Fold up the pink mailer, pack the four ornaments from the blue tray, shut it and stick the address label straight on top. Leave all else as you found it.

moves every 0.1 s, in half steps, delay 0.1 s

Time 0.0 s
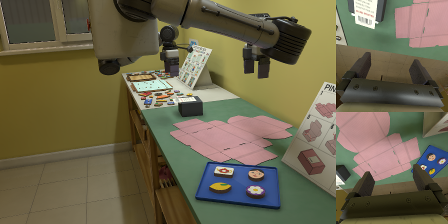C518 R580564531500600500524500403094e575525450 L501572601500600500524500403094e427556616

hold
R500494500 L500494500
R500480500e500482500 L500482500e500482500
R500464500e500464500 L500464500e500464500
R500454500e500454500 L500452500e502456502
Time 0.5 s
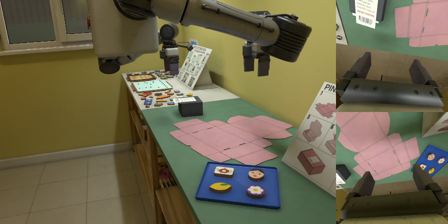C518 R580562531500600500524500403094e575524450 L501570601500600500524500403094e427554616

R500454500e500456500 L500452500e504458504
R500456500e500460500 L500458500e502460502
R500462500e500462500 L500462500e500462500
R500472500e498466500 L500472500e496464496
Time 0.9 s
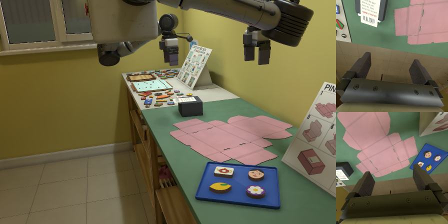C518 R580551531500600500524500403094e576514450 L501559601500600500524500403094e427545616

R500486500e498480500 L500486500e495476494
L500498500
hold
hold
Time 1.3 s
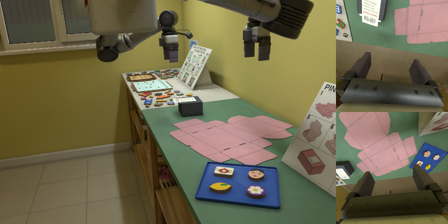C518 R580548531500600500524500403094e575510450 L501556601500600500524500403094e427540615

hold
R478530464500500500460 L528544495500500500460e513476529
R454562427500500500460 L551584484500500500460e530458553
R444576410500500500460 L536584460500500500460e535466546
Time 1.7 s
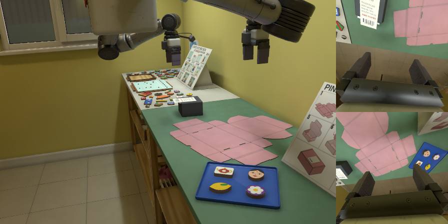C518 R577553526500600500524500403094e575511447 L506563601500600500524500403094e428538618

R444574412500500500460 L513566438e528496515
R442574412500500500460 L500554428500500498460e518528482
R444574410500500502460 L498548424498500500460e512548460
R444574410498500502460 L500546428498500500460
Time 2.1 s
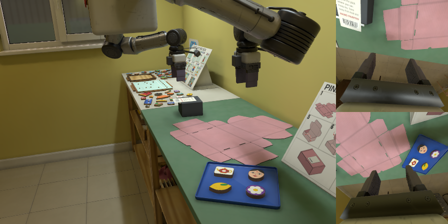C518 R564569506501600500524500403059e569521427 L509577587500600501524501403069e434537622

R444572412498500500460 L503548433500500500460
R442574414500500500460 L505554437500500500460
R444574412500500500464 L511558438500500498460
R444574412 L516560442500500498462
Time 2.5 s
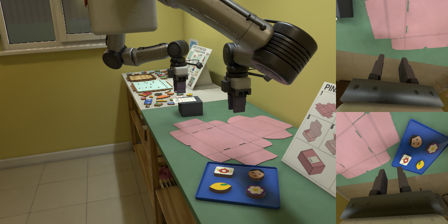C518 R552586486500600500524500403023e560528408 L510589573500600500524500403033e437548611

R444572414 L516562444
R444572414e448500431 L514562444
R449568419e453496441 L514556448
R468542449 L508534467
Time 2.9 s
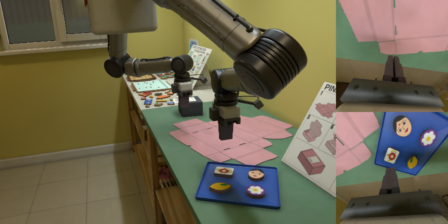C518 R540602467500600500524500403000e548530392 L513602560500600500524500403000e441556600

R490512485 L503510490
R500500504
hold
B500500501
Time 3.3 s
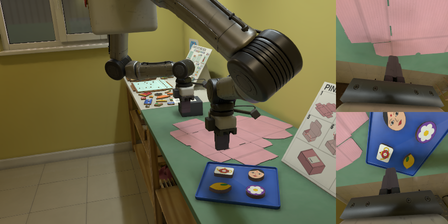C518 R537605463500600500524500403000e544529387 L514605558500600500524500403000e442559596

B500501510
L500500502 B500502526
B500503544
B500503556
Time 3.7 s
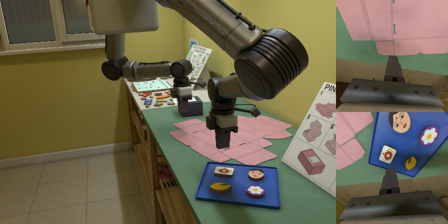C518 R539605467500600500529500404000e547529390 L511605561500600500529500404000e438559596

B500504560
B501504557
B501503549
B500502535
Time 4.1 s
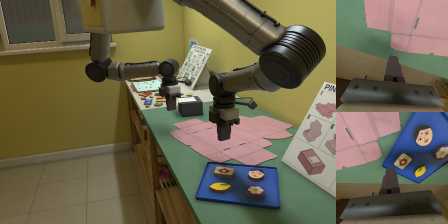C518 R542605483500600500545500411000e564529408 L498605570500600500545500411000e421559591

B500501517
hold
hold
hold
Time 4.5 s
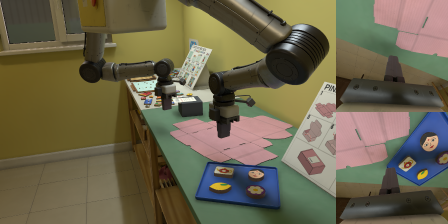C518 R543605487500600500549500413000e570530416 L495605571500600500549500413000e414559589

hold
hold
hold
R506520503487500493500 L507520505
R513538507474500487500 L511540509
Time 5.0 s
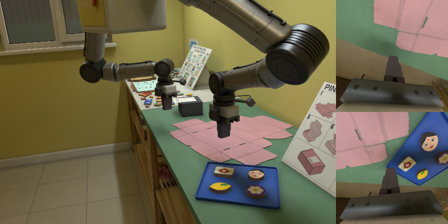C518 R543605487500600500549500413000e570529415 L495605571500600500549500413000e415559589

R515544512472500483500 L513546513502500502500
R515544510470500483500 L513546513
R515542506470500483500 L515546510
R513538509472500485500 L513542511502500500500
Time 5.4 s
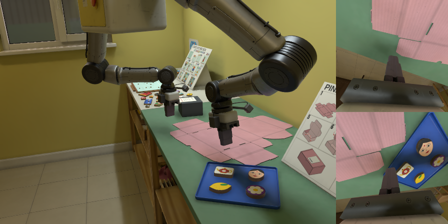C518 R546614488512597480548477415000e569537428 L497615574499600501549501413000e418560588

R507524507483500492500 L507524505
R502508502496500496500
L500502498
hold
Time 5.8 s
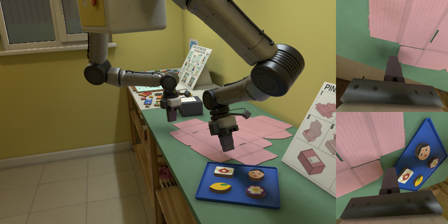C518 R548620490518593467546462419000e567542437 L499620575499600502549502413000e420561587

hold
hold
R502512502511500507500 L500512500
R504528502524500513500e503490472 L500524500
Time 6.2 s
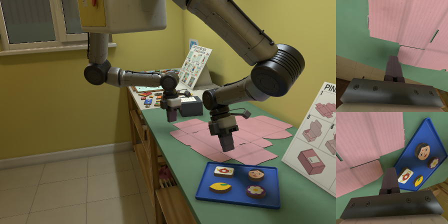C518 R548620490519593467545462419000e567542436 L499621575499600502549502413000e420561587

R506534499528500515500 L502530498
R506532501528500515500 L502530498
R502532504528500517500 L500530500
R502530504528498515500 L500528498
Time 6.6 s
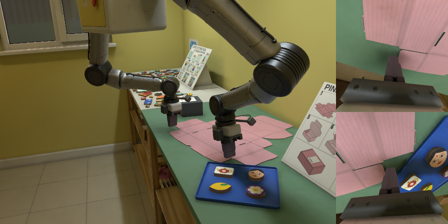C518 R549626490508599485548483414000e567540430 L499627575499600502549502413000e421562585

R500522504517500508500 L502520496
R497512506 L505512493
R495504511 L505504493
R495500511 L505498491
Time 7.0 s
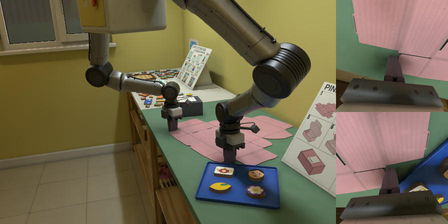C518 R549631491501600498549498413000e565540426 L500631574499600502549502413000e422563584

R497492506 L503492494
R496484504 L503486494
R497478506 L503478492
R495474509 L505474489
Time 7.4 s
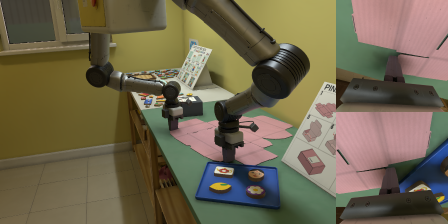C518 R548630492502600498549497413000e565540426 L500630573499600503549503413000e422563584

R493472513 L505472489
R493476511 L505476489
R500496500 L498498500
R507520487e502496496 L493520513
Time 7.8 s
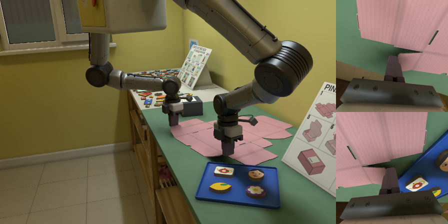C518 R547625493502600497549497413000e567539426 L501624572499600503549503413000e422563584

R507532487 L493530513
R504530496 L497528506
R496516502 L502518496
R495502509 L505504491
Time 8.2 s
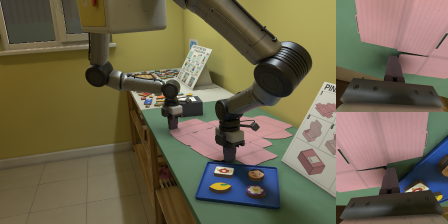C518 R549630491501600498549498413000e566539426 L500630574499600502549502413000e422563584

R497486510 L507486491
R495472513 L507470489
R488460521 L510460479
R481454532502500502500 L517456468
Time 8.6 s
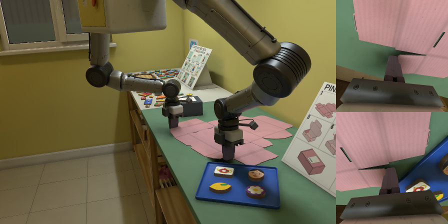C518 R548628493502600497549497413000e566539426 L501627573499600502549503413000e422563583

R469456546506500503500 L525458451494500497500
R458468559511500505500e501510530 L533468438489500493500
R451486568519500510500e496518533 L538486429481500490500
R455502565524500513500e488520523 L535500434477500488500
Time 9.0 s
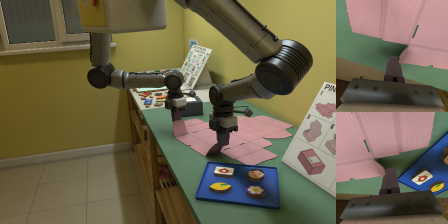C518 R543618501500600501550501413000e567539430 L506618564501600499549499413000e425565580

R460518561524500513500 L535516436476500487500
R468532556521500512500 L532532442478500486500
R471544547515500508500 L527544451485498492500
R478546541509500505500 L522546461491500495500
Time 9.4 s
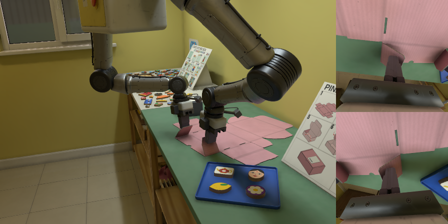C518 R534622514490598517549519415000e563545435 L513622550510598482548480415000e429567573

R488534523 L513534476
R497520506 L503518494
R500508500
R500498498 L500498500
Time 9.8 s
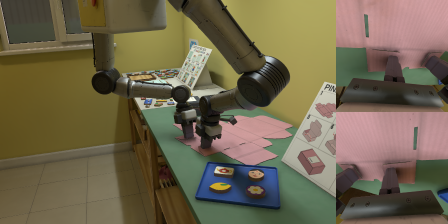C518 R531629520488597521548524416000e560549440 L516629545512597479548476416000e432568569

R500480498 L500480500
R506464501e518484496 L504462504
R540474512e527478507 L529474527
R575492522e530476517 L556494554502500502500
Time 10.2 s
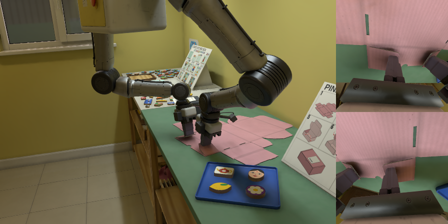C518 R531625520488597521548524416000e561547439 L516625545512597479548476416000e431568570

R596496516496500496500e532474517 L562498574506500503500
R597496501491500495500e532470513 L553494583509500505500
R593496488489500493500 L540494586511500507500
R593494484489500493500 L536494589513500505500
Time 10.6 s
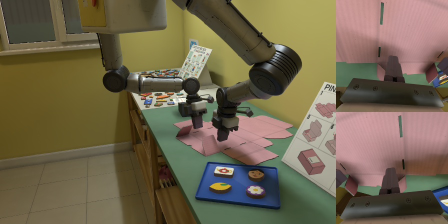C518 R550624522490598517548520415000e568542442 L528623560510598483548480415000e443568576

R595492484487500493500 L534494589513500507500
R595492484487500493500 L536492589513498507500
R595492484487500493500 L538492590513498507500
R595492484487500493500 L536492589511500507500
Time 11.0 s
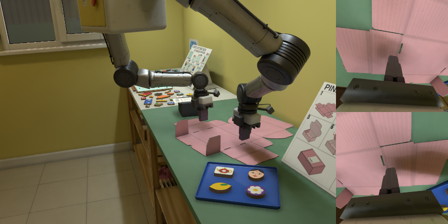C518 R570622519495600509549510414000e573536444 L536622579505600492549490414000e453564585

R595492484487500493500e522476520 L534492589513500507500
R587494484489500493500e519478522 L531492583513500507500
R553496490493500495500 L520496550
R518498498 L506498515
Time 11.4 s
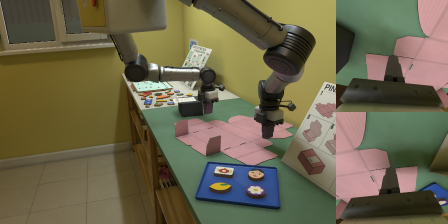C518 R591620516500600500550500413000e578531448 L543620599500600501550501413000e463560592

hold
hold
R500500500 L502500502
hold
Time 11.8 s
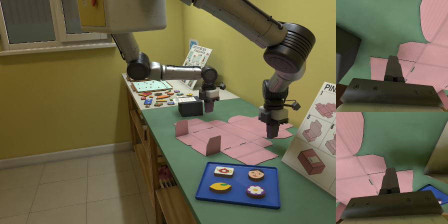C518 R593620515501600498550498413000e578530448 L544620601499600501550501413000e465559593

hold
hold
R502520502 L502520500
R502540504 L504542502
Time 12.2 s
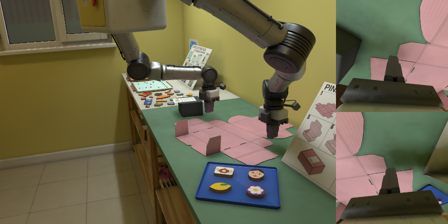C518 R593620515501600498550498413000e578530448 L544620601499600501550501413000e465559593

R501548506 L504548502
R503544506 L506544499
R501530506 L508528497
R499514508 L505514493
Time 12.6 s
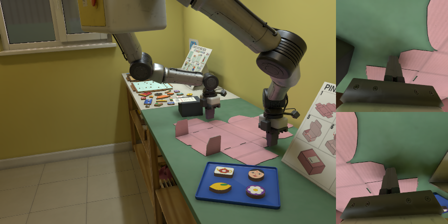C518 R593630516501600498550498413000e574535454 L545630601499600501550502413000e468559590

R497504508 L505506491
R495500509 L505500491
R495494507 L503494492
R496486504 L503486494
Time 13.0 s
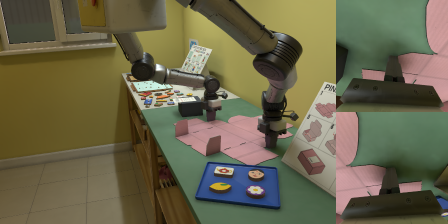C518 R593632518501600498550498413000e573537456 L546632600499600502550502413000e470559589

R495478509 L503478492
R493472511 L505472491
R493470513 L507472489
R493476513 L507476489e499498508
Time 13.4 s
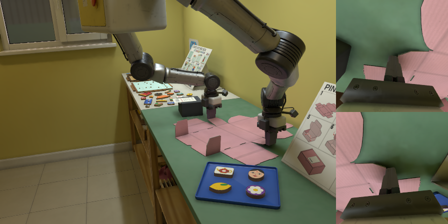C518 R593628518501600498549497413000e575535454 L546628599499600502550502413000e469559590

R500498500 L500498500
R507520489e498502500 L493520513
R505530487e495508507 L491530511
R502528496e491512511 L496528504
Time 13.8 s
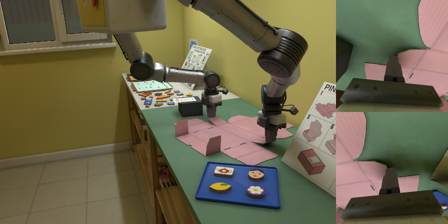C518 R593627518501600498550498413000e575534453 L546627600499600501550502413000e468559591

R498518504 L504518496
R497504506 L505504491
R495486509 L507486491
R493470513 L507472487
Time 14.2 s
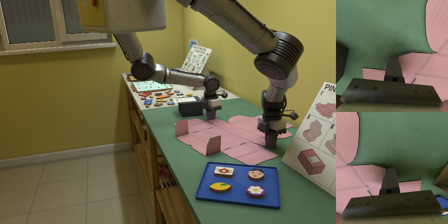C518 R593631518501600498550498413000e574536455 L546631600499600502550502413000e470559590

R488460523 L512460479
R482456534 L519454468
R471456549506500503500 L527458451496500496500
R465464562511500507500 L533468438491500493500
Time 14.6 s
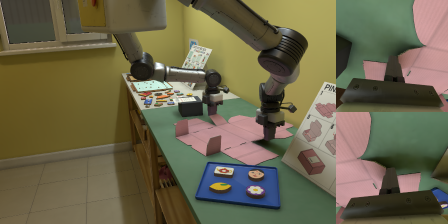C518 R591623521502600497549497413000e576533454 L548623597498600502549503413000e469559590

R458486573519500510500e495506529 L540486427483500488500
R459504567523500512500 L535502432476500487500
R463518562524500513500 L533516436474500487500
R468532556521500512500 L532532442479500488500
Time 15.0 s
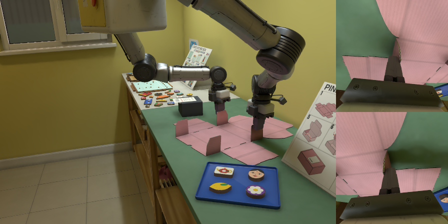C518 R583618534495599509549511414000e575534459 L556619583506599491549489413000e472560585

R473544549515500508500 L527544451487500491500
R478546541509500505500 L522546459493500495500
R487534524 L512534477496500498500
R497520506 L503518494
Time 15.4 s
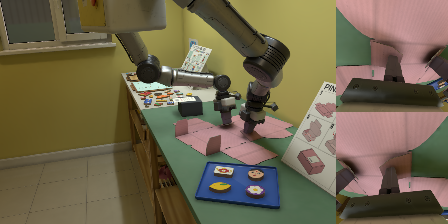C518 R577627545488597520548524416000e568540467 L562627572512597480548476415000e478560577

R500508500
R500500498 L500500502
R500482498 L500482502
R500464498 L500464502
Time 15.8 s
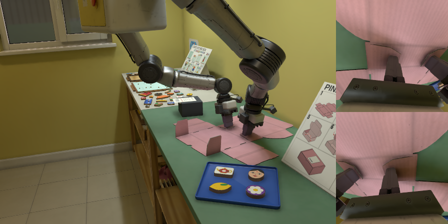C518 R577629546488597521548524416000e567541469 L562629571512597479548476415000e479560577

R502470500 L500472500
L500490500
hold
hold
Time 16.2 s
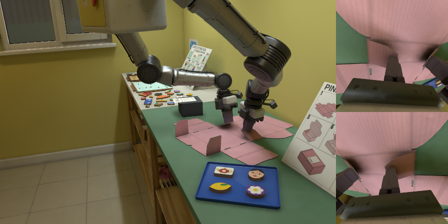C518 R577624546488597521548524416000e569539466 L563624571512597479548476415000e477561578

R466496484485486490500e510490501 L476498487517514506500
R432492467472470479500e512486503 L455496475532530513500
R411492456474458479500e508490499 L454498467532540513500
R408492454480454486500e505494493 L472500469523546510500
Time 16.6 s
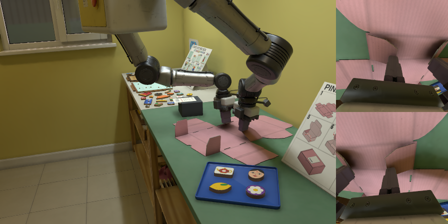C518 R570623543494599510558511420000e571538466 L558623568506599490539488409000e475562578

R410492452489450493500e504498485 L493500471513550505500
R406494450496446496500e504502477 L507502473504552502500
R404496448498446500500e500504480 L509504473500554500500
R404496450498446502500e498504486 L511504471500554500500
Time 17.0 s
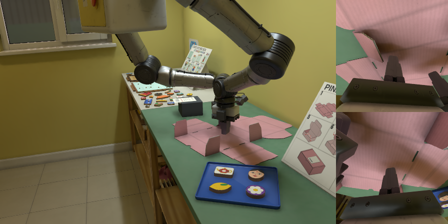C518 R550621532501600500585499447000e572537463 L555623562500600500503500400000e477561578

R404496450500446502500e497504492 L513502472500554500500
R406496450500446500500 L511502473500554500500
R414498449498446500500 L511502471500554500500
R428500450498446500500 L514506466500554500500
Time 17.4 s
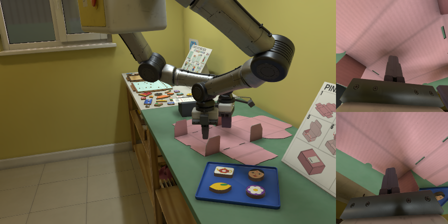C518 R529620521501600500599499485000e571538461 L558624556500600500462500408000e481559579

R468504449500446500500 L521508457500554500500
R506508447500446502500e525472489 L527510451500554500500
R528510443498446500500 L532510446500554500500
R531510448500450500500e523472475 L531510450500550500500
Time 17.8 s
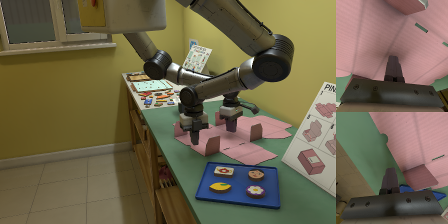C518 R520621509500600500596500527000e573537459 L562626547500600500427501431000e489556575

R519508468500470502500e512488477 L517506470500530500500
R505502489500490500500e503498490 L505502489500510500500
hold
hold
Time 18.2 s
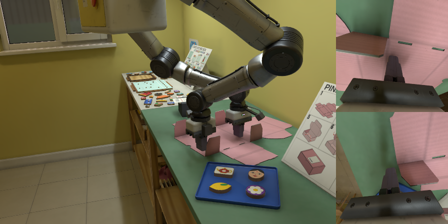C518 R525622501500600500587500549000e576533455 L566627540500600501413500451000e495553570

hold
hold
R500500502 L494514499
R502500504 L490524499
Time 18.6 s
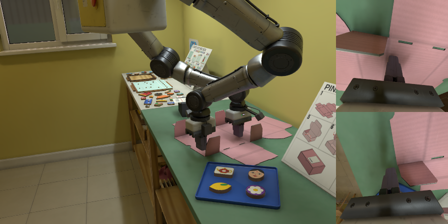C518 R525622502501600500587499549000e576533456 L566627540500600500413500451000e495553570

R506500503 L492522497498498500500
R509500505500498500500 L496514498
R511500505 L498514498500500500500
R510500503 L496520496
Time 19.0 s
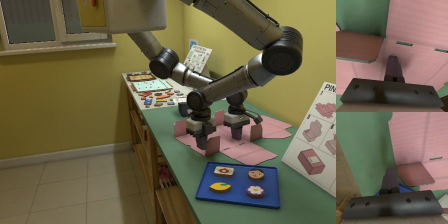C518 R526622503500600500587499550000e577532456 L565631540500600500413500450000e494554568

R510498503
R508494503 L494522497
R513492505500500500500
R515492506
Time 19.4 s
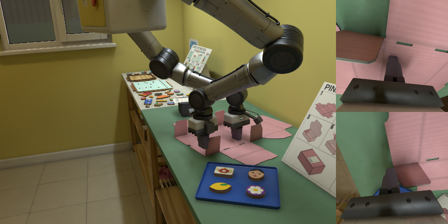C518 R527622504500600500587500550000e577531456 L565631540500600500413500450000e494554568

R521484510
R530476515
R540476520
R545478523
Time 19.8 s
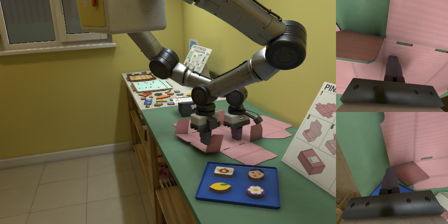C518 R529619505499600499587501550000e579528456 L565631540500600500413501450000e494554568

R549484525
R543492523
R495502513
R444508506502500498540e481528524
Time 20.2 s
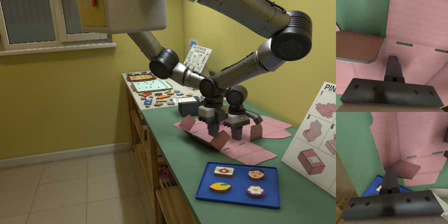C518 R538613510500600499587501550000e583523458 L565631540500600500413501450000e494554568

R425516516504500496500e470540540
R437522535507500489500
R455532549508500485500
R470540554510500483500
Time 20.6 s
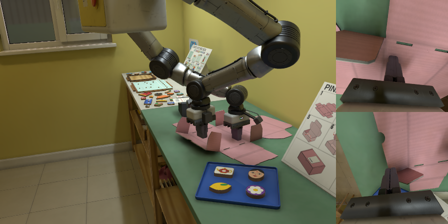C518 R526616515504600502587495550005e576531465 L565631540500600500413500450000e494554568

R488548538508500485500
R502550518505500491500
R513530509504500496500
R517502506
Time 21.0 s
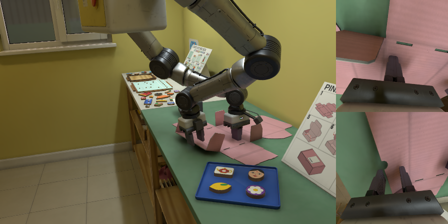C518 R522626524514599508586484549040e568539472 L565631540500600500413500450000e494554568

R523478510e519476508
R530464513
R545466521498500500500
R551478525496500504480
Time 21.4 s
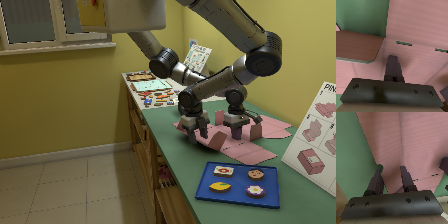C518 R526623526514599509585483549042e570536474 L565631540500600500413501450000e495554568

R549502523493500513500
R536528516490500519472
R519546508492502515500
R498544496495500511500
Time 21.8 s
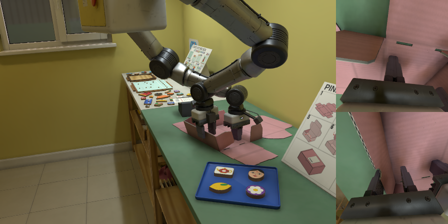C518 R533621530507600504586492550041e574531475 L565631540500600500413501450000e494554568

R493528493
hold
hold
R502500498498500500485
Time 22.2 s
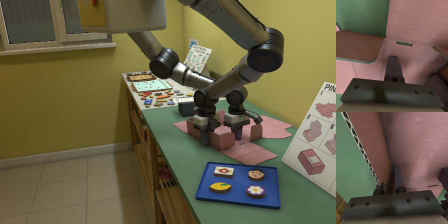C518 R533628530500600500587500550015e571534476 L565631540500600500413501450000e494554568

hold
hold
hold
hold
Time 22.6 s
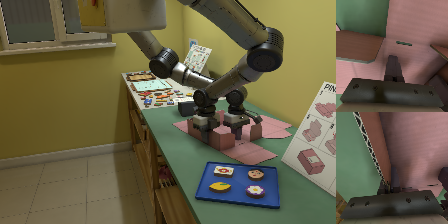C518 R533628530500600500587500550003e571534476 L565631540500600500413501450000e494554568

hold
L489494527500500500540
L482464558500500500540
L484440576500500500540
L488434574498500500540
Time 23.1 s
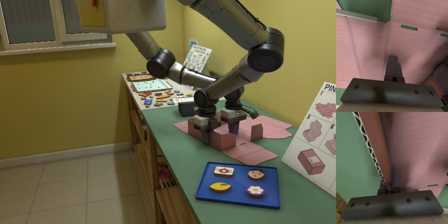C518 R534628530501600500587499550003e571534476 L562626547500600501413501450001e491555575

L488434570498500500540
R498502498 L486438572500500500540e476482573
L484452578500500502540
L485468584500500502540
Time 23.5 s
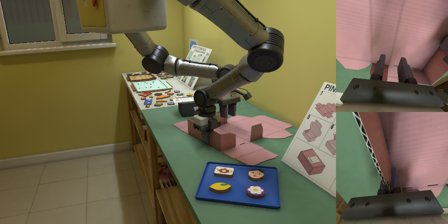C518 R534628530501600500587499550003e571534476 L559612563501600500413501450037e484552591

L485486582500500500536
L486504576
R498506500 L490534553
R500512500 L493558529
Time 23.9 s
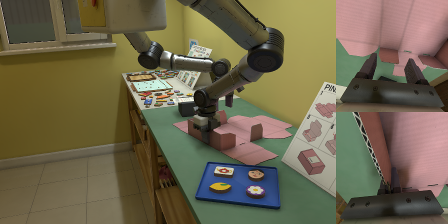C518 R534628530501600500587499550003e571534476 L556610581500600500413500450073e479549602

R500516498 L495564509
R500522498 L494552503
R500524498 L490528497
L483506492
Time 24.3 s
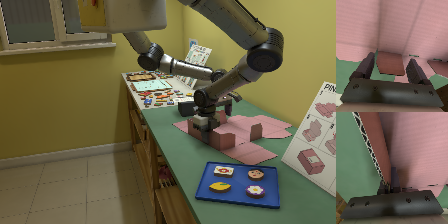C518 R534629530500600500587500550003e571534476 L555623583500600500413500450078e479551599

L479488490
R500522498500500500500 L474480487
L466476484
L457474479
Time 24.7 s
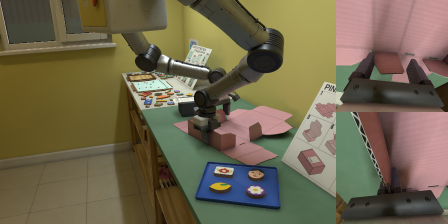C518 R534629530500600500586500550003e571535476 L552619581502600501413502450079e475551601

L449480473
L442488470
L440498468
L442506468
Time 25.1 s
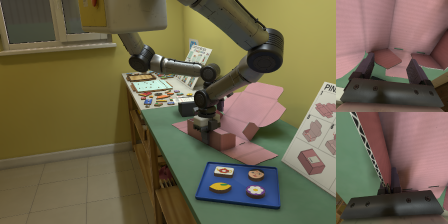C518 R533629530500600500586500551003e571535476 L543613576503600501413503450079e468552604

L445516472
L451524475
L460530480
L468534487
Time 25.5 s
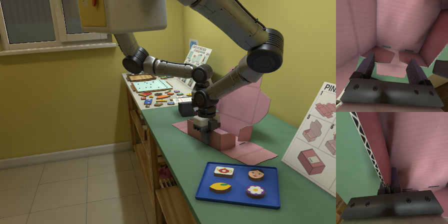C518 R533629530500600500586500551003e571535476 L535614571503600502414504450077e461554604

L481530494
hold
hold
R502506498498502500521
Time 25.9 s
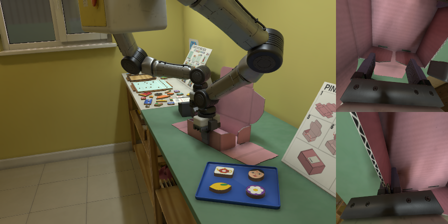C518 R533629530500600500586500551003e571535476 L533614570503600501414504450075e459554604

R502496498e504492504
R502494498e505492506
R502494498500502500500
hold
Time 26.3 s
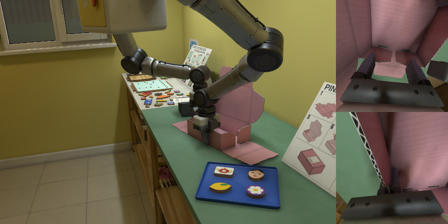C518 R534628530501600499586500551008e571534477 L533614570503600501413503450076e459554604

hold
hold
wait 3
R496502496
R495502494
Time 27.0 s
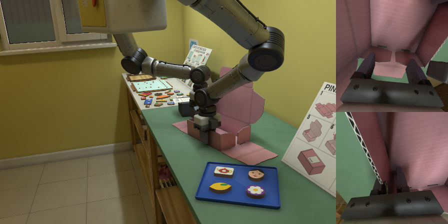C518 R534628530500600500587500550024e572534476 L533614570502600501413502450076e459554604

hold
hold
hold
R496458498 L485528496
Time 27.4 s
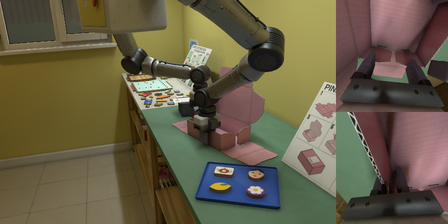C518 R534628530500600500587500550024e572534476 L533614570502600501413502450076e459554604

R498416496500502500476 L481528492
R511410487500512500500 L479528490
R517428472498522500500e536458466 L477528488
R528460459498536500500e527474449 L477528488
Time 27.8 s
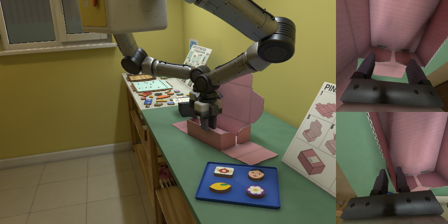C518 R535612529500600500590500545023e577527473 L533614570502600501413502450076e459554604

R538490447500548500500e516492430
R542504441500554502500e512498422
R544504441498554502500 L479528490
R542504441498552500500
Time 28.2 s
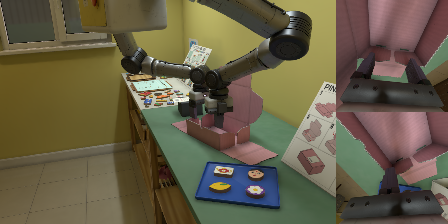C518 R545609518500600500600500510000e582524459 L532614569501600500413501450076e459554604

R540504441500552500500
R542504443500552500500
R546508443500552500500
R550516442500554500500e495490438
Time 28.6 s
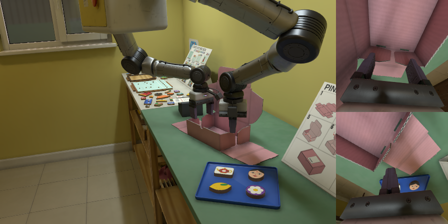C518 R556609507500600500595500470000e582523442 L532614569500600500413500450076e459554604

R554524440498554500500
R560530439498552498500
R564536439498552498500
R563540437498552500500
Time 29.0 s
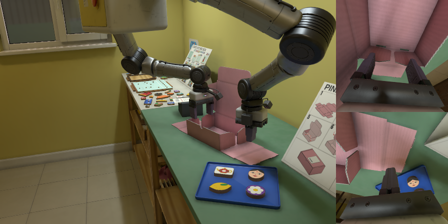C518 R570615495501600499576499435000e580522430 L532614570500600500413500450076e459554604

R558536443500548498500
R532522462500530498500
R508508483
R496502496
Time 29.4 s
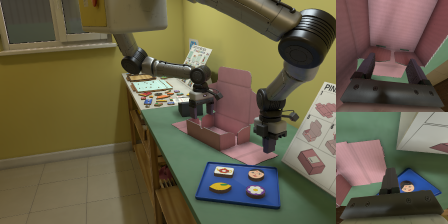C518 R581620485501600498554498416000e578523423 L532614569500600500413500450076e459554604

hold
hold
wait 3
R489502495
hold
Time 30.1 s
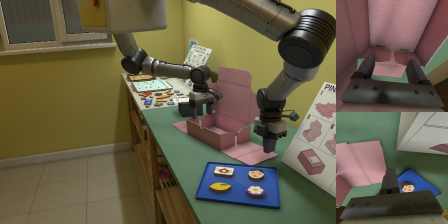C518 R581620486501600498554498416000e578523423 L532614569500600500413500450076e459554604

R491504493
hold
hold
R498540498e498516522
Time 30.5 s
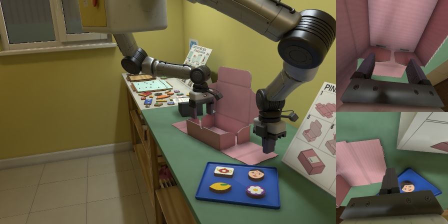C518 R580621486501600498554498416000e577523423 L532614569500600500413500450076e459554604

R500574500500498502500
R494560503
R490526501500498500500
R492506501
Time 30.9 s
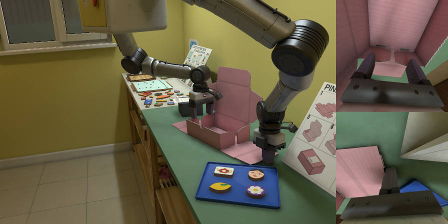C518 R581631487501600499555499417000e576528428 L532614570500600500413500450076e459554604

R490502503
R488502503
R490500501
R490492501507500493500
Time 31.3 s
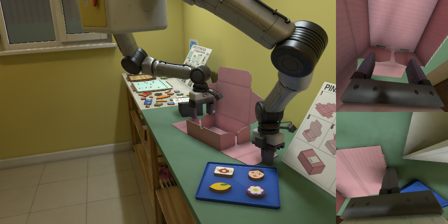C518 R580632488501600498555498417000e576529429 L532614569500600500413500450076e459554604

R490482501515500486500
R488476501516500482500
R487472506516502482500
R485468508515508490500
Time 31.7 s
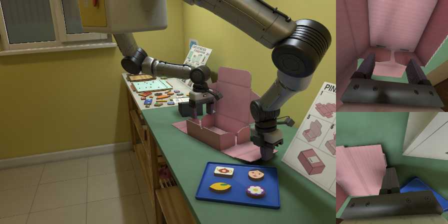C518 R580627488513599507555499416000e575528424 L532614569500600500413500450076e459554604

R481466512512510501500
R480462516511506507500e507482487
R478460521513502509500e509480489
R477462525515500508500e507482489
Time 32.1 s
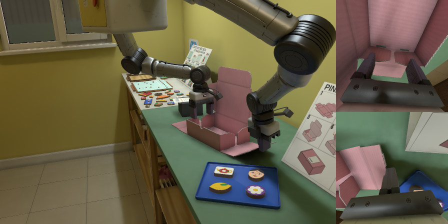C518 R578619491513598515550507414000e574525419 L532614569500600500413500450076e459554604

R473462531515498508540
R471464533517496510540
R472466535519496510540
R470472538517494510540
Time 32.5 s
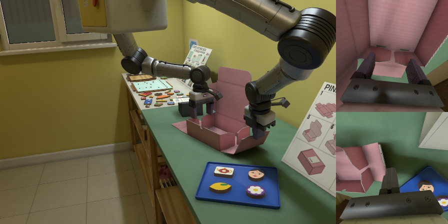C518 R574611498507596527551520416000e576522417 L532614569500600500413500450076e459554604

R470478538513492509540
R475486531511494507540
R480492522511496507540
R482498520509496507540
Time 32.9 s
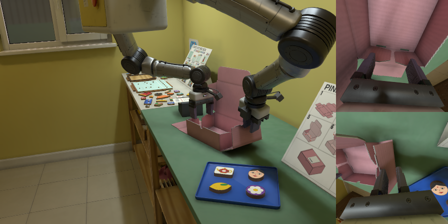C518 R570606506500593536553531421027e576522418 L532614569500600500413500450076e459554604

R482502518507496509534
R482506518507496511500
R482508518507498513500
R480510518507498513500
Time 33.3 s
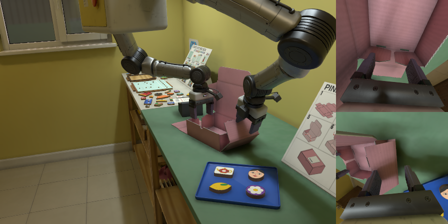C518 R567606510493591541553538424059e577523420 L532614569500600500413500450076e459554604

R482512516505498511500
R482512516503500512500e507502523
R480514516502500514500
R476514523500500514500
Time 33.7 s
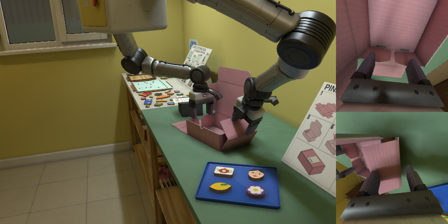C518 R564608515483587545549548427066e578524425 L532614569501600500413500450076e459554604

R473516531495500513500
R470520536489500505500
R471524533484500500500
R475530529479500492500
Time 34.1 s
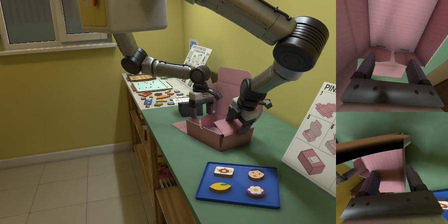C518 R559611523477588541546547424066e578527434 L532614569501600500413500450076e459554604

R478532521472500487500
R485528510470500483500
R492524501468500481500e499508561
R494522499468500481500e499506563
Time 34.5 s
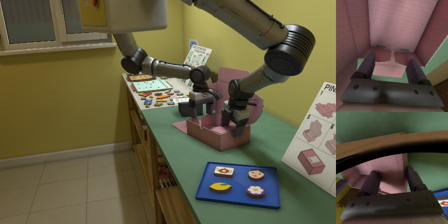C518 R556617527487597522550526417066e577531446 L532614569501600500413500450076e459554604

R494522497468500481500e494508559
R500528482474500487500e492508537
R507534473485500492460e492510515
R509536471491500495460e494510503
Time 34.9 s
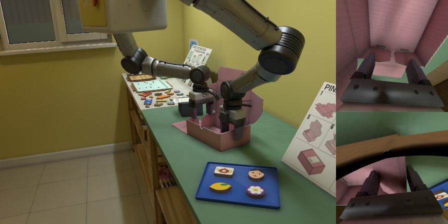C518 R557622526498600502551503414066e576533457 L532614569501600500413501450076e459554604

R505528475496500498460
hold
R497506490500500500460
R497502492500500500460
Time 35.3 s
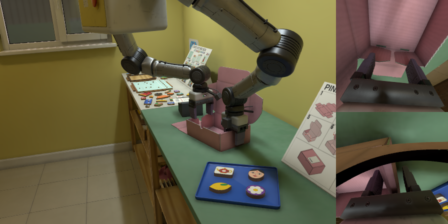C518 R559627523500600500551500414045e575535457 L532614570501600500413500450076e459555604

R497500490498500500466
hold
hold
R497502490498500500500
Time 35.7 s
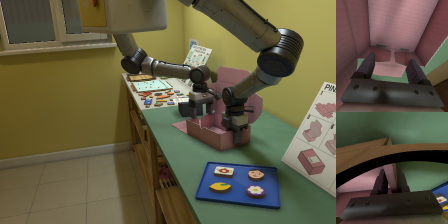C518 R559626523500600501551501414022e575534457 L532614570501600500413500450076e459554604

hold
R493500495
R492500499
hold
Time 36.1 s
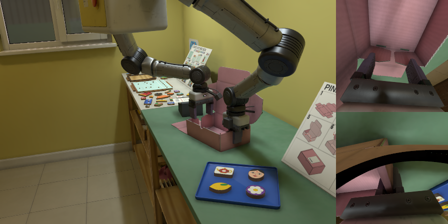C518 R560626522500600500551500414009e575534456 L532614569500600500413500450076e459554604

R492500499500500500496
hold
hold
R494502499
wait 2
R494508497
R494516497
R493522495
R493528495
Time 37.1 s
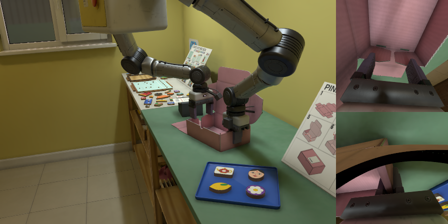C518 R560626522500600500551500414009e575534456 L532614569500600500413500450076e459554604

R493534495
R493536495
R491532495
hold
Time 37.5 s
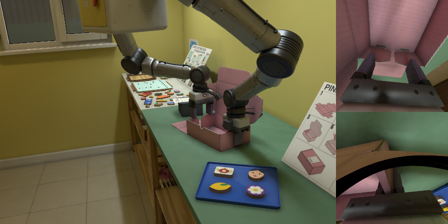C518 R560629522501600500551500414009e574535457 L532614569501600500413501450075e459554604

hold
R491520493 L485508494500492502491
R491514493 L488488497498482502500
R491510493 L494472499498478498500
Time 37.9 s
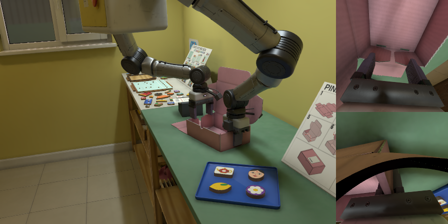C518 R560629522501600500551500414009e574536457 L532614570500600501414500448077e458555604

R491506493 L501460510500476498500
R495504492 L487474530500466500500
R497504490 L469496548500454500500
R497504488 L458508555500448500500
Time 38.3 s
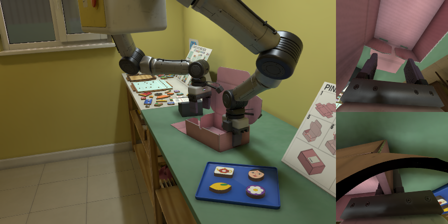C518 R559629521500600500551500414009e574536456 L530608572500600500427500432066e455554605

R499504488 L460508555500448500500
R501504488 L462510553500448500500
R498504486 L462514553500446500500
R498504484 L461518549500446500500
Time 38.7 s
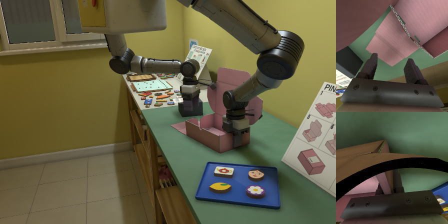C518 R559629519500600500551500414009e575535454 L521609584500600500459500409066e443554608

R498504482 L461522547500448500500
R498504480 L463524546502448500500
R498504480 L463524546500448502500
R498504480e503494492 L465524544500448500500
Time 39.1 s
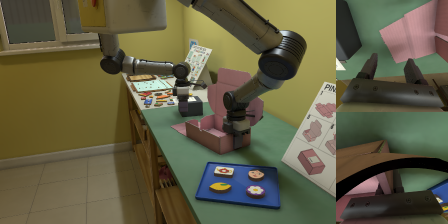C518 R559629516500600500551500414009e575535451 L512614595500600500499500400066e433553607

R498504482 L467524544502448500500
R499512490 L479524526502452502500
R499518494 L493522507502460502500
L500514500502478500500
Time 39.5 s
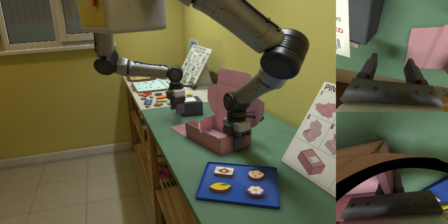C518 R559629513500600500551500414009e575534449 L506619603500600500538501407066e426554604

L498506500502494500500
hold
L500500498
hold
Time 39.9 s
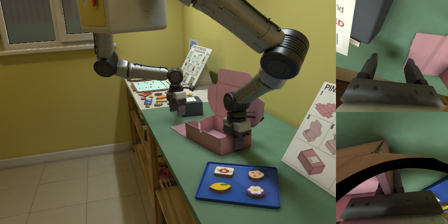C518 R559629513500600500551500414009e575534449 L506621603499600502547502412066e427555602

hold
L496538500
L494572501
L497558494
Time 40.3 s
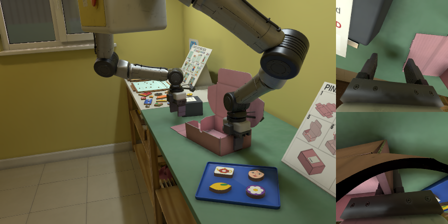C518 R559629513500600500551500414009e575534449 L506624604499600502546502411066e427556601

R500518496 L501522494500502500500
L503506492
L503502492
L503500492
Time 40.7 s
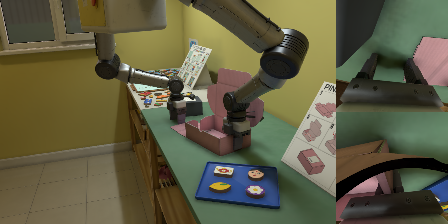C518 R559629513500600500551500414009e575534449 L506631602499600502546502411065e429558599

L503498492500500498500
L503490492503500490500
L503480492506500479500
L505472489505498475500
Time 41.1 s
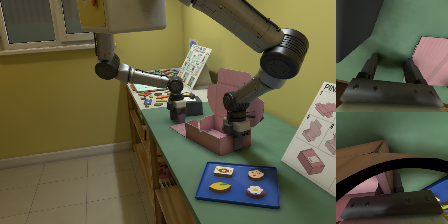C518 R559629513500600500551500414009e575534449 L506631602502600503546502411064e428558598

L504466485505496475500
L506464479500492482500
L507462475491490489500
L511460471487494491500
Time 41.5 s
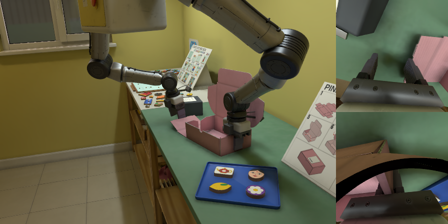C518 R559629513500600500551500414009e575534449 L507624600517598508550498413065e420556597

L517460468485500492500
L520464464483504490500
L524466459483504490500
L525468455483506490500
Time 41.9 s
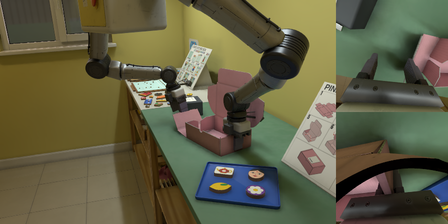C518 R559629513500600500551500414009e575534449 L510615594524597498550486415065e418556597

L529472453483506490500
L529478451483508490500
L531482448485508492500
L531490448483506494500
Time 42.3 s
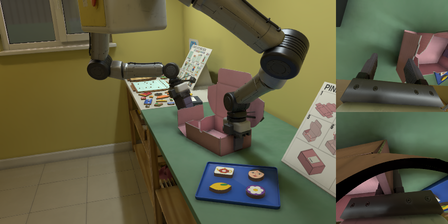C518 R559629513500600500551500414009e575534449 L516609584531594484545471415066e421557596

L530498446479504496500
L530502444478504500500
L530506444478504502500
L528510445481502506500
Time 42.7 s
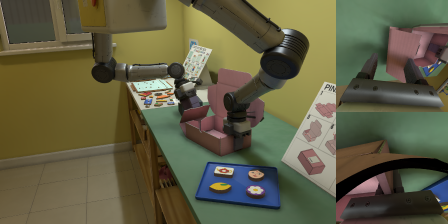C518 R559629513500600500551500414009e575534449 L523608572532590470541458419066e427560592

L524512447483500508500
L523516451491500511500
L521520455502500514500
L520526460516500516500
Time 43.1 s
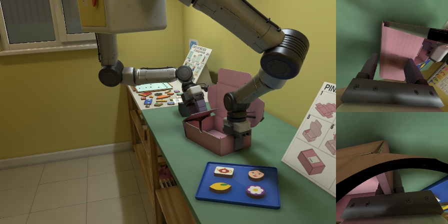C518 R559629513500600500551500414009e575534449 L529610561527587459543451424066e436564587

L517532468526498517500
L508530483530500517500
L501526494532500519500
L500524498534500520500
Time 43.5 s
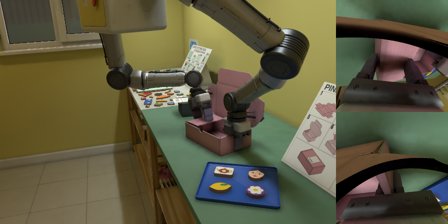C518 R559629513500600500551500414009e575534449 L533616554516595474548469418066e446566581

L500520500532500519500
L493528513526500513500
L487536524517500510460
L485532524509500505460
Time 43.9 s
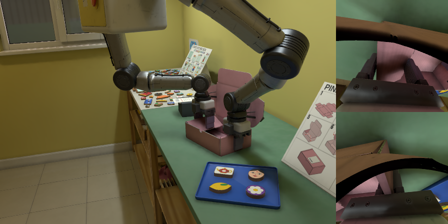C518 R559629513500600500551500414009e575534449 L533621555503600496551495414066e453567577

L488524517502500502460
L491514511
L495504507500500500460
L496500504500500500460
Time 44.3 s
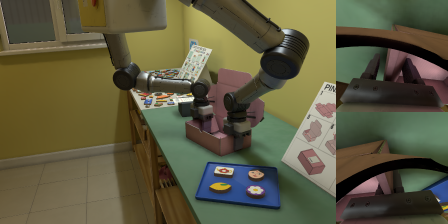C518 R559629513500600500551500414009e575534449 L531627558500600500551500414051e453567578

L496500502500500500464
L496498502
hold
L494500505
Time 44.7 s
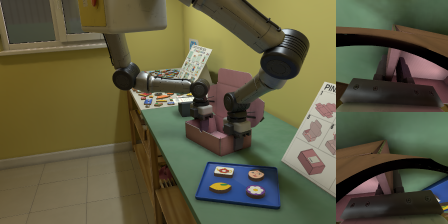C518 R559629513500600500551500414009e575534449 L531626558501600499551499414024e452567578

hold
L496500502
hold
L498502500
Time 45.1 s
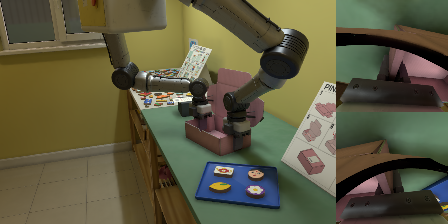C518 R559629513500600500551500414009e575534449 L530626559501600498551498414014e451567579

L500502496502502502500
hold
hold
L500508498
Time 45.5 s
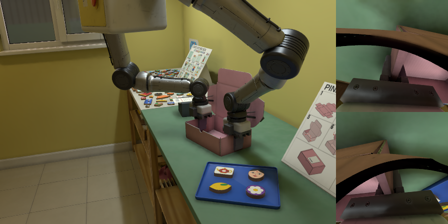C518 R559629513500600500551500414009e575534449 L530626560500600500551500414009e452566579

L500516498500500500496
L500524498
L498528498498502500500
L498530498
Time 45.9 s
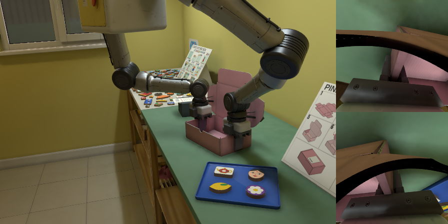C518 R559629513500600500551500414009e575534449 L530627560500600501551501414010e452566579

L498534498
hold
L496524496
hold
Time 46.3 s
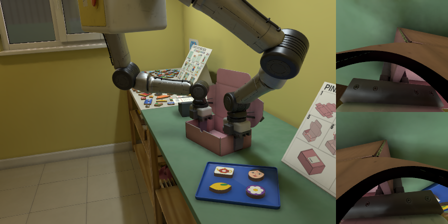C518 R559629513500600500551500414009e575534449 L530629560501600500551500414009e452567578

hold
R491510493500502500517 L496512496500500502517
R487502491500502500521 L496502496500500502521
L496500496498502500500
R492502497 L498500498498500500500
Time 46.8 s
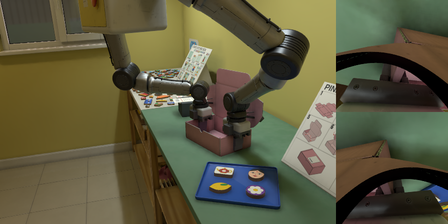C518 R558629512500600500550500414009e575534448 L530629560500600501551501414012e452567578

hold
hold
hold
hold
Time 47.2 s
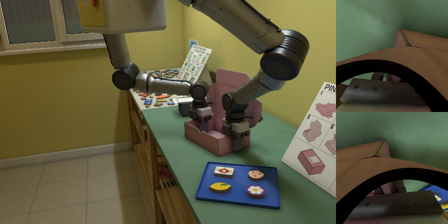C518 R557629512500600500550500413019e575534448 L530629560500600500551500414030e452567578

L500502500
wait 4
L500502500
hold
hold
R500450500 L500448500e498496518
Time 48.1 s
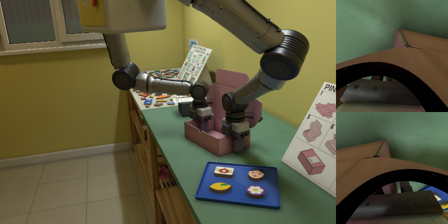C518 R557629512500600500550500414030e575534448 L530629560500600500551500414030e452567578

R501400494 L496398502500502500500
R517398472500500500500 L486388520500514500500
R528430443e525444435 L466404536500526500500
R537468411e513448416 L444428554500540502500
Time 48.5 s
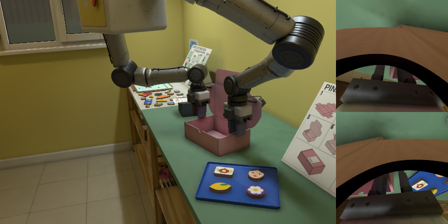C518 R558613509500600500550500414030e580526441 L529611561501600500547500412030e450565584

R538498391500506500537e495460404 L435448566500548502500
R507514399500528500500 L451468552500538502500
R465520423498548500500 L471484529500522500500
R442520444498556500500 L487494511500510500500
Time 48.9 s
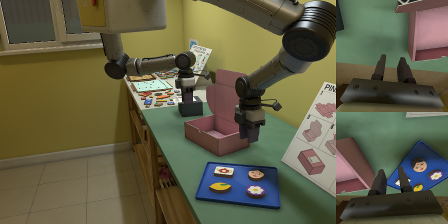C518 R563611486500600500537500407030e580518422 L517599573500600500517500401030e440558600

R435520457500558500500
R433520461500558500500
R433520461500558500500e462526466
R431520461500558500500e462524468
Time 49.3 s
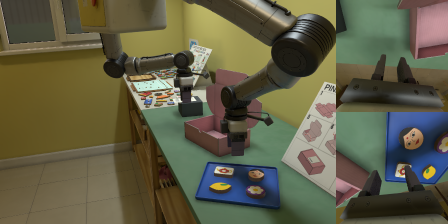C518 R549615476500600500494500400063e571524412 L516598574500600500514500401030e439557602

R438518465500556500500e460524468
R461510476500534500500e474514479
R487504493
hold
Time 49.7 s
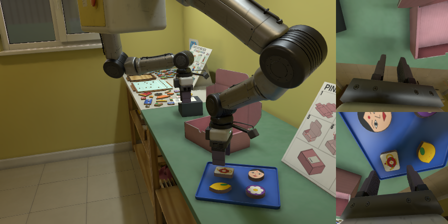C518 R538618470500600500463500407067e564529405 L515598574500600500514500401030e439557602

R500500502500500500500
hold
hold
hold
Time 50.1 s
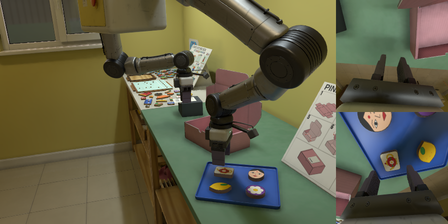C518 R538618470500600500463500407067e564529405 L515598574500600500514500401030e439557602

hold
R502500500
R506500503
hold
R502500502
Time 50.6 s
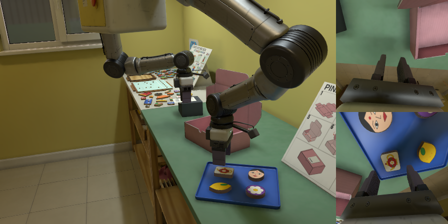C518 R538618470500600500463500407067e564529406 L515598574500600500514500401030e439557602

hold
hold
R500544498
R498580496
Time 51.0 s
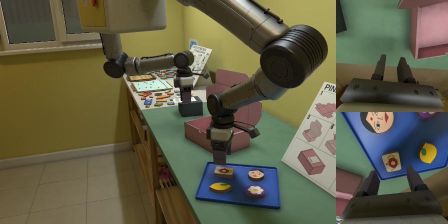C518 R539619471500600500463500407067e564529406 L516598574500600500514500401030e439557602

R496562498
R498524500e499510510
L502500500
R502500500
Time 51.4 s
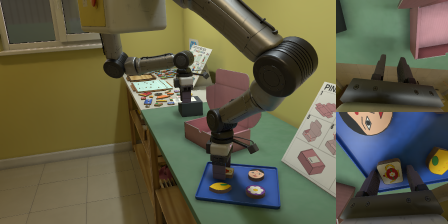C518 R539630470500600500463500407067e561535409 L516598574500600500514500401030e439557602

hold
R500500500500500500460
R502500500500500500460
R500502500500500500460
hold
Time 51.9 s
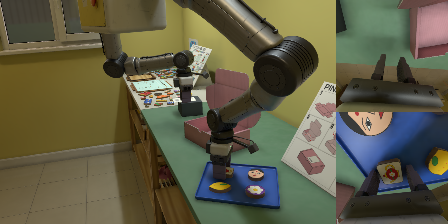C518 R539630470500600500463500407067e562534409 L516598574500600500514500401030e439557602

hold
R500500500500500500460
R500500500500500500460
R500500500500500500490
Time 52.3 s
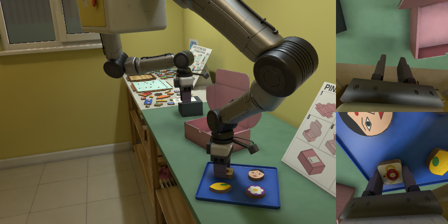C518 R539630470500600500463500407048e562535409 L515598574500600500514500401030e439557602

R500500500500500500490
R500500500500500500490
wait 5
R509454509500494500500
R523414524500484500500
R550422551500468500500e547462525
R569450579500452500500e557472560
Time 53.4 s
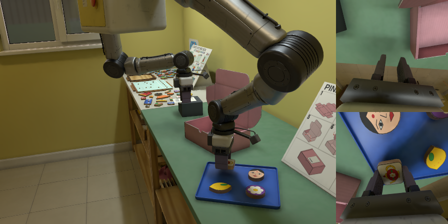C518 R541621473500600500468500405047e564530408 L515598574500600500514500401030e439557602

R581460594500442500500e559476576
R579462594500442500500e553476579
R563466600500446500500e546482588
R541474612500450500500e535490601
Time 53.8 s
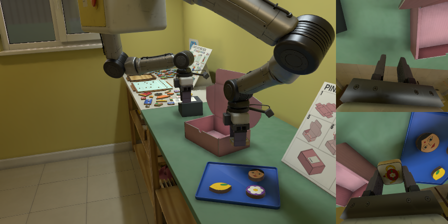C518 R557611491500600500508500400047e577525423 L515598574500600500514500401030e439557602

R499486621500462500500e518510611
R461496621500474500500e501524617
R443504619500480500500e489530620
R441504619500482500500e479528621
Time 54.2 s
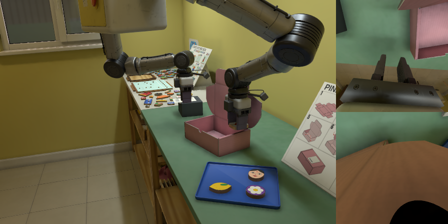C518 R558607517500600500537500407047e581526447 L516598574500600500514500401030e439557602

R443504619500482500500e471524620
R446502611502484500500e466518610
R465500568
R488500521500498500500
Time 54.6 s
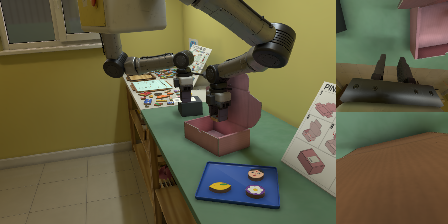C518 R545608543500600500549500413047e575531473 L515598575500600500514500401030e439557602

hold
hold
hold
R495538492500498500500
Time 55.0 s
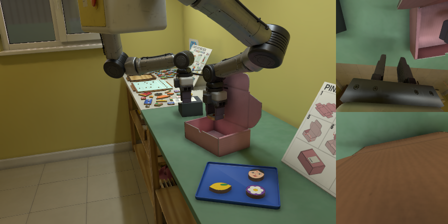C518 R543608545500600500550500413047e573532476 L516598574500600500514500401030e439557602

R491576487
R489596489
R496590496e461536512
R500558500e475520513
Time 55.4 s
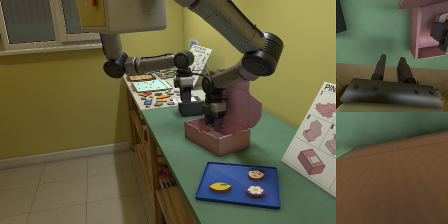C518 R542622544499600499551500414047e568538476 L515598574500600500514500401030e439557602

R502526500502498498510
R502508500
R500502500500500500500
hold
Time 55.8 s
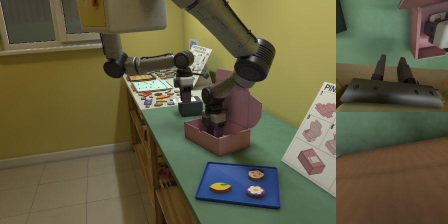C518 R542630543500600500552500414047e564541478 L515598574500600500514500401030e439557602

hold
hold
hold
hold
R500448500
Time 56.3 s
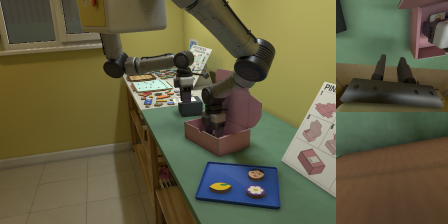C518 R542630544500600500551500414057e564541478 L515598574500600500514500401030e439557602

R500398496
R510388483e555448470
R518406464e554450458
R535446430e544462429
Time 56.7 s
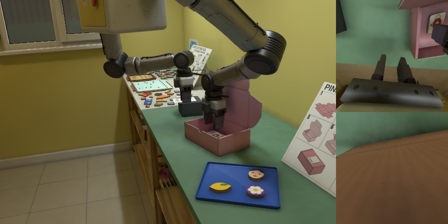C518 R542614542500600500551500414057e572534473 L516598574500600500514500401030e439557602

R551484400e537470401
R560502385e528470390
R562504385e522468387
R560504385e514464390
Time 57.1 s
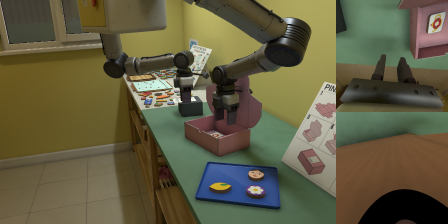C518 R551607526500600500551500414057e581527454 L515598574500600500514500401030e439557602

R556506385500498500508e506464393
R543512383500488500500e497464400
R527520378498476500500e491466404
R509526378500462500500e484470413
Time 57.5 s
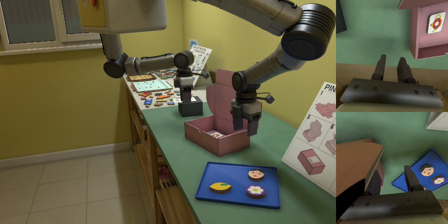C518 R564608501500600500553500415057e582519430 L516598574500600500514500401030e439557602

R493532378500452500500e481474422
R484536377500448500500
R486534387500450500500
R490520431498468500500
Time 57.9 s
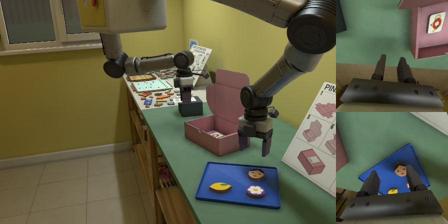C518 R565615470500600500580500439065e578513412 L515598574500600500514500401030e439557602

R498506478
hold
hold
R500500500500500500500
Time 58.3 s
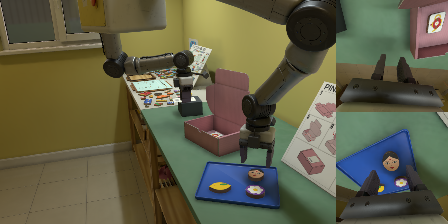C518 R564618461500600500587500451065e576511408 L515598575500600500514500401030e439557602

hold
R500506502
R498544500
R498576500
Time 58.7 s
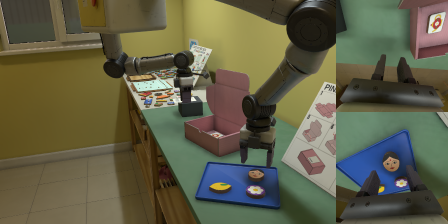C518 R564618461500600500587500451065e576512408 L515598574500600500514500401030e439557602

R496560500e497536528
R500526500e502512514
hold
hold
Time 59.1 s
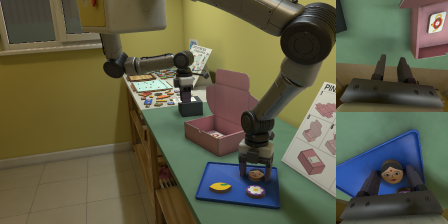C518 R563630461500600500587500451065e576519413 L515598575500600500514500401030e439557602

R498500500500500500460
R498500500500500500460
R500500500500500500460
R500500500500500500460
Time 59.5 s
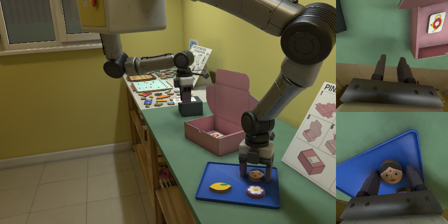C518 R563630461500600500587500451065e576519413 L515598574500600500514500401030e439557602

R500502502500500500460
R500500502500500500490
R500500500500500500490
R500502500500500500490
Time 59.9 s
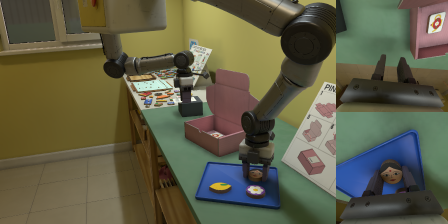C518 R563630461500600500587500451047e576519414 L515598574500600500514500401030e439557602

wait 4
R501458508500504500500
R501420524500508500500
R505424560500518500500
R507448598500528500500e523500548
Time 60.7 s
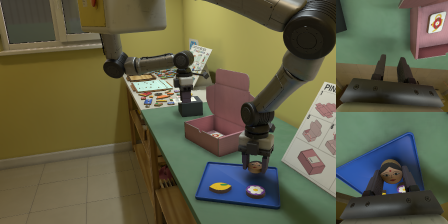C518 R563621464500600500586500449047e577515411 L515598574500600500514500401030e439557602

R505458618500532500500e528510571
R505462620500534500500e524516576
R499468617500532500500e517522581
R489474616500528500500e512526587
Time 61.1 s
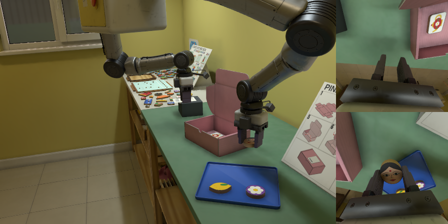C518 R564611487500600500572500430047e582516424 L515598575500600500514500401030e439557602

R473486618500524500500e504532594
R460496615502520500500e495538599
R452502612502516500500e485540600
R453506602500514500500e480536597
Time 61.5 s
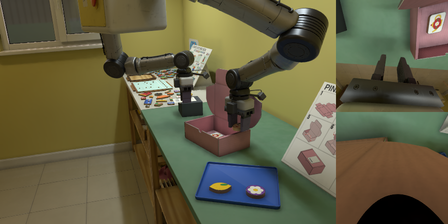C518 R559608513500600500557500418047e582523444 L515598574500600500514500401030e439557602

R471504564500508500500
R490500519
R502500498
hold
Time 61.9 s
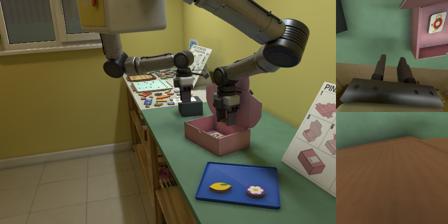C518 R552608527500600500552500414047e579528458 L515598575500600500514500401030e439557602

hold
hold
R502540498
R502580498500502500500
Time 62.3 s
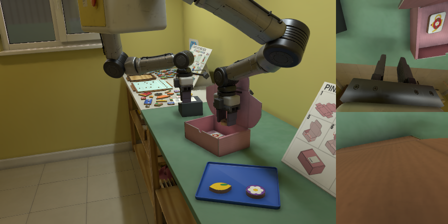C518 R552608527500600500552500414047e579528458 L515598574500600500514500401030e439557602

R496594498
R498586498e468536520
R502558498
R502526500500500500510
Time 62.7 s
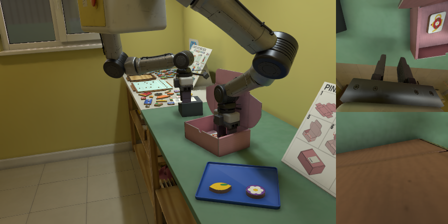C518 R552627527500600500551500414047e573537461 L515598574500600500514500401030e439557602

R500506500500500500500
R500500500
hold
hold
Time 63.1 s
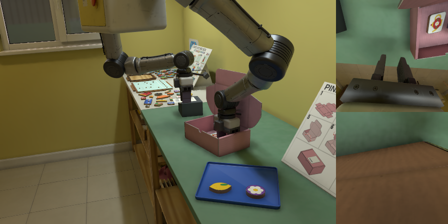C518 R552630527500600500551500414047e571538462 L515598574500600500514500401030e439557602

hold
hold
hold
R500448500
R500398496
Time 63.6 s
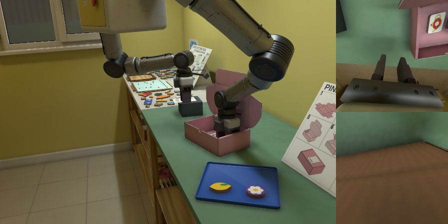C518 R552630527500600500551500414057e571538462 L515598574500600500514500401030e439557602

R510388479e548442461
R519408458
R536448424
R549488394500500500514
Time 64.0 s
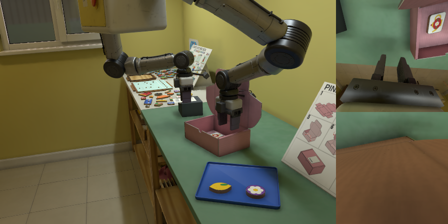C518 R554609522500600500551500414057e580527453 L515598575500600500514500401030e439557602

R551506378e506462391
R543510377
R520512375
R496518372
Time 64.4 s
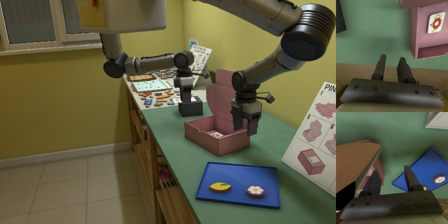C518 R564608501500600500551500414057e582519430 L515598574500600500514500401030e439557602

R480522371
R476524374e466474411
R474524372e465470417
R474522374
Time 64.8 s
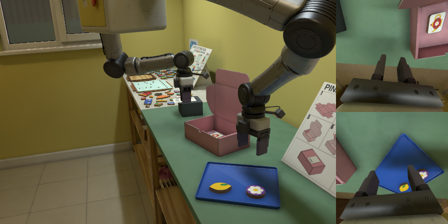C518 R562612469500600500551500414071e575514408 L515598574500600500514500401030e439557602

R472522374
R475520382
R484512427
R495504476
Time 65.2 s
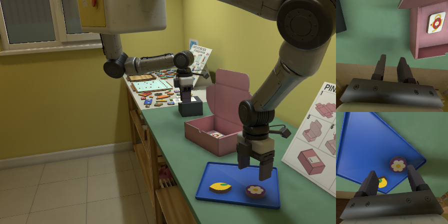C518 R557617445500600500551500414071e566507391 L515598574500600500514500401030e439557602

hold
hold
hold
R500544504
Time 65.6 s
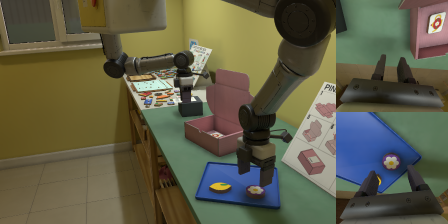C518 R556618439500600500551500414071e565507390 L515598574500600500514500401030e439557602

R501582506
R497564506e510542537
R500524502e506514517
R504504498
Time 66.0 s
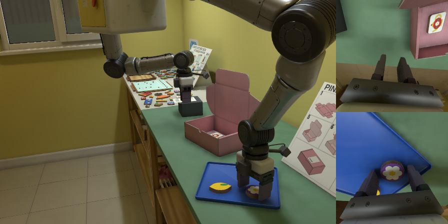C518 R556630440500600500551500414071e566515396 L515598575500600500514500401030e439557602

hold
hold
R500498502500500500460
R502500500498500500460
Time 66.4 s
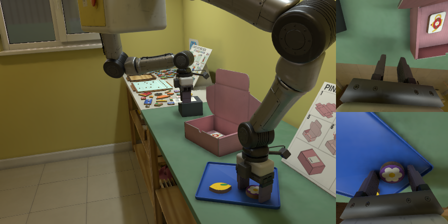C518 R556630439500600500551500414071e566515396 L515598574500600500514500401030e439557602

R502502500500500500460
hold
hold
R500498500500500500460
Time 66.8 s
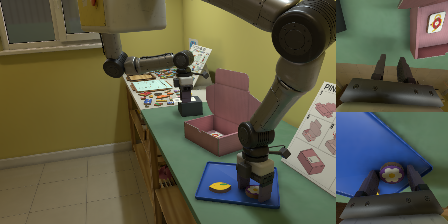C518 R556630439500600500551500414065e566515396 L515598574500600500514500401030e439557602

R500500500500500500460
R500500500500500500490
R498500500500500500490
R500500500500500500490
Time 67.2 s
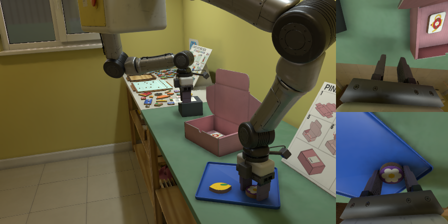C518 R556630439500600500551500414053e566515396 L515598574500600500514500401030e439557602

R500500500
hold
hold
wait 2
R501458510
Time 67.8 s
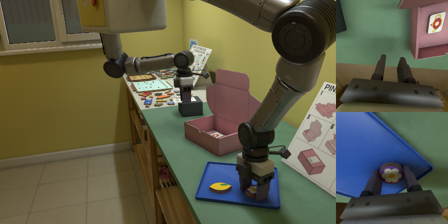C518 R556630439500600500551500414053e566515396 L515598574500600500514500401030e439557602

R505420528
R513430561
R517458599
R518472623e542524570
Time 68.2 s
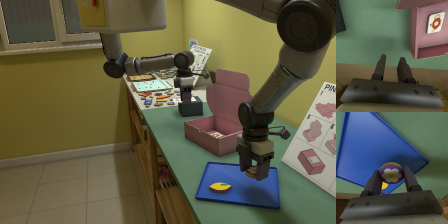C518 R558617449500600500551500414053e567510394 L516598574500600500514500401030e439557602

R518476623e545524580
R519476619
R517476619
R517474621
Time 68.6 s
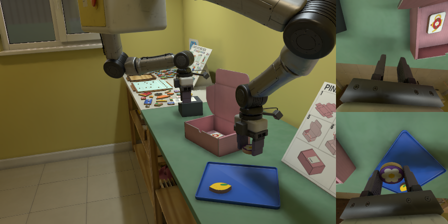C518 R561612476500600500551500414053e576515410 L515598574500600500514500401030e439557602

R513476619
R497484619e523520602
R479492617
R462496615500498500500
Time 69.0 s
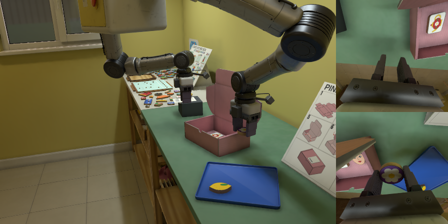C518 R562608502500600500551500414053e582520431 L516598574500600500514500401030e439557602

R450502610
R444504609e484532608
R444502609e478526611
R446502611e470526608
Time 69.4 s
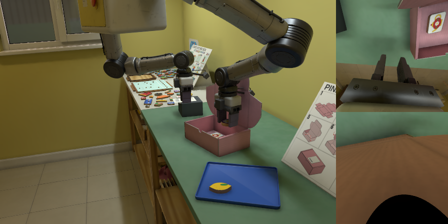C518 R552608524500600500551500414053e580528455 L515598574500600500514500401030e439557602

R449504602e465524598
R467502562
hold
R502500498
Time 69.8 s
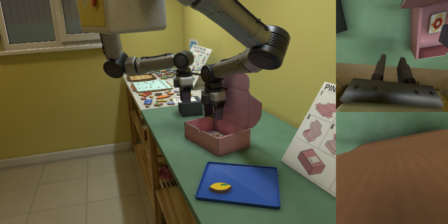C518 R542608544500600500552500414053e573532475 L515598575500600500514500401030e439557602

hold
hold
hold
R500534496
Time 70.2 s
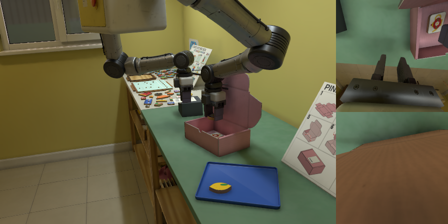C518 R542608544500600500552500414053e573532474 L515598575500600500514500401030e439557602

R498568496500498500500
R493580495500496500500
R496574496500496500500e471528511
R500550498e479516510
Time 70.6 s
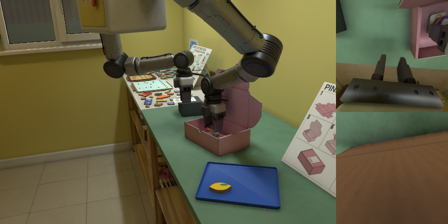C518 R541622543500600500553500415053e568538475 L515598574500600500514500401030e439557602

R502522500500500500510
R500508498
hold
hold
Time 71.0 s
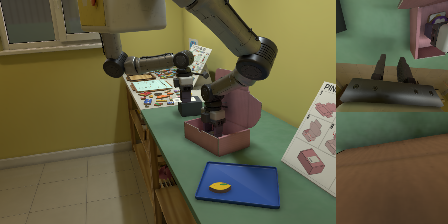C518 R541627543499600499553500415053e565540477 L515598574500600500514500401030e439557602

hold
hold
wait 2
R500446500
R501396494e548456481
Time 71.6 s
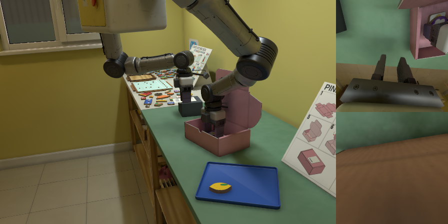C518 R541627543500600500553500415063e565540477 L515598574500600500514500401030e439557602

R519398468e556450458
R535430436e551456432
R550466404500500500500e544462405
R562492387e534466388
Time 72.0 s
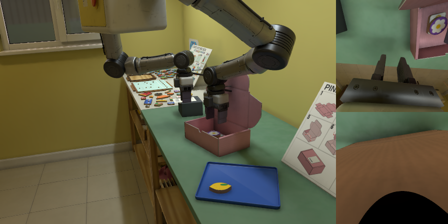C518 R544609538500600500553500415063e576531467 L516598575500600500514500401030e439557602

R567504380e523466383
R565506380e516464386
R557506377e506464387
R539508377498504500500e494468388
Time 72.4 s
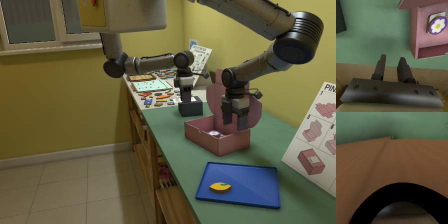C518 R559607511500600500553500415063e582523442 L515598574500600500514500401030e439557602

R497514378498512500500e480482396
R453520382500518500500e467496403
R429522389500520500500e460502410
R422522392500522500500e455502416
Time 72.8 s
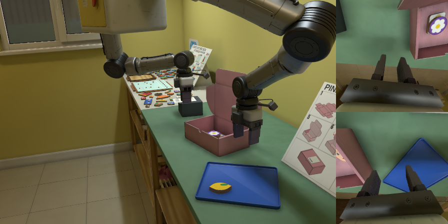C518 R559610484500600500547500412063e578519419 L516598574500600500514500401030e439557602

R420522394500522500500e451500421
R420522392500522500500e449496425
R420522392500522500500
R427520401500520500500
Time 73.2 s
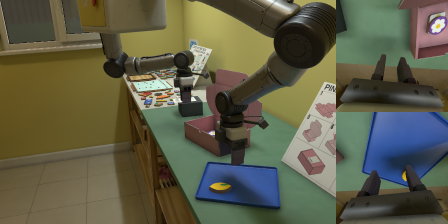C518 R542615460500600500531500405063e568518401 L515598574500600500514500401030e439557602

R453512439500514500500
hold
hold
hold
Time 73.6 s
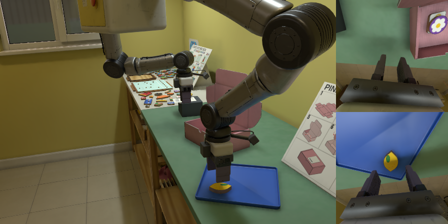C518 R532618446500600500521500402063e561517392 L515598574500600500514500401030e439557602

hold
R500544500
R502582502e498550536
R500564504
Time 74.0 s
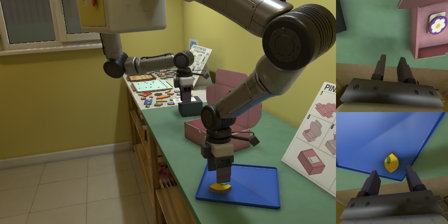C518 R532621446500600500521500402063e561520394 L516598574500600500514500401030e439557602

R500524502
R502504498
hold
R500500500500500500460
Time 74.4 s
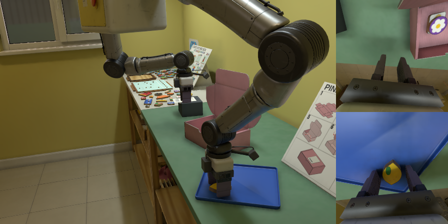C518 R532630447500600500521500402063e560525397 L516598574500600500514500401030e439557602

R500500500500500500460
R500502500500500500460
hold
R500500500500500500460
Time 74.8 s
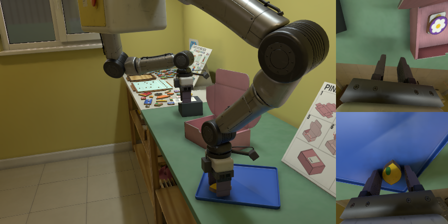C518 R532630447500600500521500402053e560525397 L515598574500600500514500401030e439557602

R500500500500500500460
R500500500500500500490
R500500500500500500490
R500500500500500500490
hold
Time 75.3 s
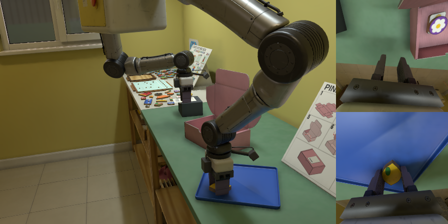C518 R532630447500600500521500402042e560525397 L515598574500600500514500401030e439557602

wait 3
R507456511500498500500
R519416530500496500500
R543428562498490500500e536472518
R561458594498486500500e548498555
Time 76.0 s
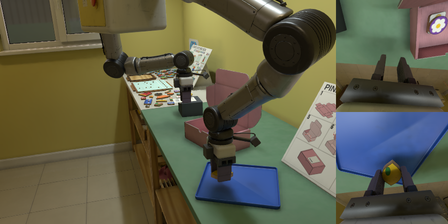C518 R535619451500600500524500403042e562520395 L515598574500600500514500401030e439557602

R569472615500484500500e552508573
R569474613500484500500e549506577
R570474609500484500500e547500581
R571474611500484500500e544498586
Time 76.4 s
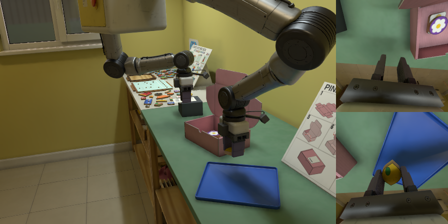C518 R550613475500600500535500406042e573521410 L515598574500600500514500401030e439557602

R563476614500484500500e540498590
R549478617502484500500
R515488621500486500500
R475498623500488500500
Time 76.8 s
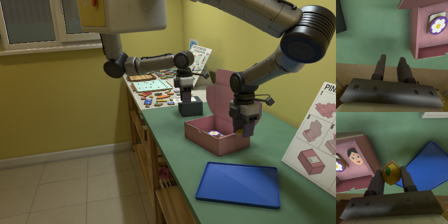C518 R562608501500600500546500411042e581521430 L516598574500600500514500401030e439557602

R451504624502488500500e495532619
R448506610500490500500e488526612
R469502566500494498500
R488500519
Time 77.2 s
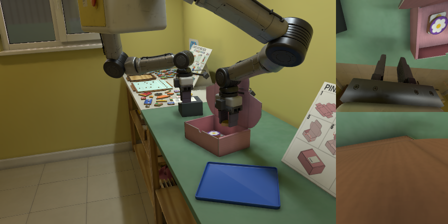C518 R553608524500600500553500415042e580527455 L515598575500600500514500401030e439557602

hold
hold
hold
hold
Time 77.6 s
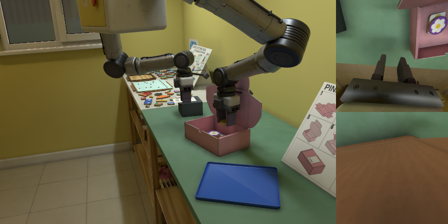C518 R552608526500600500554500416042e579528458 L515598574500600500514500401030e439557602

R502534500500502502500
R502568502500504502500
R500580504500504500500
R500574504500504498500e474532519
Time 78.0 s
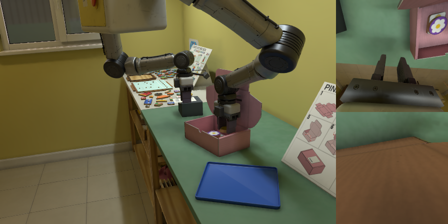C518 R552618527499600500552500415042e577532459 L515598574500600500514500401030e439557602

R502550502
R502522500502502500510
R502506500
R500502500500500500500
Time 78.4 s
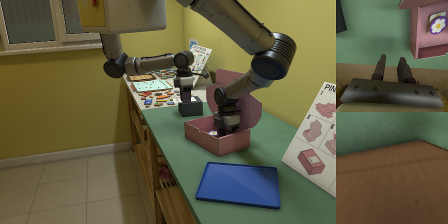C518 R552627527500600500550500414042e572537461 L515598574500600500514500401030e439557602

R500500500
hold
hold
hold
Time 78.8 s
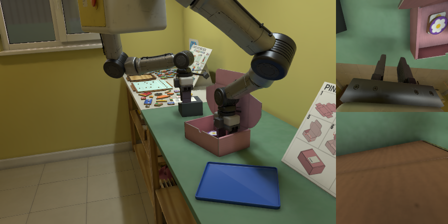C518 R552627527500600500550500414052e572537461 L515598574500600500514500401030e439557602

hold
R498450500
R500400496500498500479e538454478
R508392483502488500500e545440467 L506498497498506498500
R514412466506474497500e541442453 L510498495497514494500
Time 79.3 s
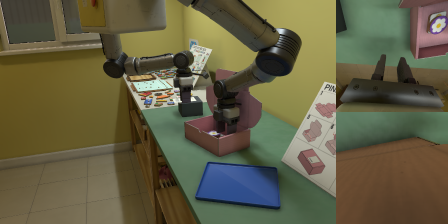C518 R552617527500600500551500414052e576532459 L515598574500600500514500401030e439557602

R519442450510460497500 L511498493497520490500
R523464437512450499500 L513496491495524489500
R529474432512446497500 L515496490493526489500
R529476432512446497500 L515496490495528489500
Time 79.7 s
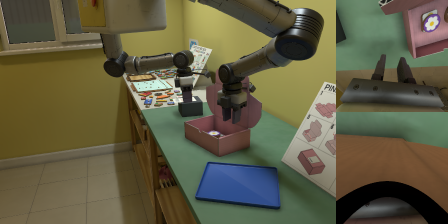C518 R555603519501600506569504428031e584521446 L517598573505600498503497400030e439556604

R527478435512446497500e510446426 L515496492495528489500
R529476438514446496500e508440431 L514494496495530489500
R537474452514446496500 L513488513495536489500
R540476463512448499500 L511482529494544487500
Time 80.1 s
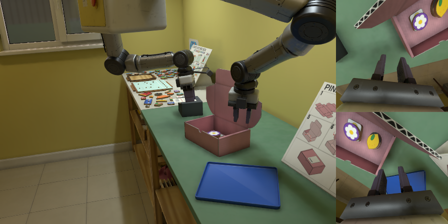C518 R563597502499599517594507467031e586509429 L521597571513599490478493403030e439554607

R546476475512448497500 L511478545496548486500
R550474480512446497500 L510474551497552488500
R551474486512446497500e502460478 L513474549497552488500
R552472496514446496500e500470484 L523472546496552486500
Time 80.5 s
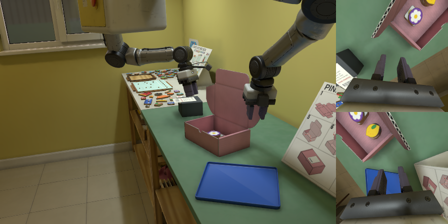C518 R572592496492597524599506508031e588497421 L523592580518597481444494417030e439546617

R549470521514446496500 L542470532496554486500
R547468541512450497500 L558468518497550488500
R530478533508468497500 L543478509497530492500
hold
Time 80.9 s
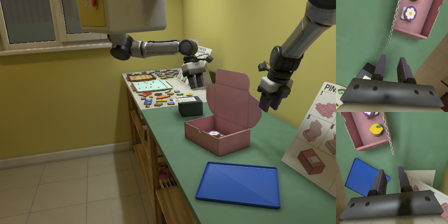C518 R582586498485594529591502542031e589491422 L530586587518595473419499442030e446539624

L494502497500502500500
hold
hold
hold
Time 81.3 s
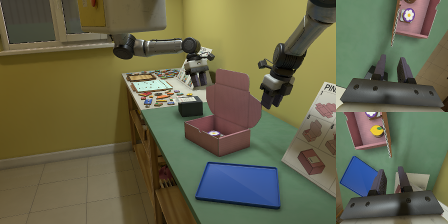C518 R584584501483594530586500550031e590490423 L534584587518594470413500450030e447539624

hold
hold
R487506528498500502500 L517508476500500502500
R472514555 L535514452498500504500
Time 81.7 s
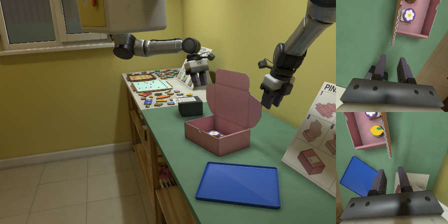C518 R584584501483594530586500550031e590490423 L534584587518594470414500450030e447539624

R467516566498500502500e513520567 L544514443
R470514560498500502470e511514563 L538514447498500502470
R480514536498500502500 L522514465498500502500
R492514515 L508512485
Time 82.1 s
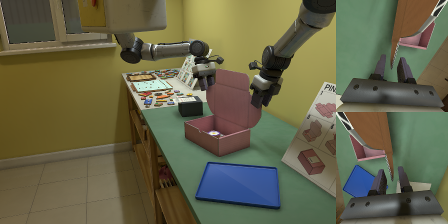C518 R578587514481594528586503550031e592494436 L542588576515594469414498450030e457544617

L500508496
hold
hold
hold
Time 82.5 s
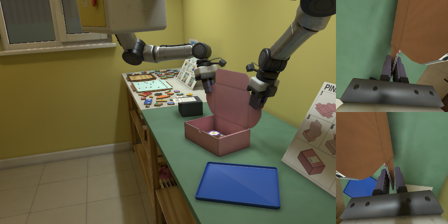C518 R577589516480594528586503550013e592496439 L543589575515594469414497450004e459545616

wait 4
L500498500
hold
hold
hold
R494500497502516498500 L496498496502484498500
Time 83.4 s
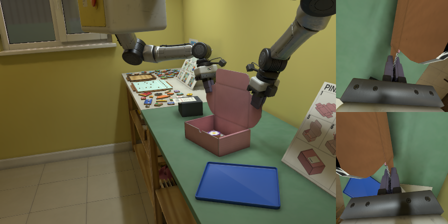C518 R577589516480594528586503550002e592495439 L543589575515594469414497450002e459545616

R487500493502532496500 L491498493502468496500
R483502492502538496500 L487500489502462496500
R485502494502538498500 L489500491502462496500
R488500497502538498500 L491500491502462496500
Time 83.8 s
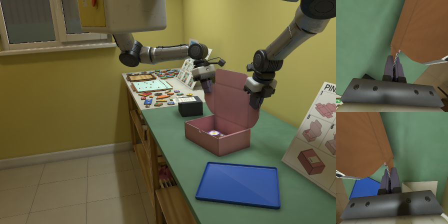C518 R575589515489594532594500533002e591498435 L541589573522594474425500434002e454547614

R488502497502538498500 L489500491500462498500
R486502498502538498500 L491500489500462496500
R486502498502540498500 L493500489500462496500
R486502500504540498500 L493500487500462496500
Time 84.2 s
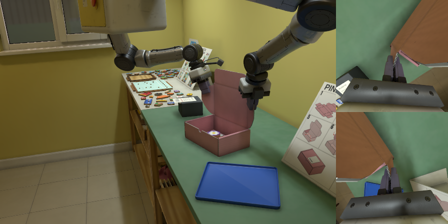C518 R572589514500594535600498505003e588504429 L539589571531594483447502415002e449551610

R486502500504538498500 L493500487500462496500
R486502500504536498500 L493502487499462494500
R486504502504538498500e486532500 L494502487499464494500
R484504502504538498500e486532504 L494502487499464494500
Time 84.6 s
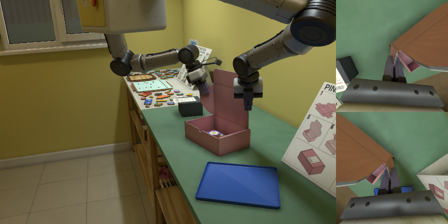C518 R569589514513593536597496476003e584512426 L537589569537593493473504404002e445556603

R484502504506538497500e484534504 L494502487499462494500
R484504504506536497500 L494502487499462494500
R484504504506536495500 L494504487499464492500
R484504502508536495500 L494504485501464490500
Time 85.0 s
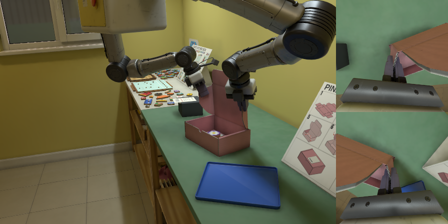C518 R565590514525591534586496449003e581519427 L536590566541591505502505400002e442561594

R484506502510536495500 L494504485501464490500
R484508502511536493500 L494504485501466488500
R484508504511534491500e477538513 L494506485500466486500
R480510500515530488500 L490508483502468482500
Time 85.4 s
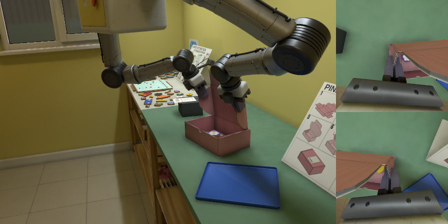C518 R562591515538587531568496427003e576528428 L535591562546587518529504405002e439566583

R477514496518526484500 L486512483505474475500
R475518495520522478500 L482516482507480473500
R475522493519516476500 L480518484509484471500
R477524490521510472500e464538498 L482522486513488468500
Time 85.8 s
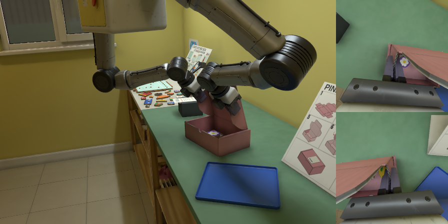C518 R558593514555577532551500414003e569537429 L532593559555577532549501413002e431567573

R479526488521506470500e466534500 L480524486514492466500
R479528490519504470500 L481526488517496468500
R481530490519502468500 L483528492519500468500
R483532490516498466500 L485528494521502470500e477494490
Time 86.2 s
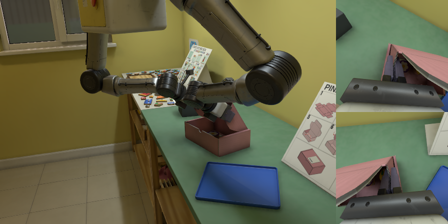C518 R553598512572557539546503411002e561545429 L528599556570557543554497416002e420567566

R485532492514496466500 L485530494521502472500e487496495
R489534491514494466500 L487530495521502472500e498500498
R489532493511494469500 L487528495521504474500e506502501
R493520495506496479500 L494516497512504485500
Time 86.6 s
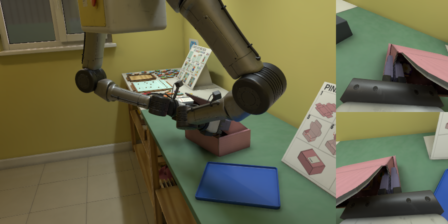C518 R550605510583531547549502413002e553551430 L525605554582531549552498414002e417566565

R496508498
L502500500
hold
R500502500500500502514
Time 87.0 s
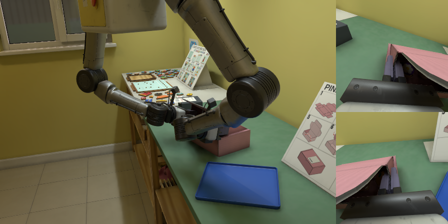C518 R549607510584522549550500413002e551553431 L524607554585522549550500413002e418566566

hold
hold
hold
hold
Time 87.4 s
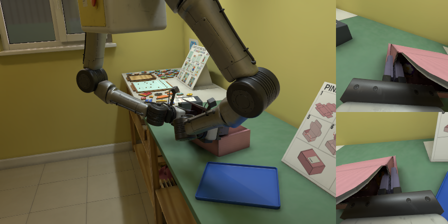C518 R549607510584522549550501413003e551553431 L524607554585522549550500413002e418566566

hold
hold
hold
R463490478498498498500e491502489
R435480457494496499540e487500471
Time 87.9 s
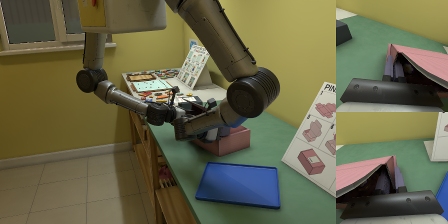C518 R549607510584523549550501413016e551553431 L524607554584523549550500413002e418566566

R468474449485482510540e524466447
R523468453476466521540e569422428
R555462454471460525540e584394420
R553464456469460526540e576382423
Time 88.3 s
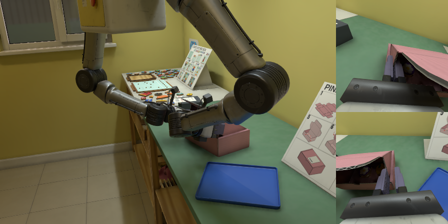C518 R544602500575534557562495421016e557546421 L524607554584523549550500413002e418566566

R545468467471458527540e561382437
R540470481471458527540e553388454
R537476506471460525540e553406486
R531484529471460525539
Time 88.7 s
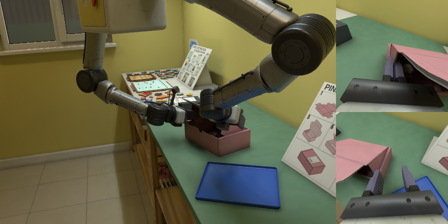C518 R554595493546561565584494446051e571520407 L524607554584523549550500413002e418566566

R530486539469458526500e555428538
R530484539469458526500e561420560
R528484537471460525500e563416582
R528484537472462523500e559412598
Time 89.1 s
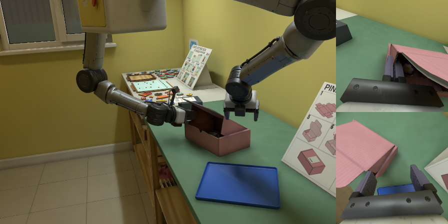C518 R561591499513581557597502475087e583504415 L524607554584523549550500413002e418566566

R523486530478470519500e547418601
R517490522485480514500e535426597
R514494515487484509500e523438584
R513494513487484507500e513456565
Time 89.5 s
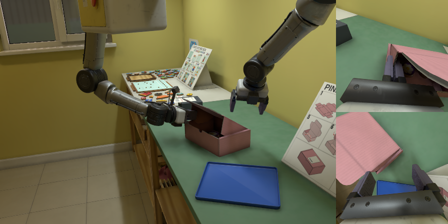C518 R565589505491589545599513494090e593487435 L524607554584523549550500413002e417566565

R511494513487484509500e507472544
R508496515487484509500e505480542
R504500522487482511500e503486550
R501502526485482512500e501504544
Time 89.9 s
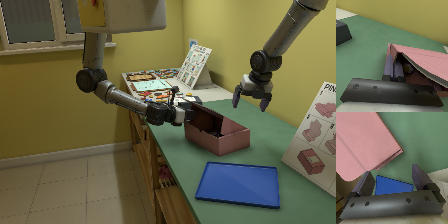C518 R568587509479592533598520506090e595480447 L524607554584523549550500413002e418566565

R499500526485482512500e500518518
R493506529483478514500e497544512
R481516550478470519500e492572537
R470524572472462523500e483592568 L500500500500500500500
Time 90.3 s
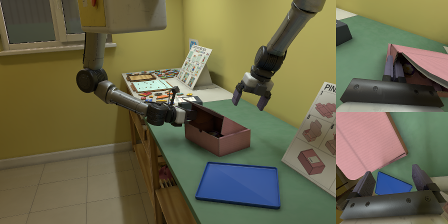C518 R568588514466592518594531517090e595484453 L524607554584523549550500413002e418566565

R463528581471460525500e471592602
R460532579471460525500e458576627
R460540575472460523500
R462550560476468519500
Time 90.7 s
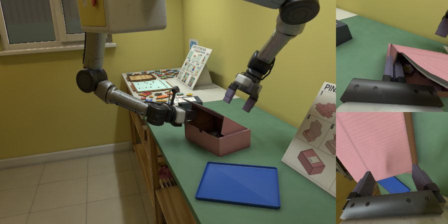C518 R560594531449585486578553534090e588503474 L524607554584523549550500413002e418566565

R471566529487482509500
R480572502496494502500
R491552491
R497526494
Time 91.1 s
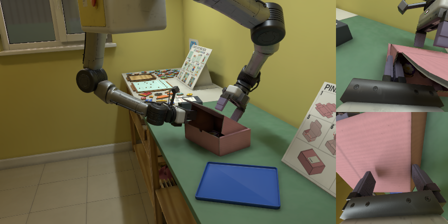C518 R553607539444577468566564539090e575518491 L524607554584523549550500413002e418566565

R500510498
hold
hold
L500498500500500500514
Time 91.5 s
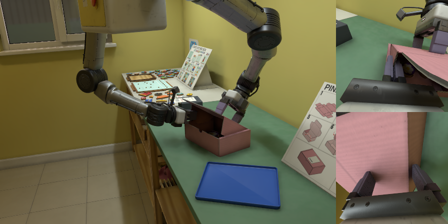C518 R553609538444576468566564539091e574520492 L524607554584522549550500413002e418566565

hold
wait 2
L500500500
hold
hold
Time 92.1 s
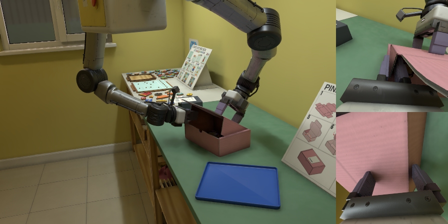C518 R553610538444577468566564539091e574521492 L524607554584522549550500413016e418566565

hold
L464490482
L431478461500502504484
L432466449492508515500
L456450448481512524500
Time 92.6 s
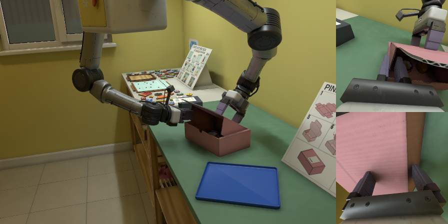C518 R553610538444577468566564539090e574521492 L517605550584523548549501413016e411564564

L472438447473516529500e456480499
L480434442471518531500e474488501
L501442434477514525500e504504477
L524452423486508516500e529518451
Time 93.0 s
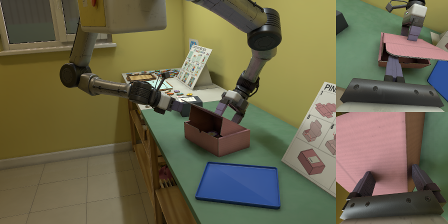C518 R553610538445577468567564539090e574521492 L509592538581549532540494409000e402560563

L544460421493504507500e547524432
L546468428e551520430
L529484457
L511496487
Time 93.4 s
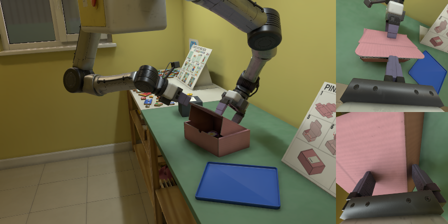C518 R553610538445577468567564538090e574521492 L517583521578557525537490408000e410564550

hold
hold
hold
L506508503
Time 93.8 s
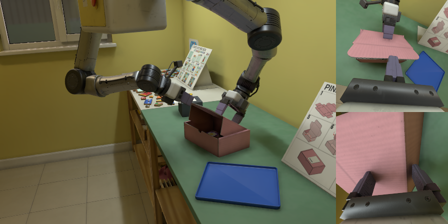C518 R553610538445577468567564539090e574520492 L518583520579556525537490408000e411565549

L513514509
L513514509
L509514507
L504518504
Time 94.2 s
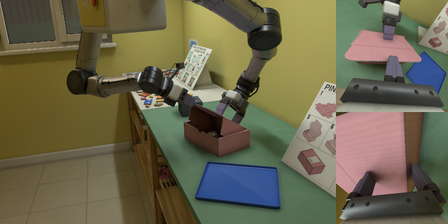C518 R553610538445577468567564539090e574520492 L520585521579556525537490408000e413565549

L500522500
L496526498
L496530498
L500534500
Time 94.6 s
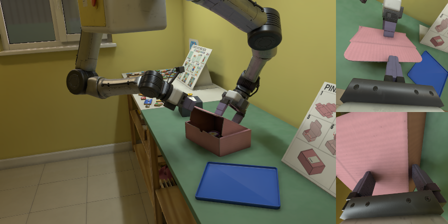C518 R553610538445577469567563539091e574520492 L520589520579556525537490408000e412565549

L504538504
L511540507e515506510
L515542510
R489502495 L526544517
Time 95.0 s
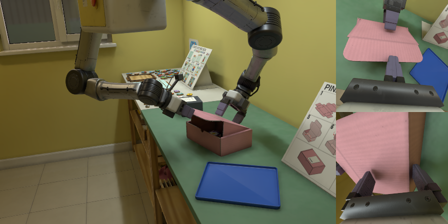C518 R554610539446578469568562539092e574520492 L519595520579557525537490408000e412565550

L532544521
L534536520498500504500
L537526522495500509500
R489506495500498500500 L534520520492500517500
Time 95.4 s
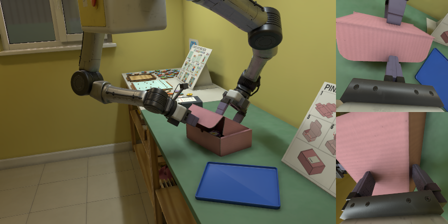C518 R554610539445578469568563539092e574520492 L523605523577558525537490408000e417567551

R489508495502498498500e502494502 L530516517488500523500
R489510495505500491500 L517516510490500517500
R487512493510500483500 L502520502
R487514493512500479500e516486480 L492516497
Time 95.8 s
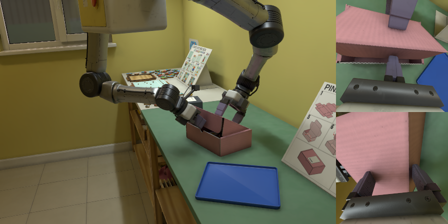C518 R554610538448580470570560540091e575518491 L529609526569569520539488409000e424568553

R487514493512498479500e512494479 L492506497
R491510495508498485500e506500485 L496502498
hold
hold
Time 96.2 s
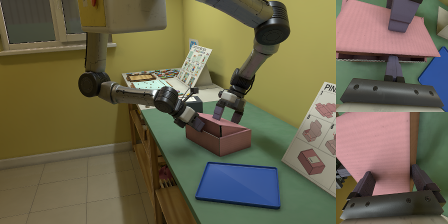C518 R552612538461589477577546545090e578516488 L527611525569570520539488409000e423568552

hold
R496506496502500496500 L466482504514506498530e473494515
R494508497503500494500 L430466506530516497500
R494508497505500491500 L412468522538522498500
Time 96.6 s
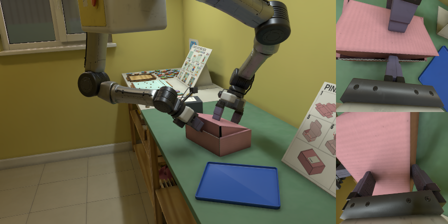C518 R552612538462590478578544545090e578516488 L525609525569569521537491408000e421568553

R496506496507500489500e505500489 L414474544542522497500
R500506500507500489500 L425484573546524495500
R500506498505500491500e501506490 L434492592548528495500e447460602
R500506500505500491500 L437498602550528497500e456452608
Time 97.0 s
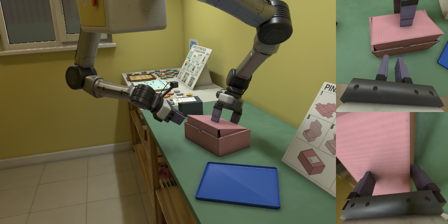C518 R551613537468593482580537546090e579516486 L507604534575560529521520404024e406561566

R500506498505500491500 L437498602550526497500e459446603
R498506498505500491500 L436498598548526497500e462440597
R498506498505500491500 L439498599548526497500e470436590
R500506498505500491500e500500496 L445500603548526497500e479434585
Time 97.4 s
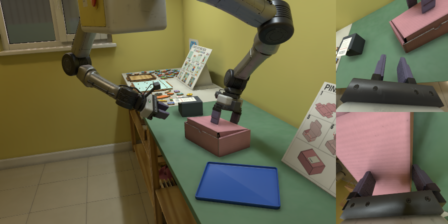C518 R551614537473595485582531547090e580515485 L493603556583546532502554416030e396550589

R498506498505500491500e499506492 L453502606548526495500e489436580
R498506498503500492500e499510490 L474506615546526495500
R500504500503500492500 L493508623542524497500
R500504500505500491500 L502508629542522497500
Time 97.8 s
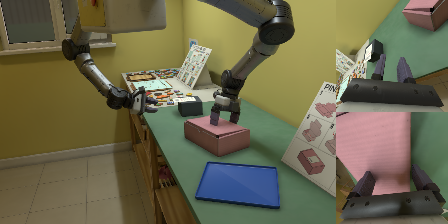C518 R551614537479597488584525548090e580516484 L483604580590533528489580441030e394536607

R500506500505500491500 L502508629542522497500
R500506498503500494500 L502508629542522497500
R500506498503498494500 L504510626540522498500
R498506498505500491500 L513516617538520498500
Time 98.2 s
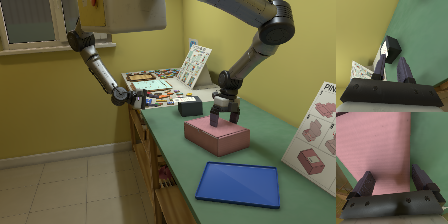C518 R551615537483598490585519549090e580516484 L483605605595524522484593468030e398527619

R498506498505500491500 L525520600532516498500
R500506498505500491500e499508492 L547528563520510498500
R500508498505500491500 L562534529
R500508498503500494500e497512492 L543524505
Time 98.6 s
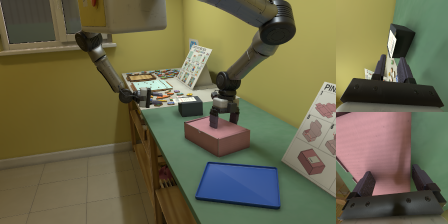C518 R551615537488599493586513550091e580516483 L487609629597518514483598496030e406529622

L512508501
R498510498 L496502500500500502500
hold
hold
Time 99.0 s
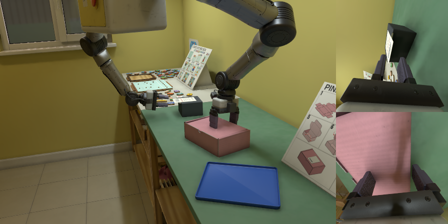C518 R551615537491599495586511550090e580517482 L495613631598517513483599498030e410533621

hold
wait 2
L496500498
hold
hold
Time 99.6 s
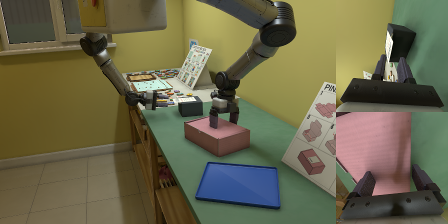C518 R551615537490599495586511550090e580517482 L494613631598517513483598498030e410533621

hold
R502496500500500500500 L518500502
R504484502498500502500 L541502506
R510472503496500504500 L553500508
R511466505497500506500 L549500507500500500470
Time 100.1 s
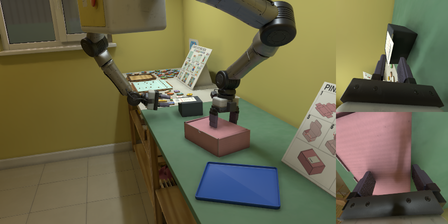C518 R551614537489599494586513550090e581516482 L498613631598517513483598498030e412534621

R507462505 L528500503
R507462505
R504476504
R502492502
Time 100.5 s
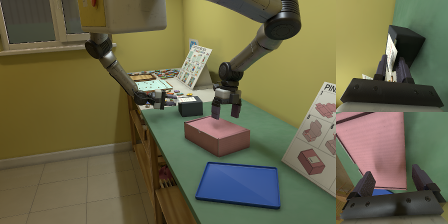C518 R553606538486599492585516550090e583511481 L505613632598517513483598498020e416536621

hold
hold
hold
hold
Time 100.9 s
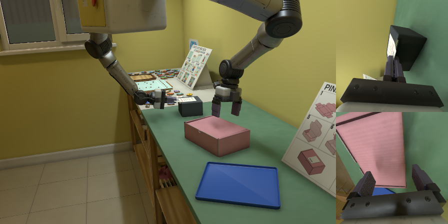C518 R553605538486599492586516549090e584511481 L505612632598516513484599498000e416536621

R500500500500500500460 L492504499
R500500500500500500460 L482498498
R498500498500500500460 L472490497500500502500
L459482494500500498500
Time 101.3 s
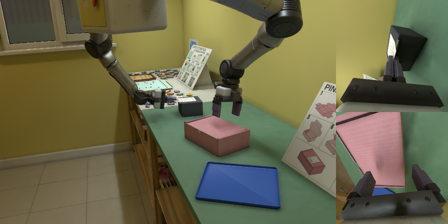C518 R554605538487599492586515549090e584511481 L505612632598516513484599498000e415535621

R500500500500500500460 L459466494501500492500
R504500502500500500460 L461454490501500488500
R500498500500500498460 L473458459501496488500
R498496498502500496460 L497468422503492490500
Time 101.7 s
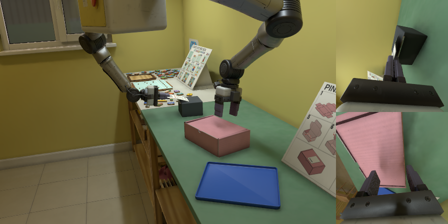C518 R553605538486599492586516549062e584511481 L496605631598511513489599498000e408529623

R501492494504500496460 L526484392501490492500
R502492496504500496460 L545496380499488494500
R502492498503500494465 L553500377502486496500
R500492498e504486504 L553502375502486498500
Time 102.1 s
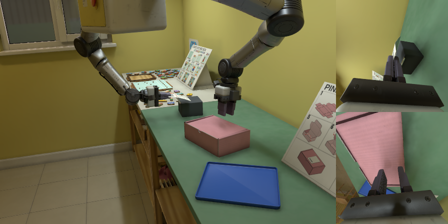C518 R553603538489599494586513550030e585509480 L498600613598506519494600499000e404535616

R500492496502500496500 L553502375500488498500
R500490498503500494500 L553502375500488498500
R500490498503500494500 L551502378502486498500
R500492496503500494500 L551502376502486498500
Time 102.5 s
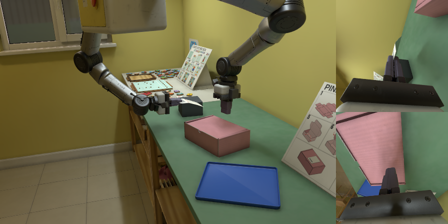C518 R553602537493600496586508550000e585507480 L510601586595504530496600499000e408552597

R500492496503500494500 L551502378500488498500
R500492498504500496500 L551502378500488498500
R500492498504500496500 L551504378502488498500
R502492496503500494500 L553502377502488498500
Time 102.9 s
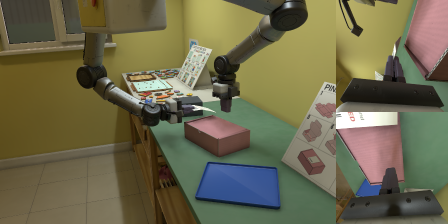C518 R553599537498600499587502550000e586505479 L523601556591502541498600499000e417565572

R502490496503500494500 L553502377500486498500
R502492498 L548502386500488498500
R500496500502500498500 L530500428500494498500
L510500477
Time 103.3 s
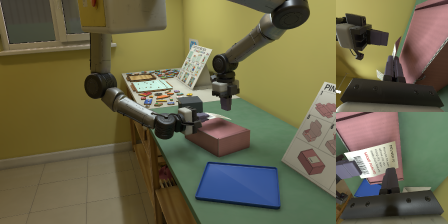C518 R553597536502600501587498550000e587504478 L535602529587500550500600500000e432570547

R496500504
hold
L500500500
hold
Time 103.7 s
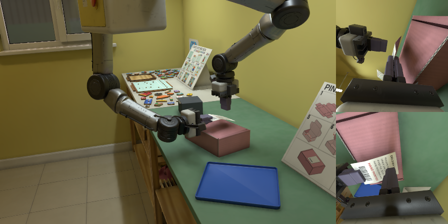C518 R553597536502600502587497550000e587504478 L536602526587500550500600500000e434570545

hold
hold
hold
L502500502
hold
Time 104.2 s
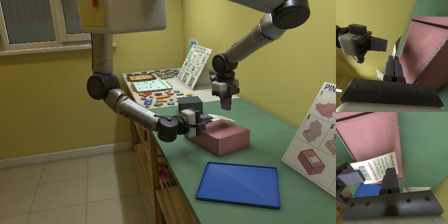C518 R553597536502600502587497550000e587504478 L536602526587500550500600500000e434570545

hold
hold
R500520498500502500500 L496518498495502509500
R498540496 L494532497492502517500
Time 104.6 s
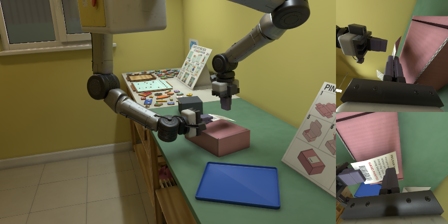C518 R553598536502600502587497550000e587504478 L536602526587501550499600499000e434570545

R496544496500502500500 L494530497492502517500
R498540498 L498522498492502515500
R502540500 L502518502492500515500
R500542500 L500514500491500513500
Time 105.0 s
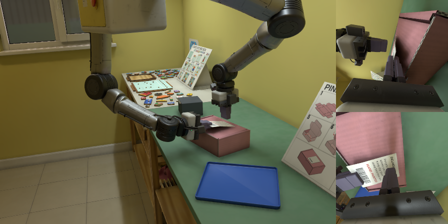C518 R553607536502600502587497549000e585510479 L535608526586515548487599493000e432569544

R498536500e487520511 L498508498495500509500
R498526500 L500504500498500502512
R502514500 L502500502500500500500
hold
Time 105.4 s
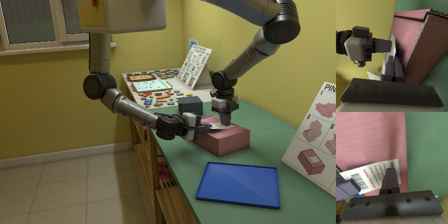C518 R553613536503600502587497549000e582515480 L535610526585521548482598490001e431569542

hold
hold
hold
L494498497
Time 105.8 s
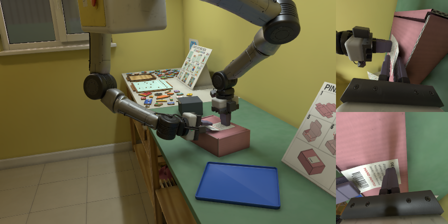C518 R553613536503600502587497549000e582515480 L535610526586521548482598490012e431569542

L485496492
L479496488
L479494488
L466492482
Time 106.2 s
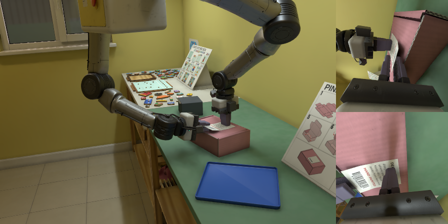C518 R553613536503600502587497549000e582515480 L533609525585521548482598490012e429568542

L449492477500500502500
R500502498 L441492492497500508500
R500496502 L441494515492500515540e439486517
R496494517 L440494525490500517540e438484523
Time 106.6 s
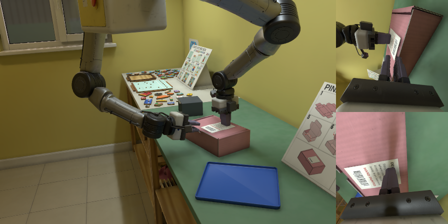C518 R553613536503600502587497549000e582515480 L521607522584526547477597488012e420567541

R491496531500500500500 L442496524490500517540
R492506523 L440496525490500517540
R497514506 L440494525492498517540
R500512500 L440494523492500517540
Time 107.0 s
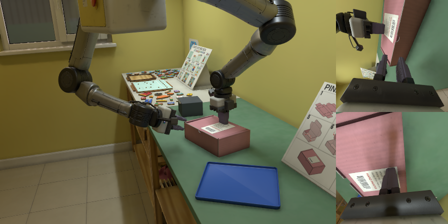C518 R552613540503600501587497549000e581515483 L508606527580540544465591480029e406562546

R500514500 L444496522492500517540
R500506500 L466498516495500511540
R503498494 L490500503498500502540
R517494468 L500500500500498500533
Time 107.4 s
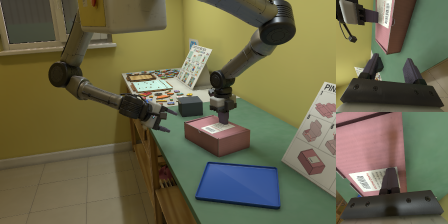C518 R552613540503600501587497549000e580516484 L499606531576550542456587476065e396557550

R530496446
R523506457e511508453
R506514485e497522474
R498514502e493518493
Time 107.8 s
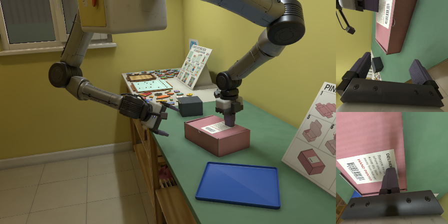C518 R556613532503600502587497549000e583515475 L499605530575550543456587476094e396557549

hold
R498506502
R492498499
R462496482
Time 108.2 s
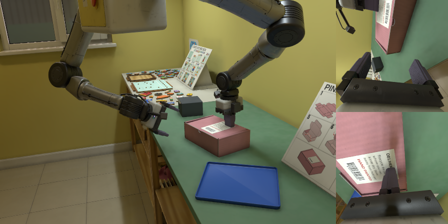C518 R556613532503600501587497549000e583516474 L499606531575550543456587476094e396557549

R438498467
R453508473
R485514492
R500512502
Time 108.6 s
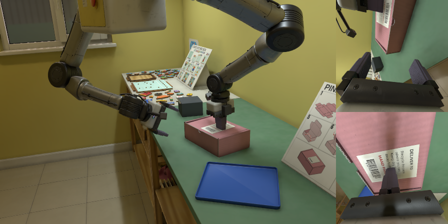C518 R547614527503600502587497548000e583519472 L499606531575550543456587476094e396558549

hold
R500506502
R499496506
R483494532
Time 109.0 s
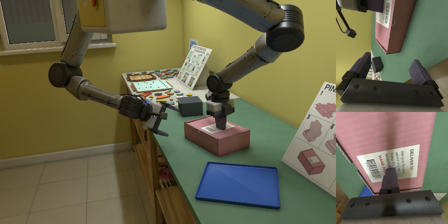C518 R547614527503600501587497548000e582519471 L499606531575550543456587476094e396557549

R470496556e480506555
R477506543
R494514515
R504514498
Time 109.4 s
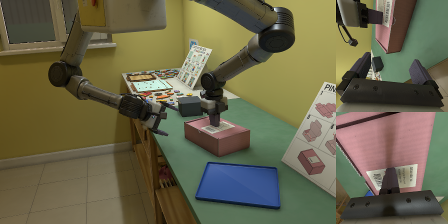C518 R542614535502600501587497549000e579520479 L499605531575550543456587476094e396557549

hold
R504506498
R497498494
R467496477
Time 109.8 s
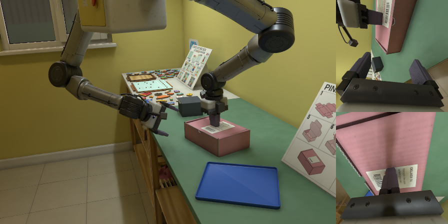C518 R542614535502600501587497549000e579521479 L499606531575550543456587476094e396557549

R438498465
R451508473
R483514490
R502512500
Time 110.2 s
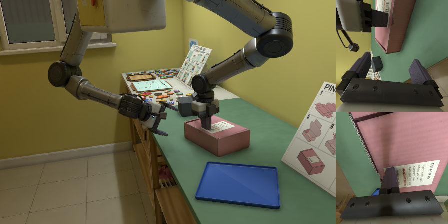C518 R533614530503600502587497549000e578524477 L498606531575550543456587476094e396557549

hold
R502504500
R506496495
R519494470e518484478
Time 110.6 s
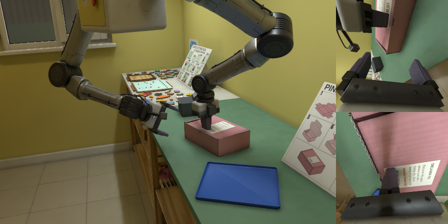C518 R533614530503600501587497549000e578524477 L499606531575550543456587476094e396557549

R530496446
R524506459
R508514485
R498514502
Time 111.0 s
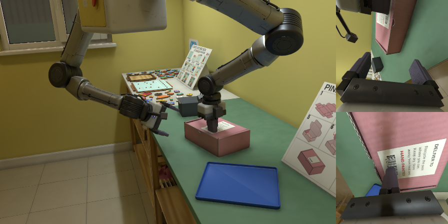C518 R538614522503600501587497548000e581522471 L499605530575550543456587476094e396557549

R498514502
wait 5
L496500502
hold
hold
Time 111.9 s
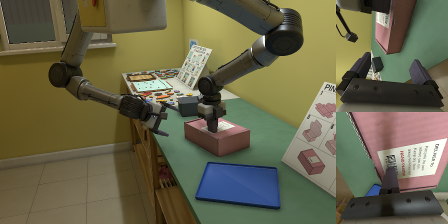C518 R538614522503600501587497548000e581522470 L499606531575550543456587476094e396557549

hold
R498502504
R498486502500500500540
R502456500500500500540
R511430491500500500540
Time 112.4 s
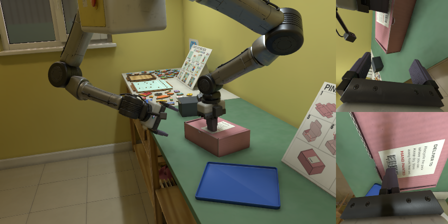C518 R537612522502600501587497549000e582521470 L498606531575550543456587476094e396557549

R531430470500500500540
R549440452500500500540e534438444
R558446441498500500540
R554452446498500500540
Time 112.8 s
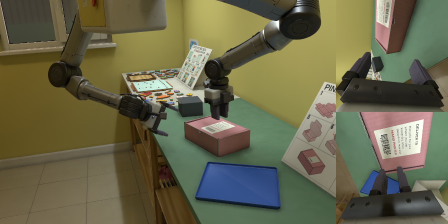C518 R545597514503600502587497549031e588510462 L498606531575550543456587476094e396557549

R532472466500500500540
R509492489500500500540
R500500502500500500540
hold
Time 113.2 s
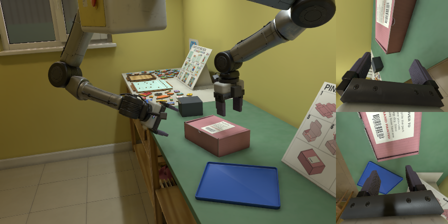C518 R551592508503600501587497549063e592502452 L499606531575550543456587476094e396557549

hold
hold
L500500500
hold
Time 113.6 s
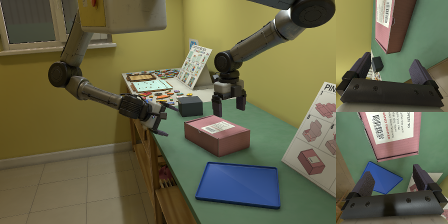C518 R551592509503600501587497549094e592502452 L498606531575550543456587476094e396557549

hold
hold
hold
hold
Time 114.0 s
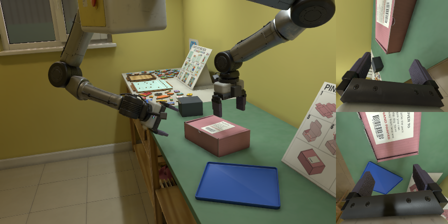C518 R551592509503600501587497549094e592502452 L499606531575550543456587476094e396557549

hold
hold
hold
hold
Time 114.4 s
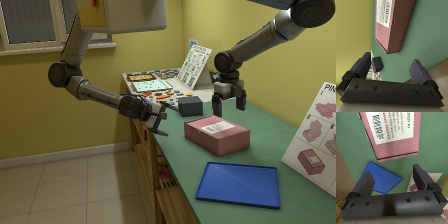C518 R551592509503600501587497549094e592502452 L499606531575550543456587476094e396557549

done
